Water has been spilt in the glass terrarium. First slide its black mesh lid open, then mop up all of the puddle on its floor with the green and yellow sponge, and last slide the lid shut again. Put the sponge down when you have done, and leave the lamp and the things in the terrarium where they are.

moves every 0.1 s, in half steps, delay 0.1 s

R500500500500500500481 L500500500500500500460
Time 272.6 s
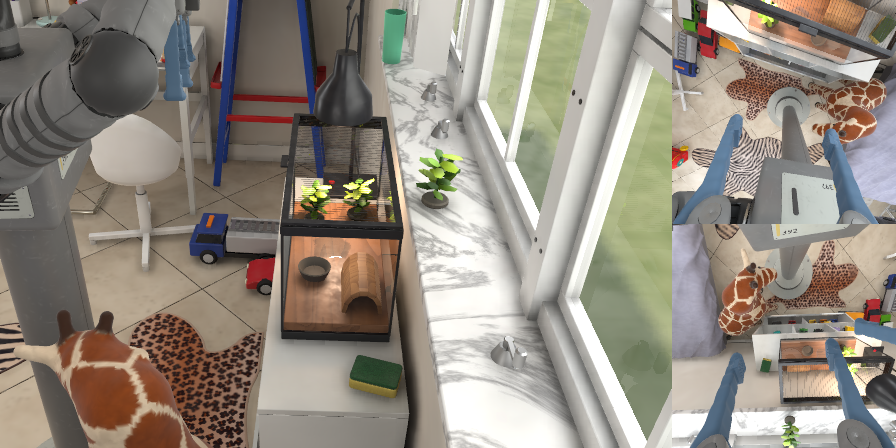C534 R439608515500600500488500599124e438574438 L430625570500600500513500401124e417583649

R505504487499506502500 L504504499500500500460
R512510466501514503500 L509508499500500500460
R522518438502526505500 L515514499500500500460
R530526415504536508500 L520518498500502500483
R532532403505542510500 L522522499
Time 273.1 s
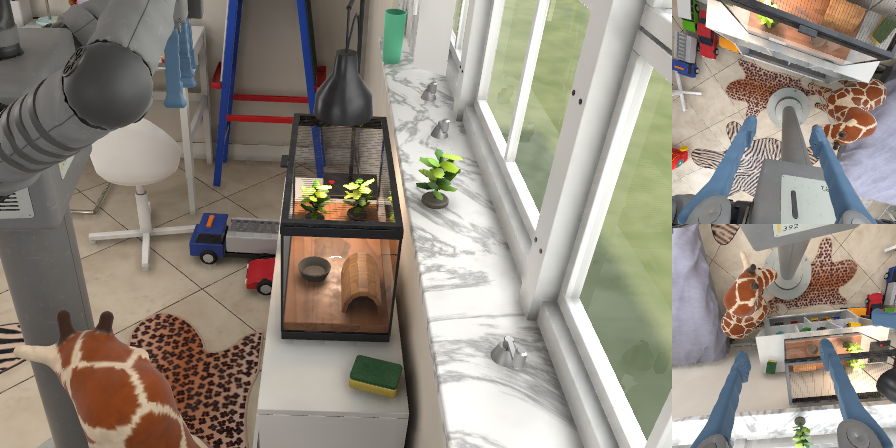C534 R442611507498600502500498600105e436578429 L433627570500600500513500401084e418585649

R532538397505546510500 L526524498501504498500
R530540396507546509500 L528528499
R528542395507546509500 L532532499501504498500
R525546398507546509500 L534534499
R523548402507546509500 L537534498501504498500
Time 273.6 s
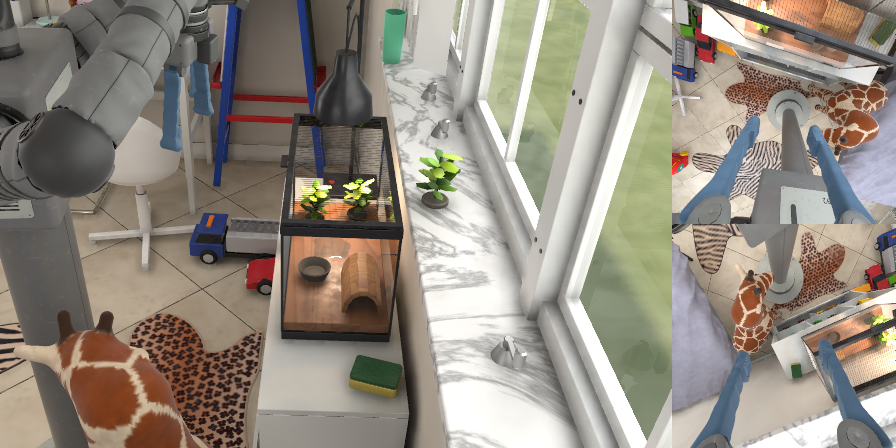C534 R448619486492599509532494594105e427590409 L438633570501600500511500401075e420588649

R521552408510546508500 L537534498
R518552413511546506500 L537536498501504498500
R518554419513546506500 L537536498
R516556425513548506500 L535536497501504498500
R517558432513546506500 L537536498
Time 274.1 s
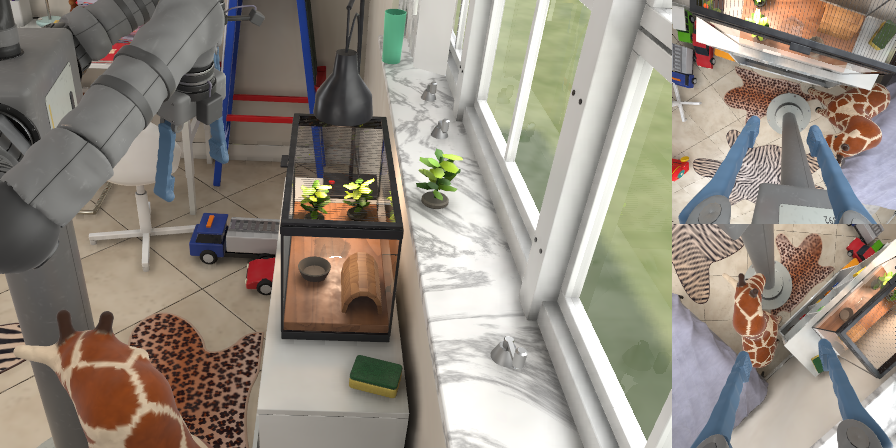C534 R452630468492598521562489578105e415605394 L446640570501600500508500400075e423591648

R517560438513546505500 L537536498499504496500
R518562447514546503500 L536538500499504497500
R520562456516546503500 L536536500499504497500
R521562463516546503500 L535536497501504498500
R523564470516546503500 L535536497501504498500
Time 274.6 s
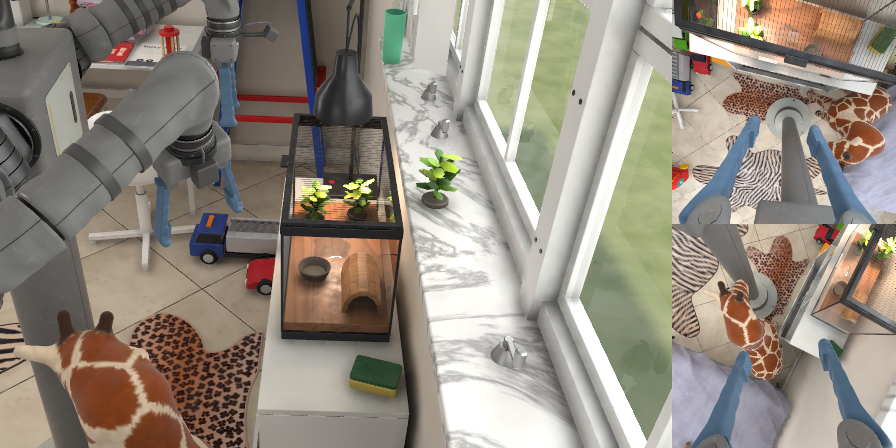C534 R456643457497594533584484552105e401616386 L454648569503600500505500400075e426595648

R527564478516546503500 L537538498
R529564483516546503500 L536536500499502497500
R536564489518546504500 L534538499501504498500
R539566492518546504500 L534538499
R531552496514536503500 L526530498501504498500
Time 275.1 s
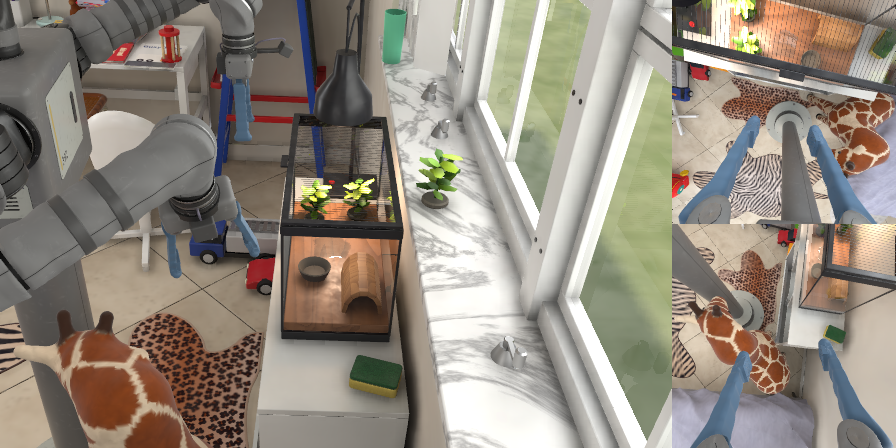C534 R462656454507590543597483520105e391622382 L461656569503600500503500400075e428599646

R520532498 L517518500
hold
hold
R500500500500502500500
hold
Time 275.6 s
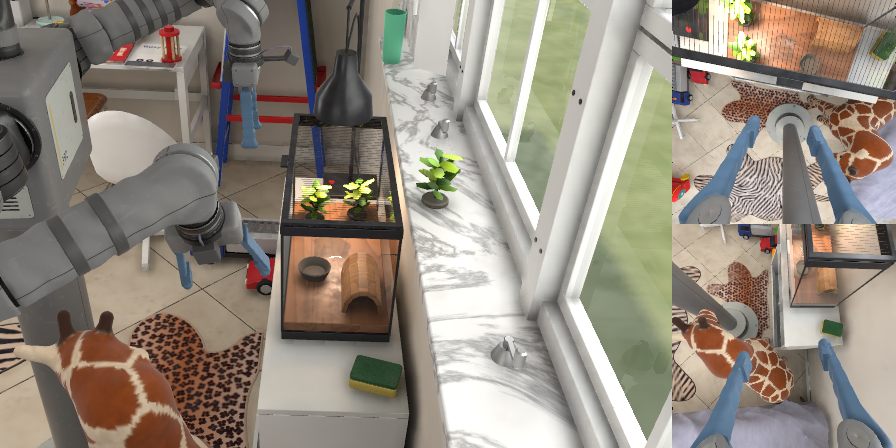C534 R465660454511588545598483510105e389623382 L463658569504600500502500400075e429600646

hold
R500500500
R504506499500502500500 L502504501
R516524501506516502500 L511514500
R533544503511530504500 L522526499
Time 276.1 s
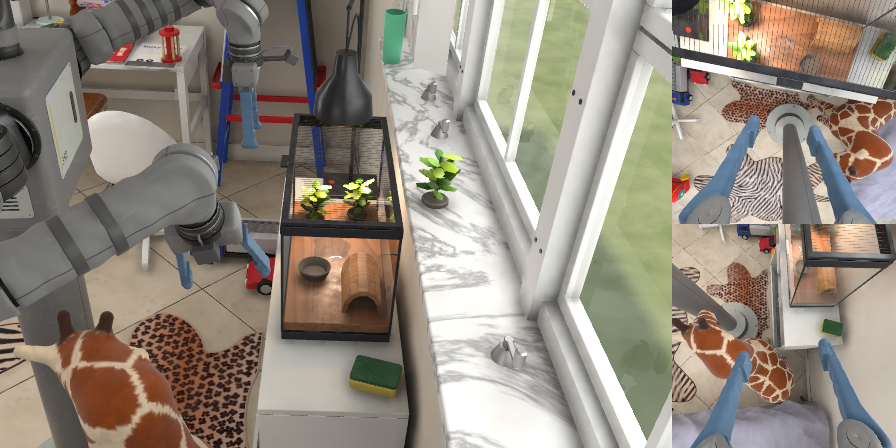C534 R465661454511588546598484507105e389624382 L463659569504600500502500400075e429600646

R544560507515540505500 L528532497501502498500
R552566510515544505500 L530534498
R555566513515546505500 L528532499
R559566514515548505500 L525530500
R562566517515548505500 L522526499498502499500
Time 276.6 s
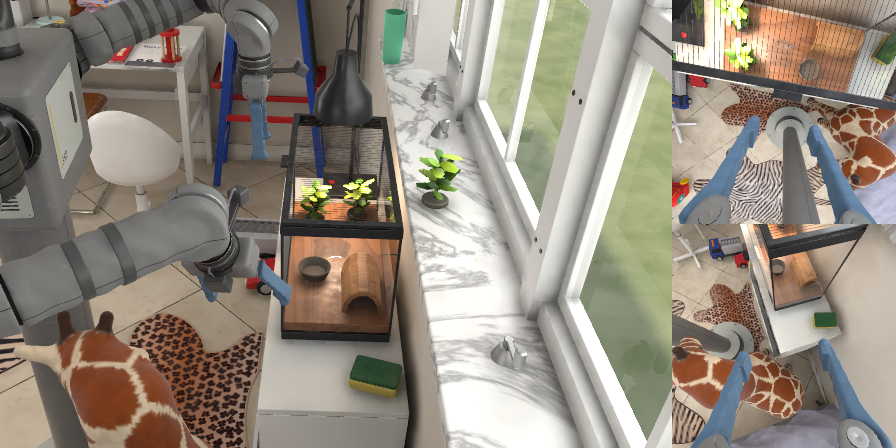C534 R476674456522584549596489476105e389625382 L469665569505600500501500400075e432604644

R563566520514548507500 L519524500
R567566521513546506500 L515520501
R566566523512546508500 L513516500
R568564524510548508500 L506510500501500498500
R567564526510548508500
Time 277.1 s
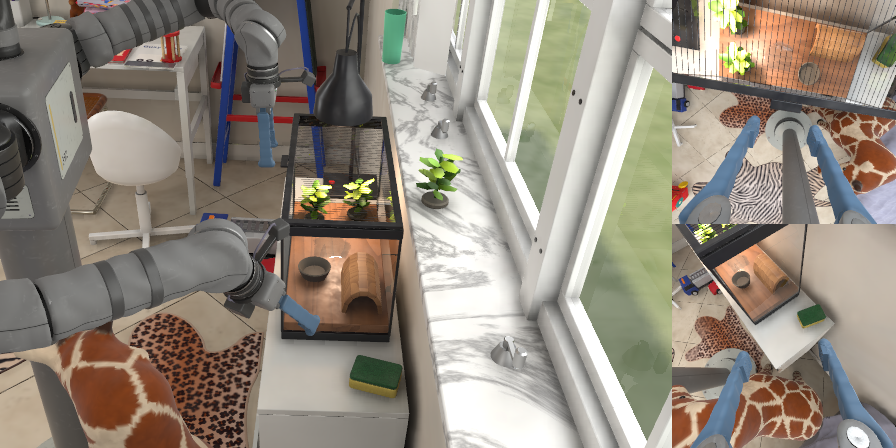C534 R489688460533581548583498445105e397627384 L472669569505600500500500400075e433606644

R567562527508548507500e560508521
R567562527506548506500 L500500500
R566562529504548508500
R563562531504548508500
R561562532502550507500
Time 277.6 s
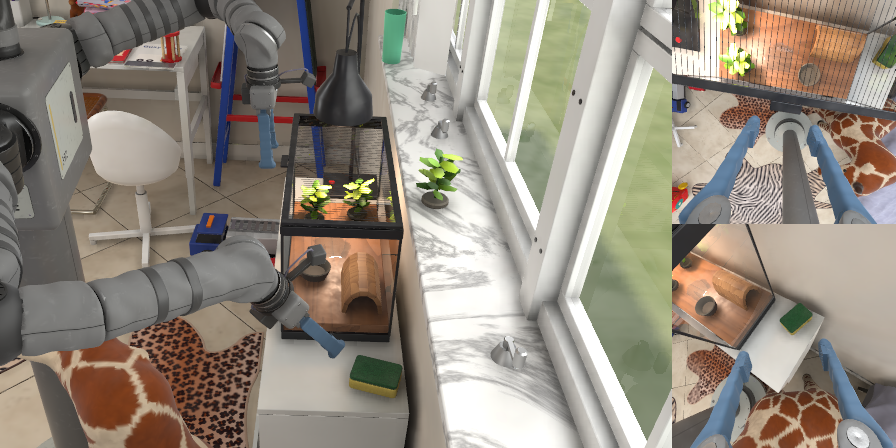C534 R503701466543582539560506420105e411630390 L472669569506600500500500400075e433606644

R559562531500550506500
R557564532499550504500
R556566534497550503500
R553568535497550501500
R551570537496550499500
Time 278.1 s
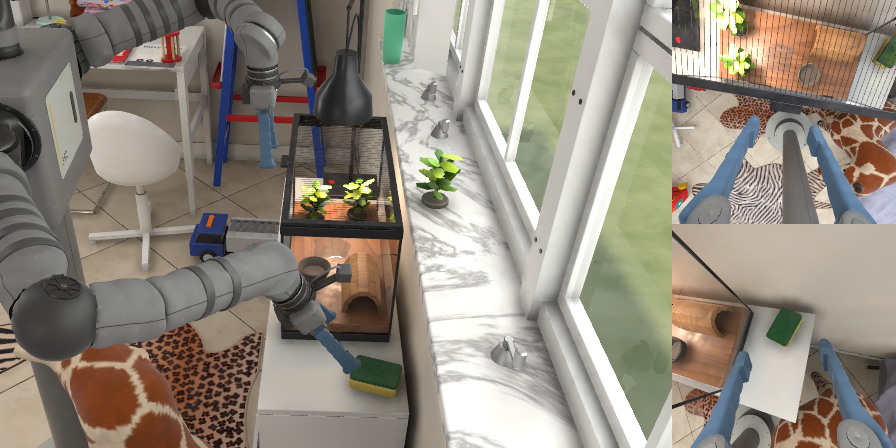C534 R514714472550584522529508405105e427636400 L472669569506600500500500400075e433606644

R547572535495548496500
R544570532496544494500e564546573
R536562530496538492500e553540567
R528550523496530492500
R516530514498518495500
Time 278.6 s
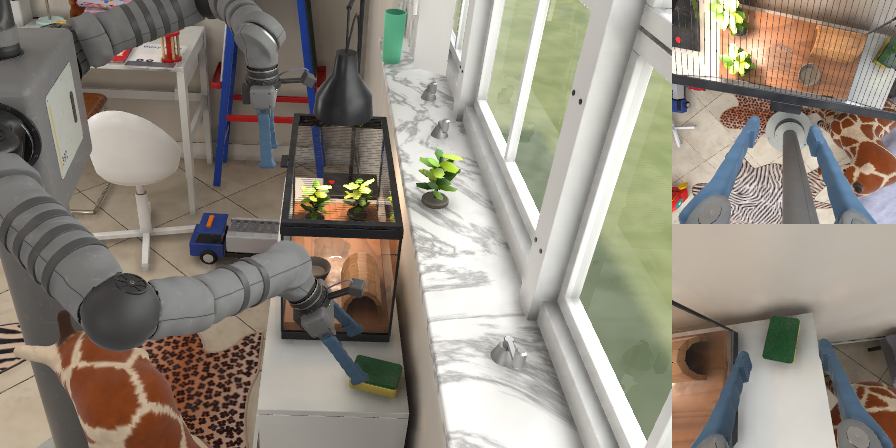C534 R523728479556583504499505400105e439645413 L472669569506600500500500400075e433606644

hold
hold
hold
R504504501 L502502501
R515520501500502500500 L506510500
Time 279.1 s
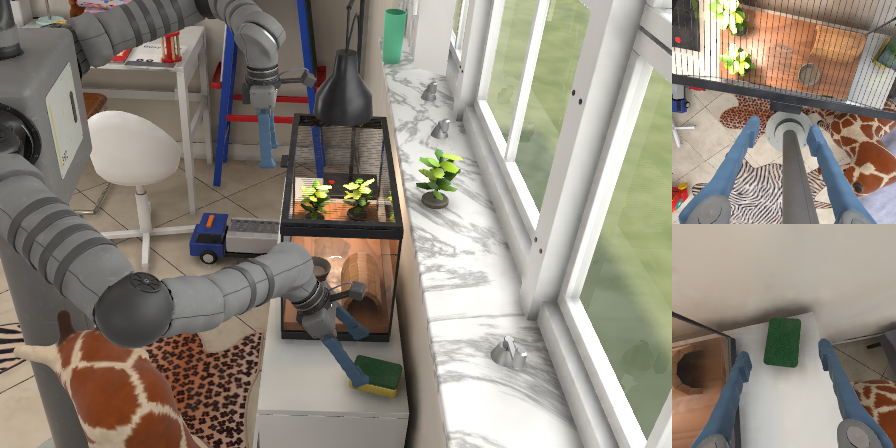C534 R524730479557582502496505400105e440647416 L472669569506600500500500400075e433606644

R527538501 L513520500
R537550502499502497500 L516528501
R539554503499502497500 L519530500
R537546502499502497500 L519528500
R529538502 L519526500
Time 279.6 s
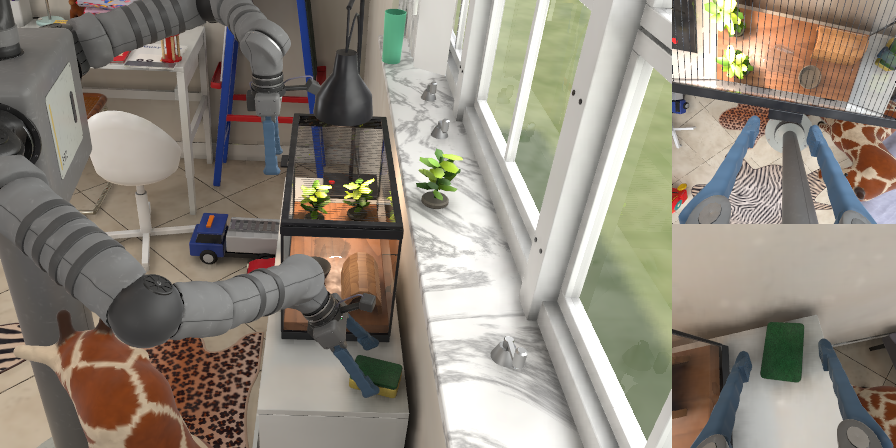C534 R530739480557582500494504400105e443652422 L475674569505600500500500400075e434609643

R519524500 L515520501
hold
L502504501
R500500500501500498460 L500500500500500500460
R500500500500500500460 L500500500500500500460
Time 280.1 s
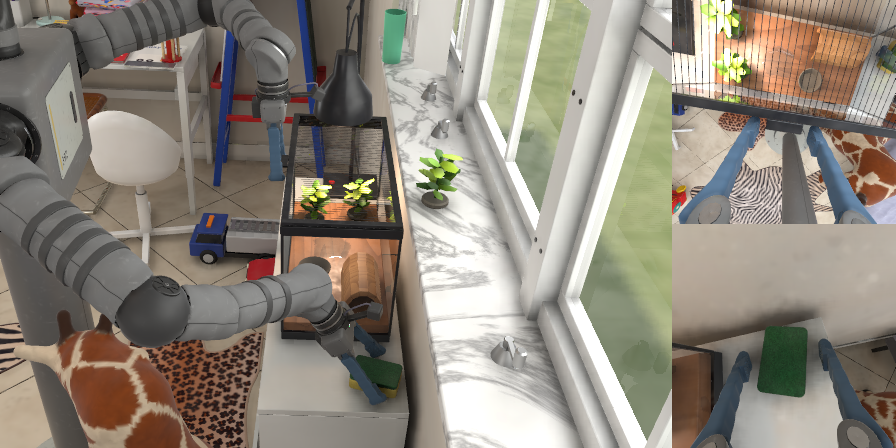C534 R533742480558582500494504400105e444654424 L477677569505600500500500400075e434610643

R500500500500502500460 L500500500500500500460
R500500500500500500460
R500500500500500500464 L500500500500500500460
L500500500500500500460
L499498497500502500490
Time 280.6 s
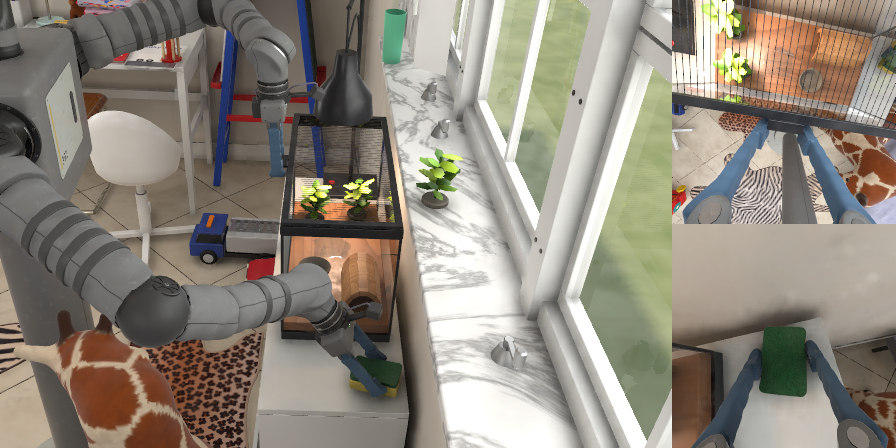C534 R533742480558582500494504400065e444654424 L477677569505600500501500400044e434610643

R500500500 L499498497500502500490
L499498497500502500490
hold
hold
hold
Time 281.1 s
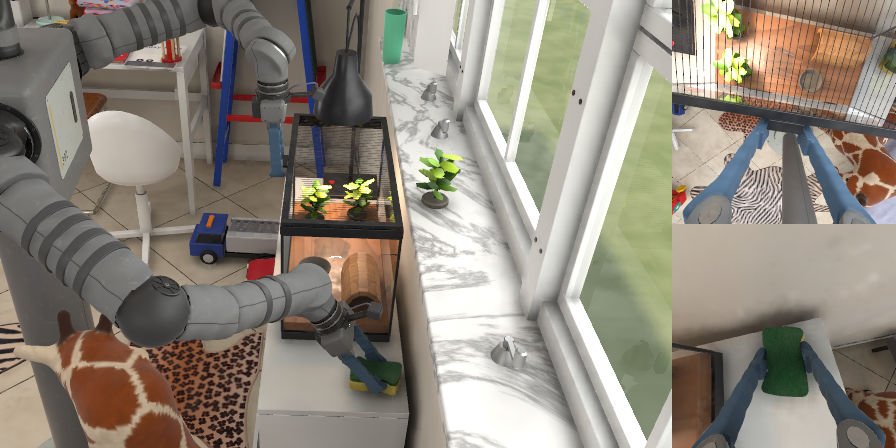C534 R533742480558582500494504400047e444654424 L477677569505600500501500400044e434610643

hold
hold
R500476500 L475498498
R497448501 L450498497e490508518
R489424502498488499500 L418498497
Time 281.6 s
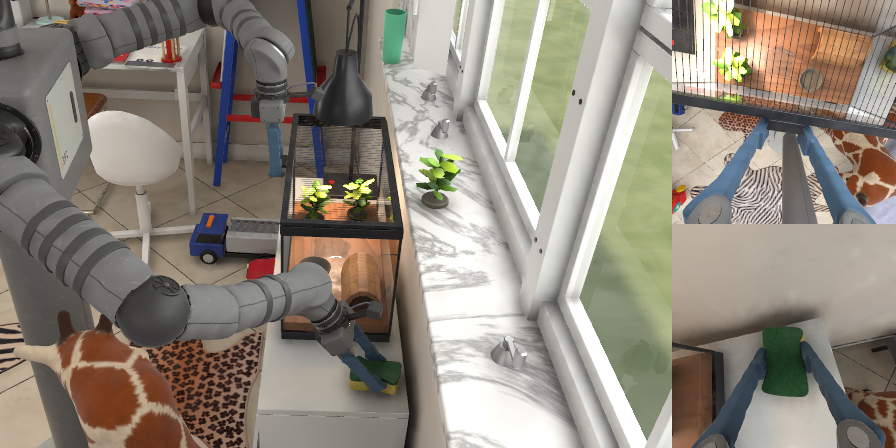C534 R533739480558582500494504400047e444653423 L474677569506600500501500400044e433610644

R478416503498476499500 L397498498
R477416505496464501500e482442454 L382498497
R484416509496458501500e485440459 L376498497
R492416512494454504500 L376498497
R497410514494454506500 L381498497
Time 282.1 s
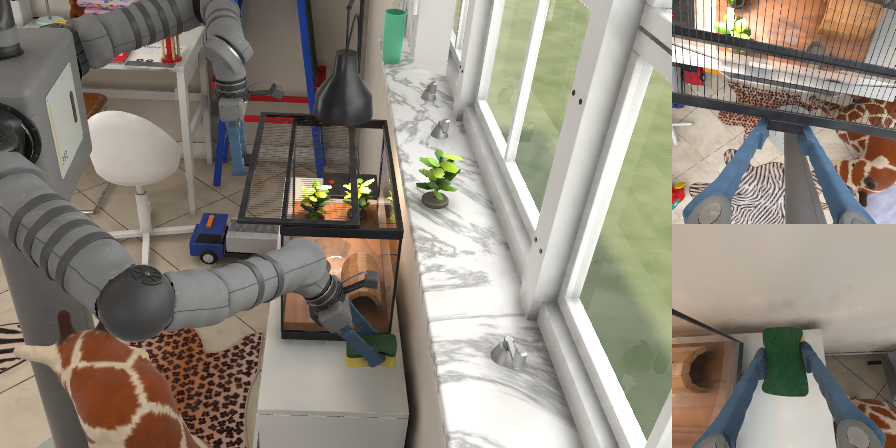C534 R529722481557582511517501401047e441642415 L452677569507600500501500400044e429612650

R499400516492454510500 L399498499
R500390519492454512500 L422498498
R499382521489456513500 L448498497
R498374523489458513500 L465498498
R496368524487460514500 L480498497
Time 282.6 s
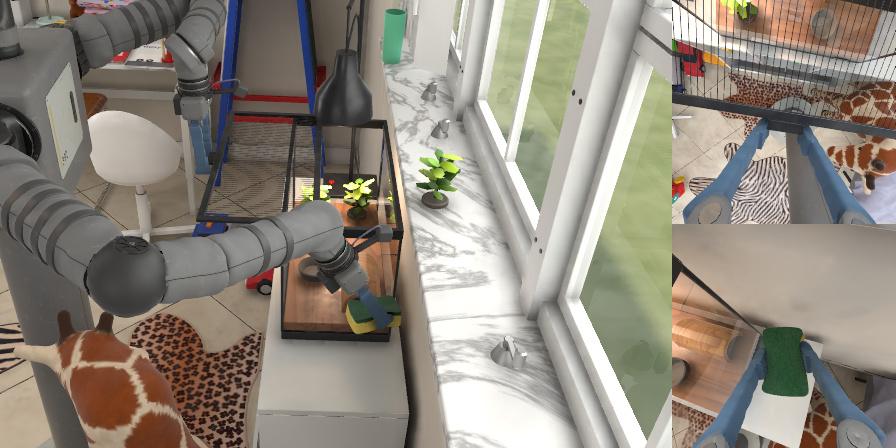C534 R529699485545587521547497412047e441628413 L436677569506600500501500400044e427612653

R495366521486462516500
R491366525486464516500
R491368526488464517500
R492374535488466515500e525418555
R492386548488466515500 L499498497
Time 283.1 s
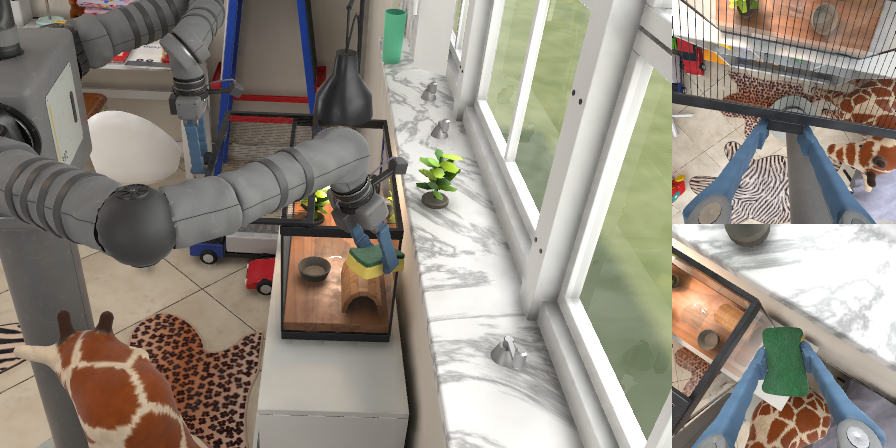C534 R528672490529593523569496428047e446612421 L435677569505600500501500400044e427612653

R491410575487466514500
R491434599486466516500
R490462615484466516500
R490480619485468514500
R489498604485472512500
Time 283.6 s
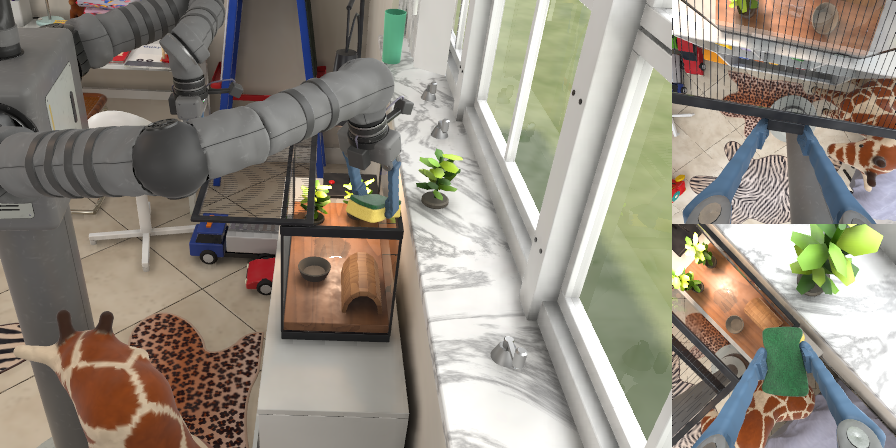C534 R526658510514597519585498447047e454600443 L435677569505600500501500400044e427612653

R491506581489478509500
R494508549
R496506524
hold
hold
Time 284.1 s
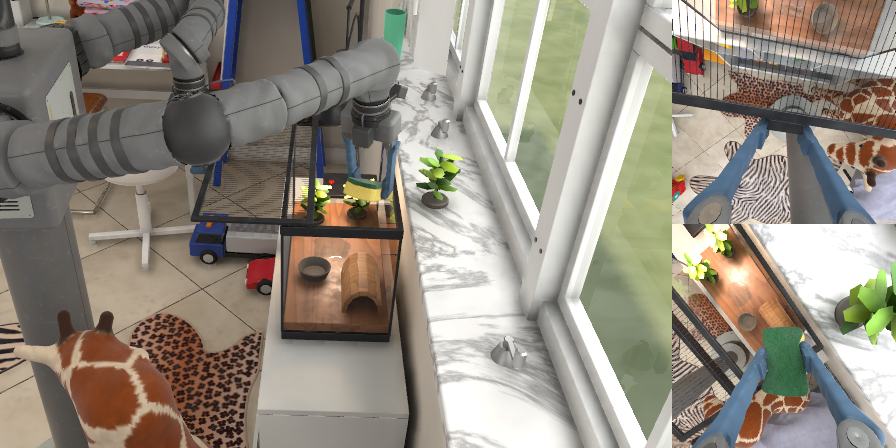C534 R524659521508599514589499455047e457599455 L435677569505600500501500400044e427612653

hold
hold
R491518514497494503500
R479540529493488508500
R466566548489480513500
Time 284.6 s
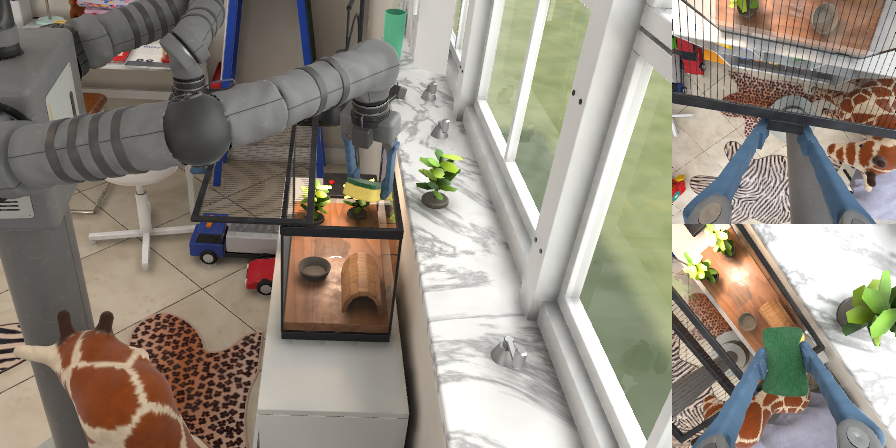C534 R523662523506599513591500458047e458600457 L435677569505600500501500400044e427612653

R458582560486476516500
R457594568483474517500
R460600573483472517500
R467602575481472517500
R476604576482472515500
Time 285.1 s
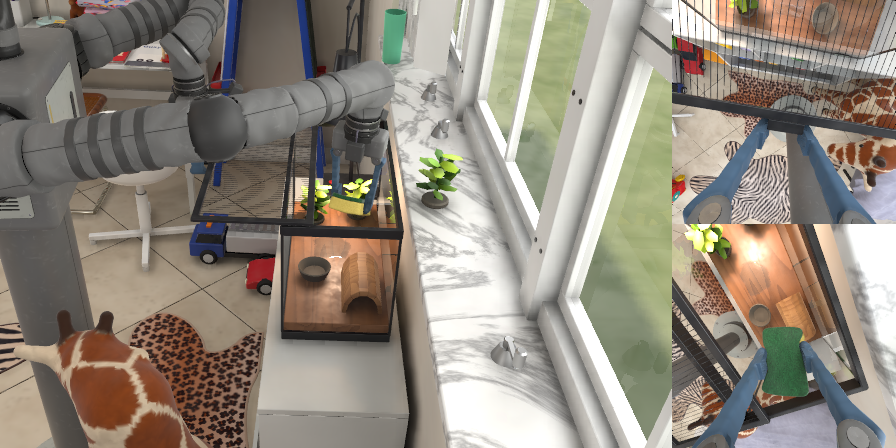C534 R515681536492600502596508475047e461609476 L435677569505600500501500400044e427612653

R486606578483472513500
R493608576487472508500
R497608575491474501500
R498610573496476494500
R497610569500478489500
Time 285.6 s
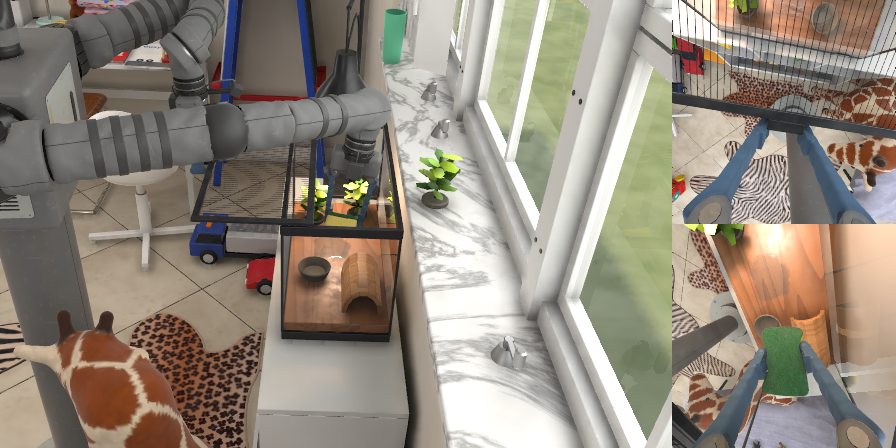C534 R513703552487599491599512493047e456627508 L435677569505600500501500400044e427612653

R495608562503482486500
R496596549503486486500
R494582536504490489500
R489566519502494494500
R485554507500498500500
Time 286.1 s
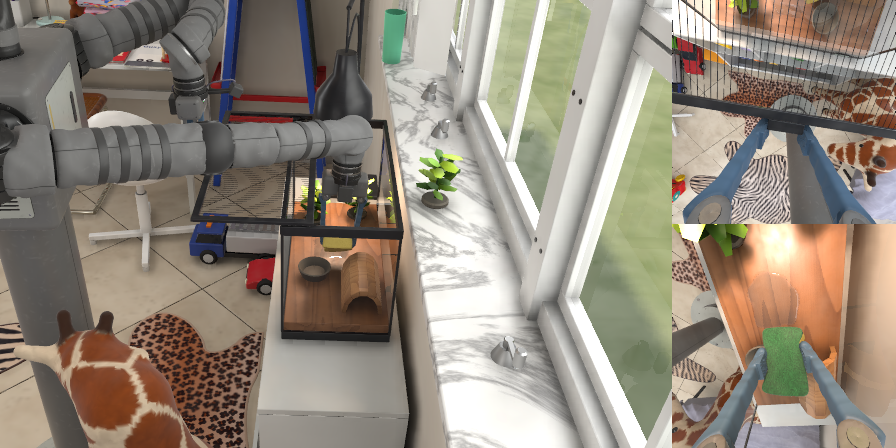C534 R511722561495600491600505503047e450640517 L435677569505600500501500400044e427612653

R478536503497498503500
R472518503494498506500
R470506502494498506500
R469502504495498507500
R477502511502496507500
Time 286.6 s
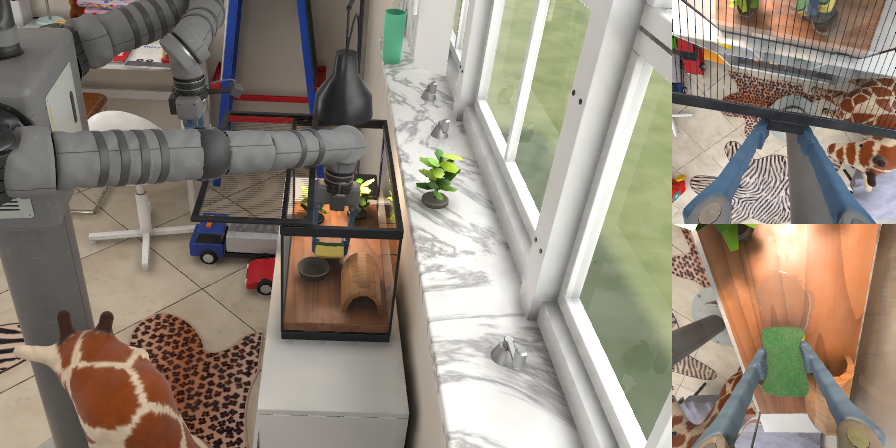C534 R506727562492599488600509504047e448642519 L435677569505600500501500400044e427612653

R488502523513494506500
R496504543523494506500
R499504559531496502500
R499506570534500501500
R500506574534504499500
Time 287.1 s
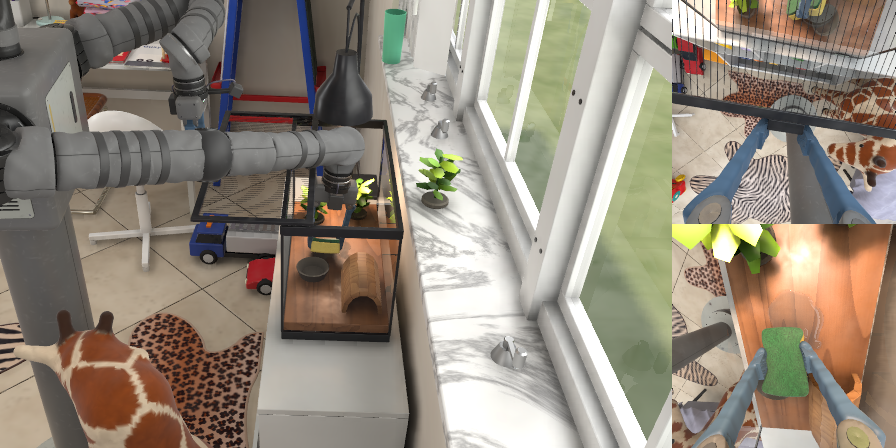C534 R504727571489599502599511508047e449643517 L435677569505600500500500400044e427612653

R504506573532510499500
R509506571528516497500
R520504553523524495500
R530504536519528494500
R544504502513526494500
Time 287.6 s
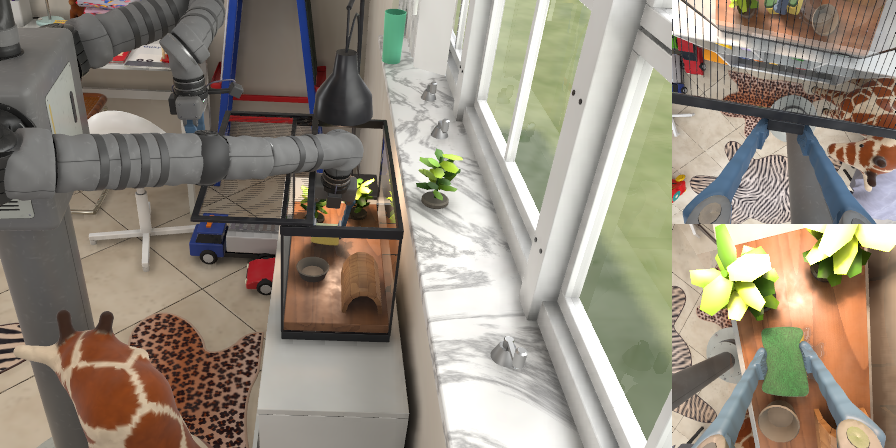C534 R506728583492597522600508498047e448645519 L435677569505600500500500400044e427612652

R550502479510522495500
R544500458503514497500
R535500442497506501500
R518498436490498505500
R502496433481496506500
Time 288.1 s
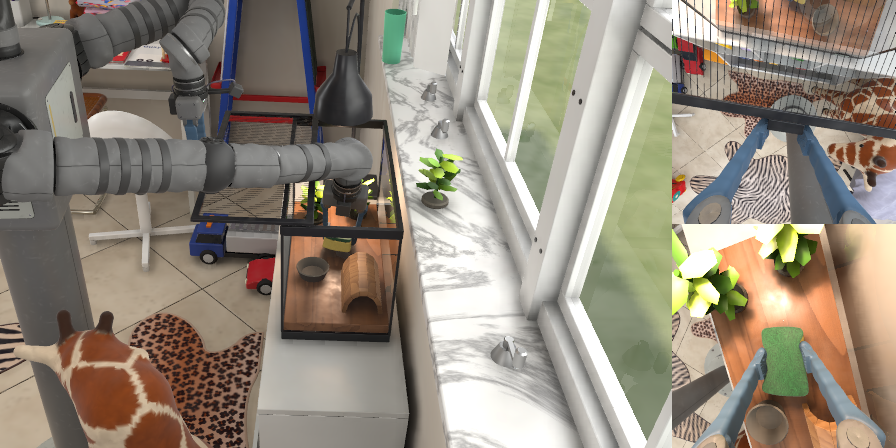C534 R514729576495597524599507489047e450646514 L435677569505600500500500400044e427612653

R493496436473500505500
R486494442467504503500
R485494457468508501500
R487490470473508499500
R495468483482506498500
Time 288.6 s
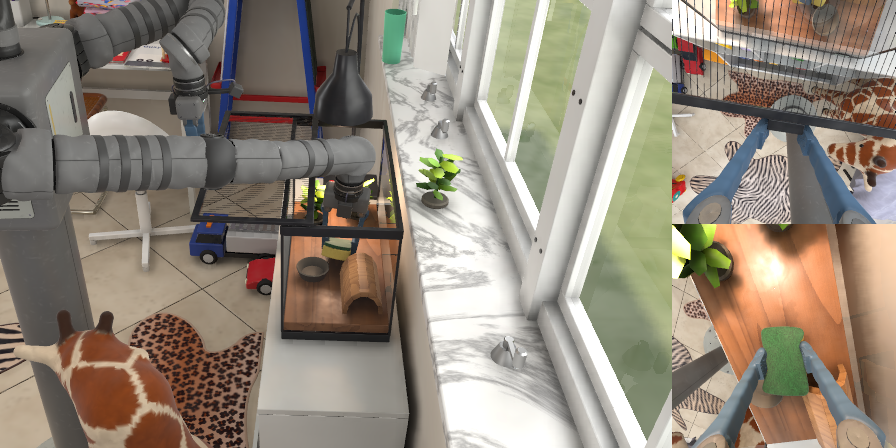C534 R512728565494600505599507485047e451643514 L435677569505600500500500400044e427612652

R505440491490506499500
R515414482498508499500
R519404469502512501500
R518410460504514499500
R515426463504512499500
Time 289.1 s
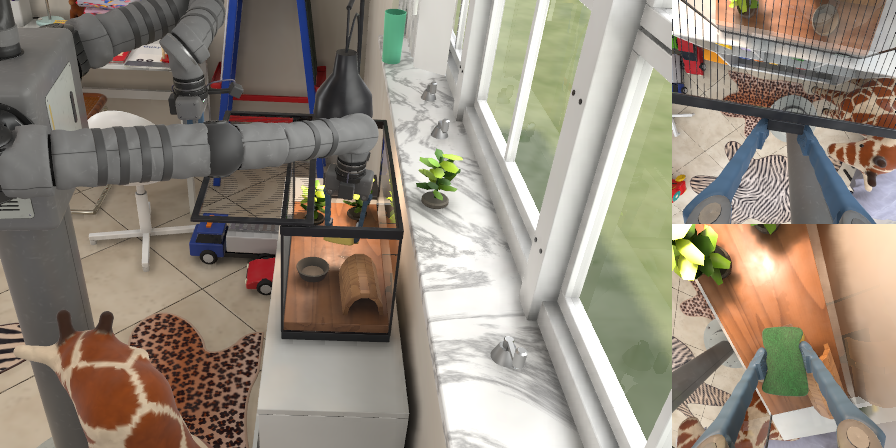C534 R515712561495600502597505478047e456632505 L435677569505600500500500400044e427612653

R509454474
R505476485
R502494494499502502500
R500498500
hold
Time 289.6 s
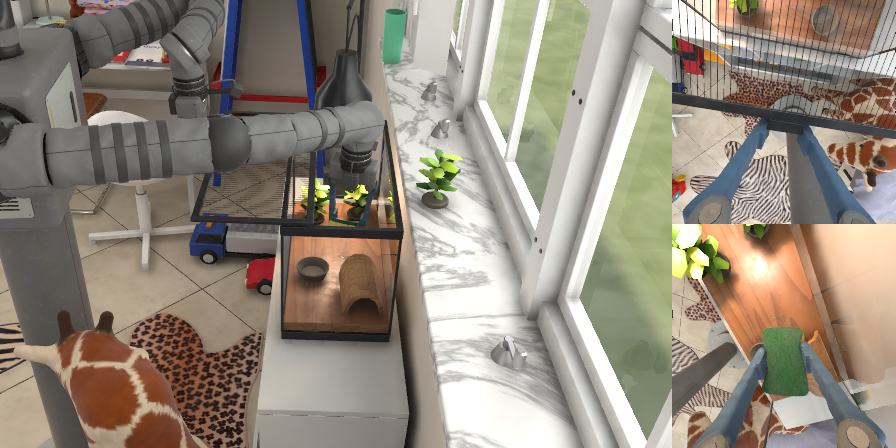C534 R516706557495600504597506475047e458627500 L435677569505600500500500400044e427612652

hold
R491522507499506504500
R483546513500514506500
R476574519499520508500
R477584517498524506500
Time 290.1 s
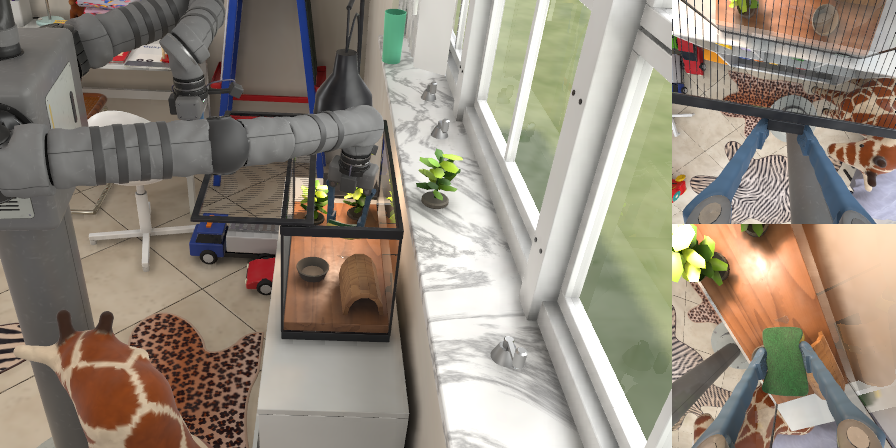C534 R514712559492600504595508469047e457631503 L435677569505600500500500400044e427612653

R485582514499518504500
R495568507499512502500
R503554503
R506540502501500498500
R506526508505496498500
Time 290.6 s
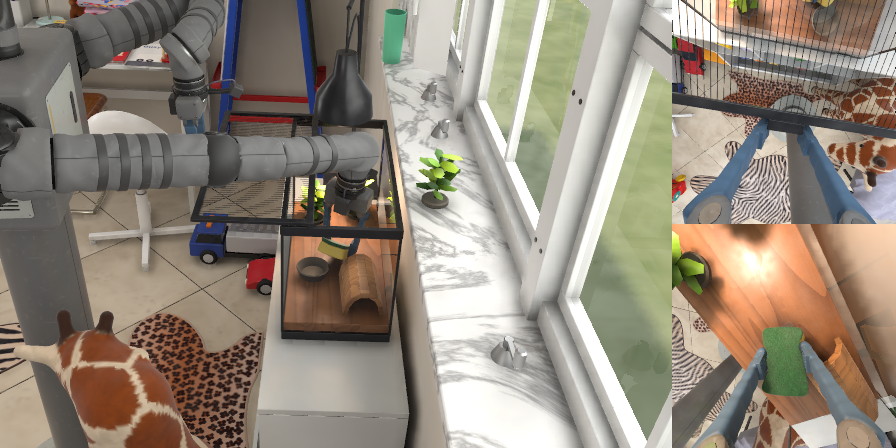C534 R513726561490599504592510461047e452642512 L435677569505600500500500400044e427612652

R507514515508492496500
R506506536515488494500
R509506554520488490500
R509506567521492488500
R509504573520500486500
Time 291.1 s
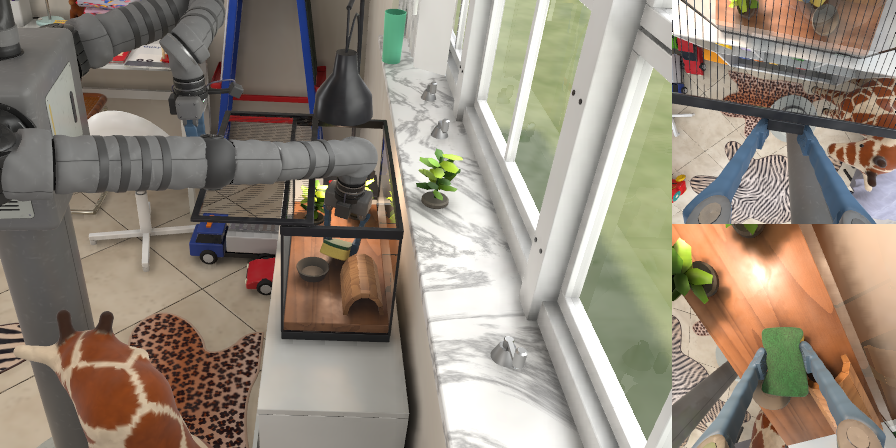C534 R514728568495599513594509468047e451644513 L435677569505600500500500400044e427612653

R507502579516506484500
R510502575516508484500
R510502569513508486500
R507500558513506488500
R506488536
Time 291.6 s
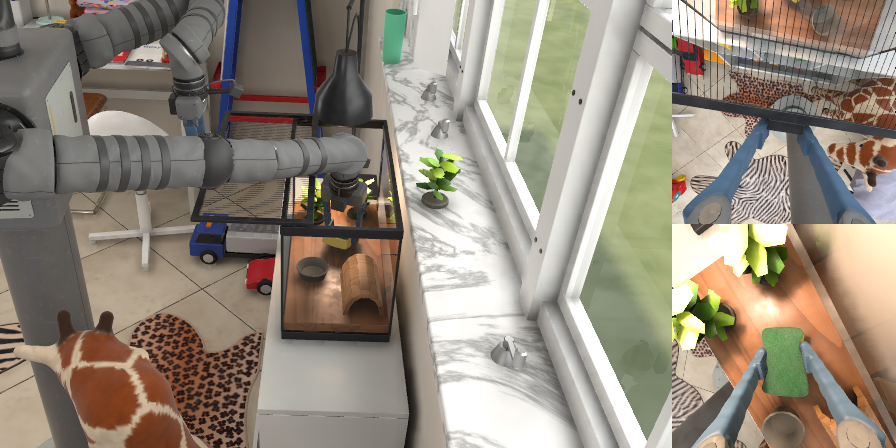C534 R515728583505597523594504465047e448645517 L435677569505600500500500400044e427612652

R507474509
R514452477503502499500
R520434448502506501500
R523424423504508501500
R521418408504510501500
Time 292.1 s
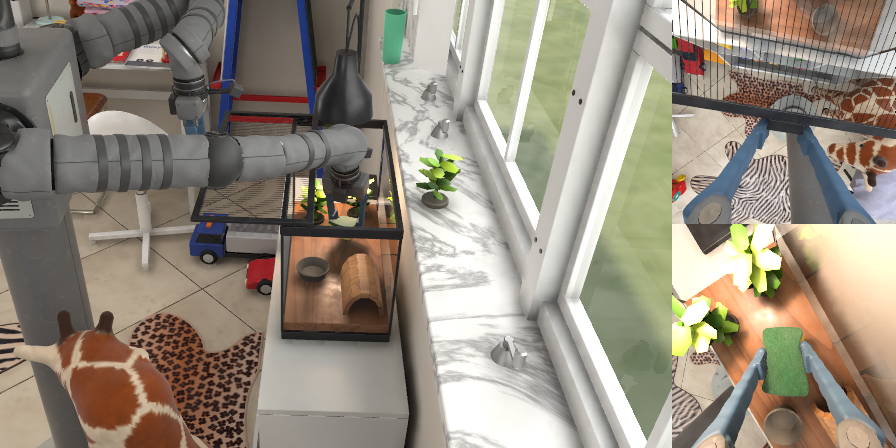C534 R518719579508596526593502462047e456638504 L435677569505600500500500400044e427612652

R518420400504512501500
R515422402504512501500
R511434413504512501500
R507448431504510501500
R504468457
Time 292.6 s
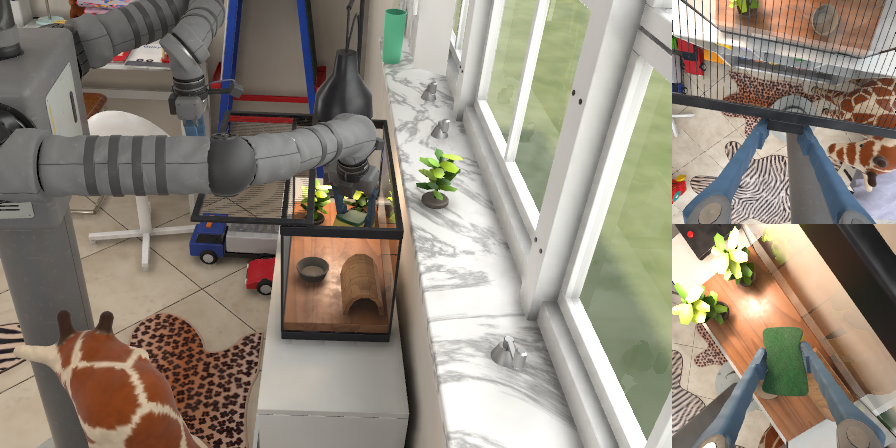C534 R522704560511596528589503455047e462626479 L435677569505600500500500400044e427612653

R501484479
hold
R499498497499500502500
hold
R500500500
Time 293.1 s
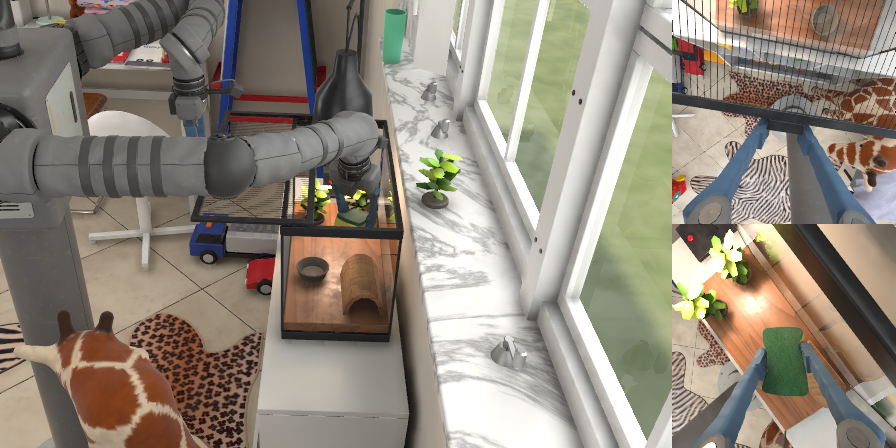C534 R522702558510595528588504454047e463625476 L435677569505600500500500400044e427612652

hold
hold
R502480482500504500500
R504458463503508499500
R506430441504514495500
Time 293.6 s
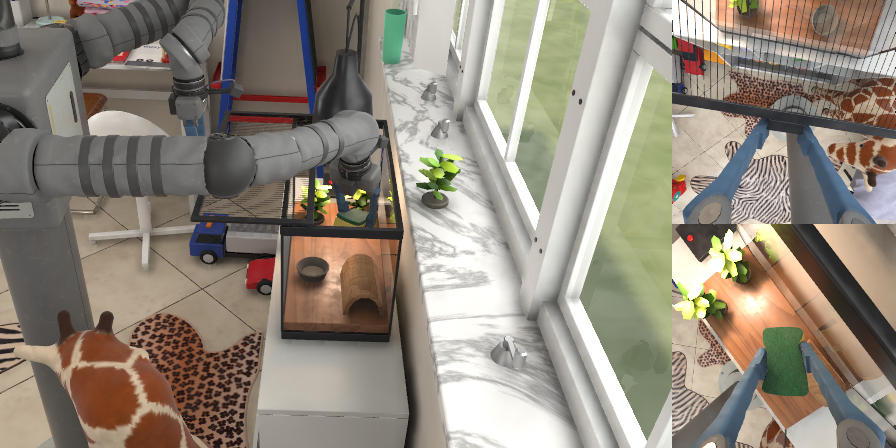C534 R522699555511595528588504452047e463623474 L435677569505600500500500400044e427612652

R505414425506516494500
R504402417506518494500
R504398410506520494500
R504398408506520496500
R503398406506522496500
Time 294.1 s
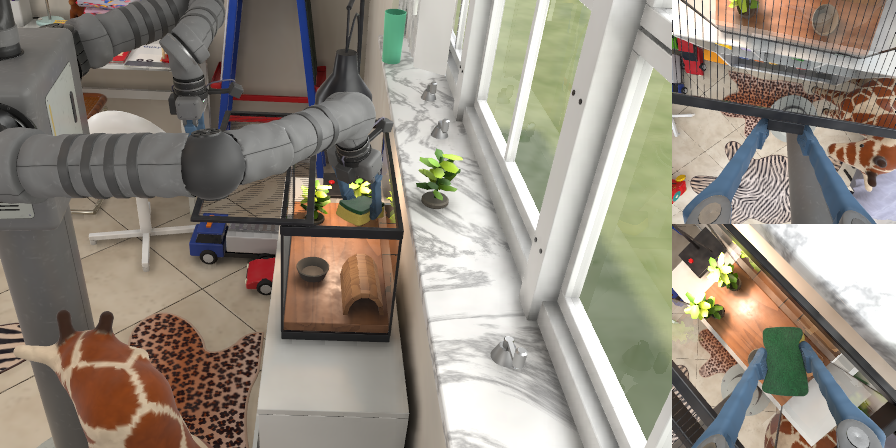C534 R523680539520593530581502441047e460612453 L435677569505600500500500400044e427612652

R504402402506522494500
R506406398506522494500
R506420392507524492500
R507436384507528492500 L505498498
R507466375505530491500 L524498498
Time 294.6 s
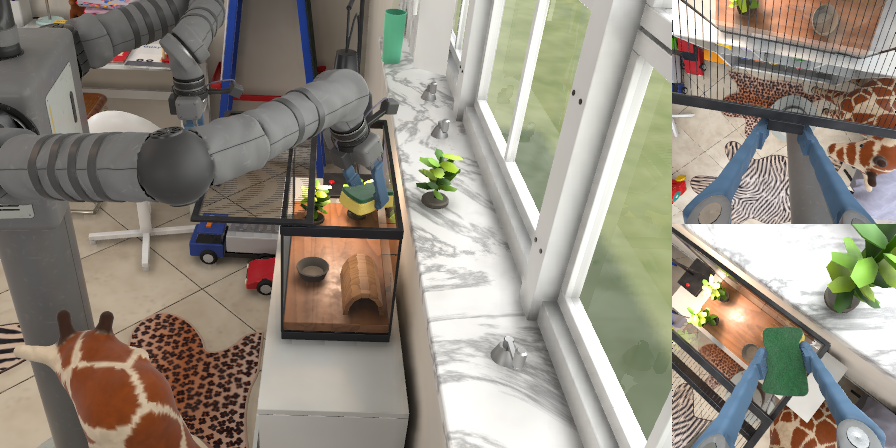C534 R524662517530590531570501428047e451604433 L435677569505600500500500400044e427612652

R509494370505532491500 L550498496
R509530376505532493500 L582498497
R510560387505534493500 L605498496
R508590410505532493500 L620498497
R508612433505532493500 L624498497
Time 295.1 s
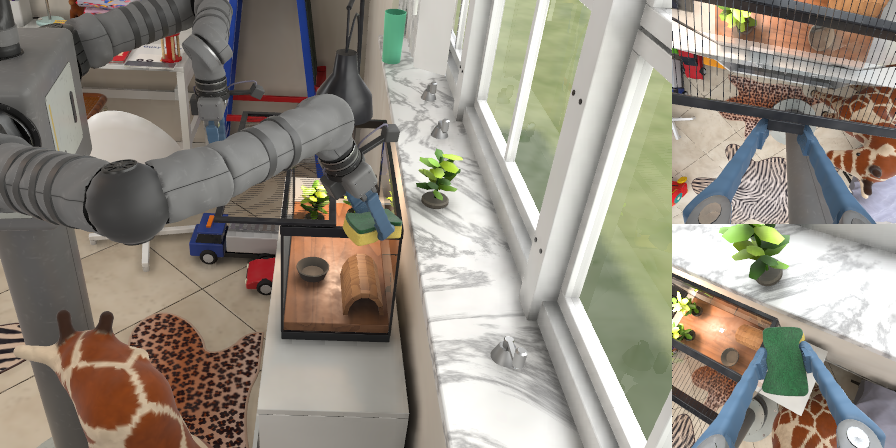C534 R526668493542587525551501414047e442609416 L450677569504600500500500400044e429611650

R506626453505530493500 L626498497
R506632466504528495500 L622498496e526502467
R505636472504526495500 L599498496
R506636477504526495500e506560500 L569498496
R505636479504526495500e508562507 L541498497
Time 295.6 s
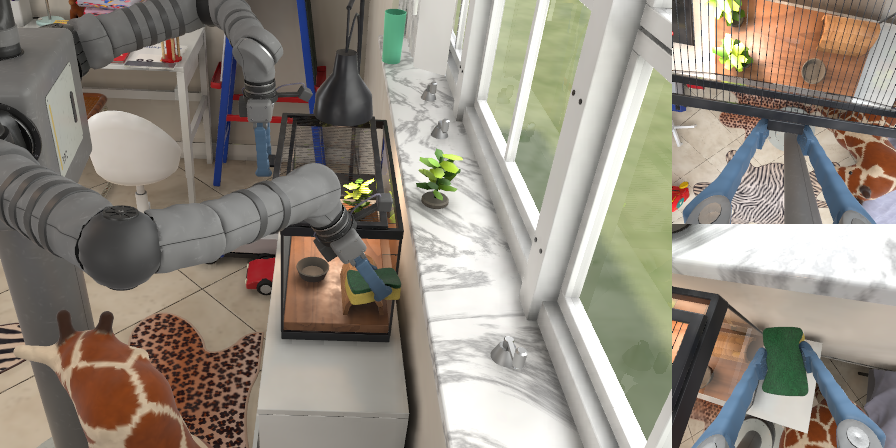C534 R528695485549585519532502405047e441622413 L472677569504600500500500400044e433611644

R507634481505524493500e509566511 L527498497
R508636482505524493500 L518498498
R510634482503522492500 L511498498
R516628484502520494500 L508498496
R521616488502516494500 L505498498
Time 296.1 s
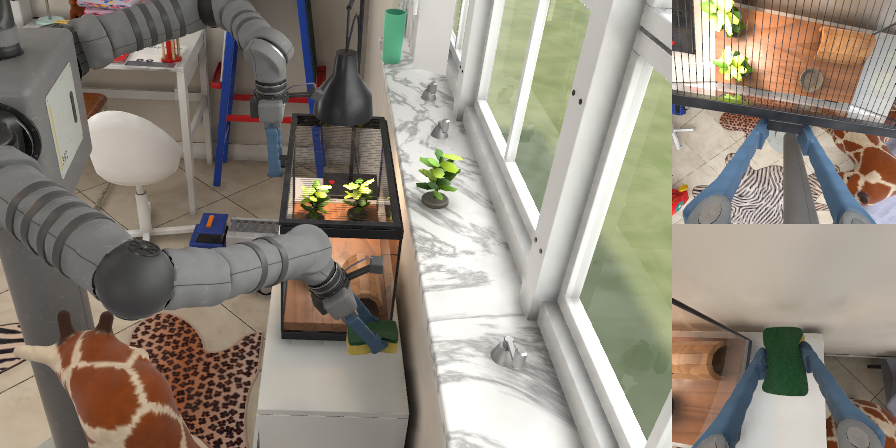C534 R530723481555582512516503401047e443637416 L476677569505600500500500400044e434611643

R520598490501512496500 L505498498
R515580494e508546526
R510564497e505534521 L503498497
R503554499501500498540e505528517 L503498497500500500531
R501538498501500498540
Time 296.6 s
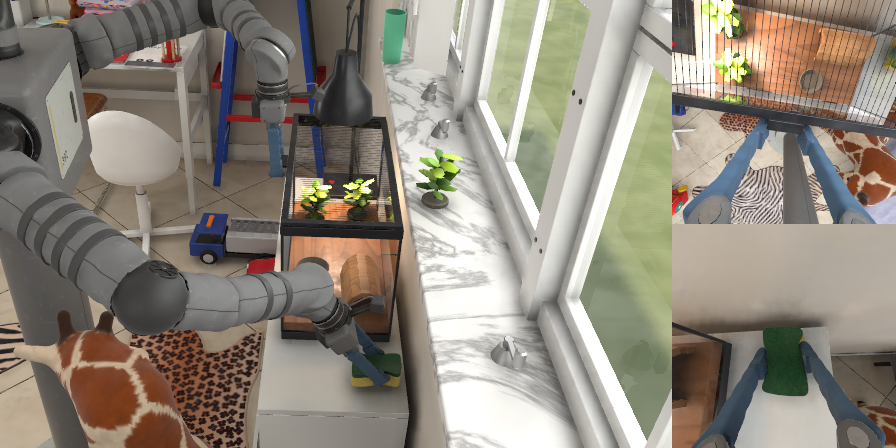C534 R533740480557582510511504401047e444647421 L477677569505600500500500400044e435611643

R500520500500500500540
R499506502500500500540
R500500500500500500536
hold
hold
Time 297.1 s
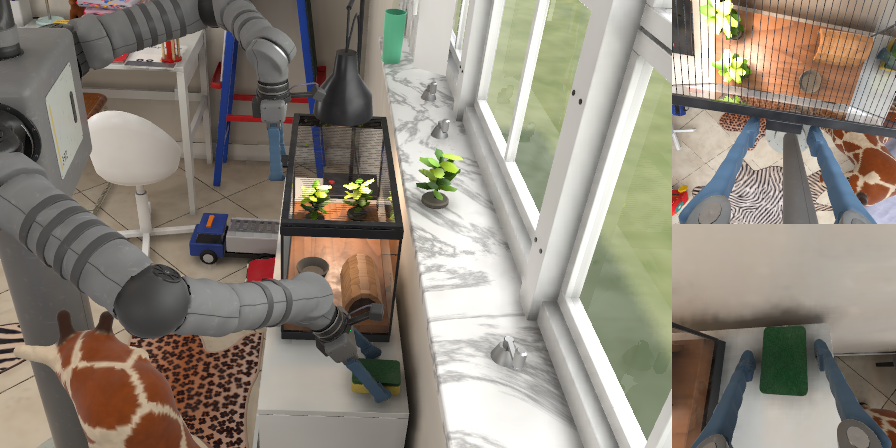C534 R533742480557581510511504401105e444648422 L477677569505600500500500400075e435611642

hold
hold
hold
R484480499 L489484500
R468456495 L475464500
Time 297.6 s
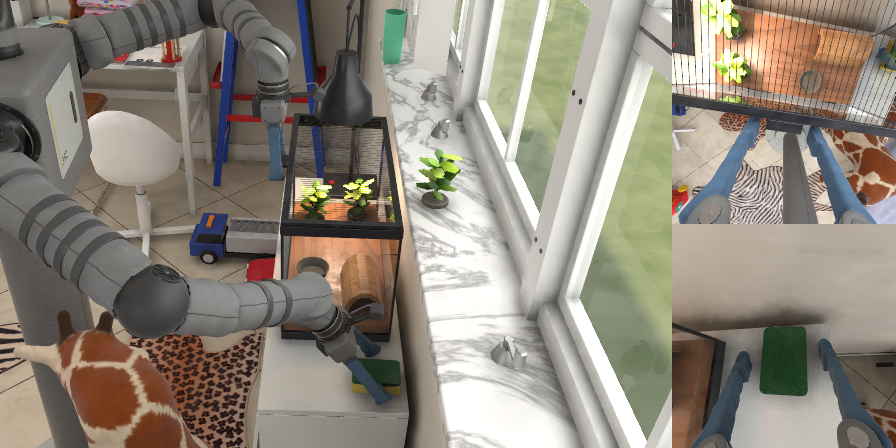C534 R532741480557581510511504401105e444648421 L477676569505600500500500400075e435611642

R450428491 L460438501
R443416488 L449424501
R444420491 L444418502
R452434492 L445418500
R470458496 L452428498
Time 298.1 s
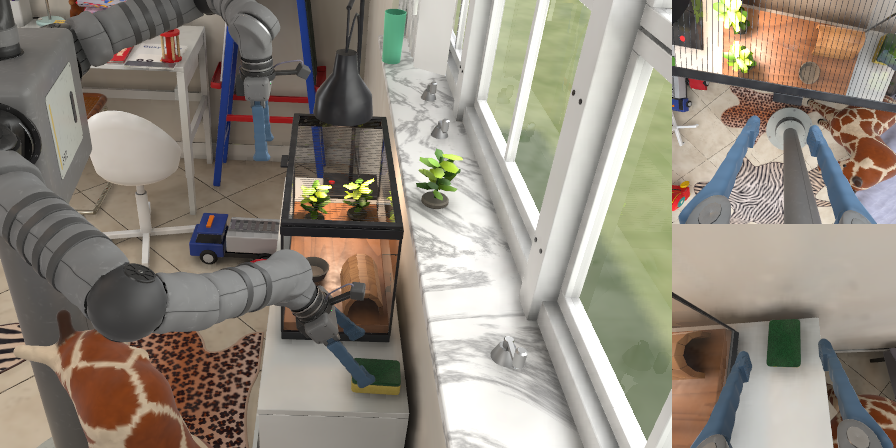C534 R522726479558581510511504401105e438640411 L467662569506600500500500400075e430602645

L462444500
R496494501 L477466500
hold
hold
hold
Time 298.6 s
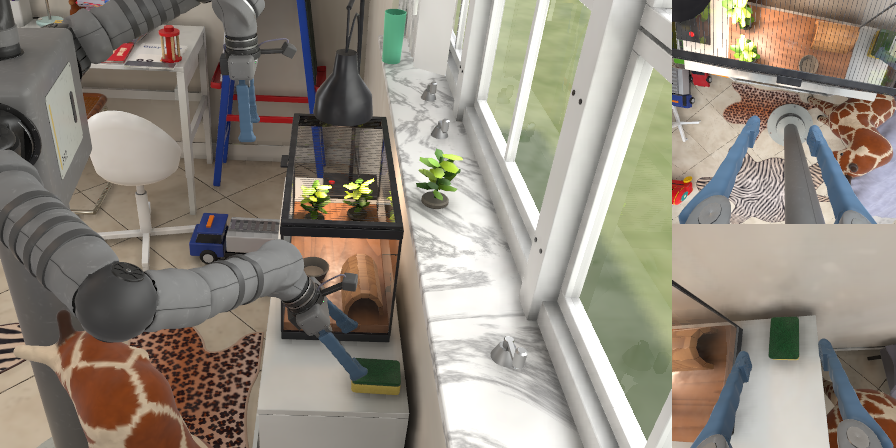C534 R520724478557581510511504401105e437638410 L462654569505600500500500400075e428598646

hold
hold
hold
hold
hold
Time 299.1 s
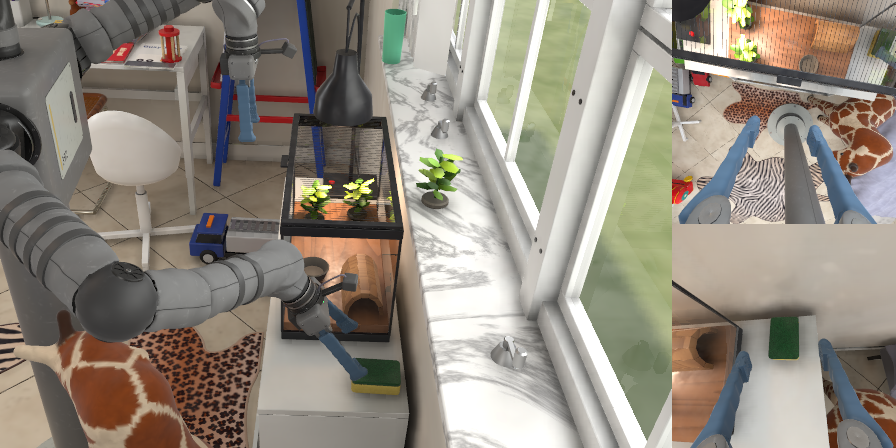C534 R520724478557581510511504401105e437638410 L462654569505600500500500400075e428598646

hold
hold
hold
hold
hold
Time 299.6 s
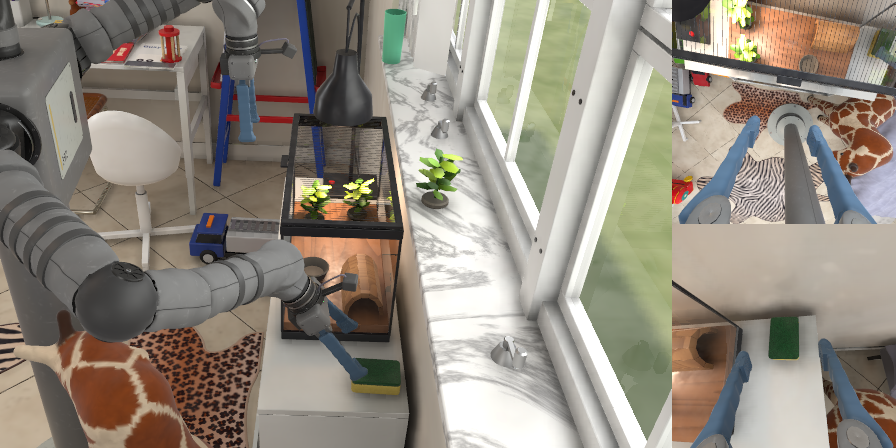C534 R520724478557581510511504401105e437638410 L462654569505600500500500400075e428598646

hold
hold
hold
hold
hold
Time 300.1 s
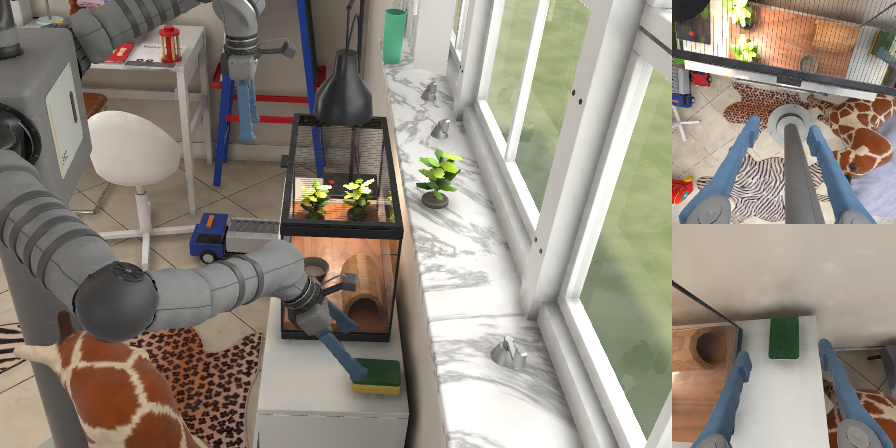C534 R520724478557581510511504401105e437638410 L462654569505600500500500400075e428598646

done
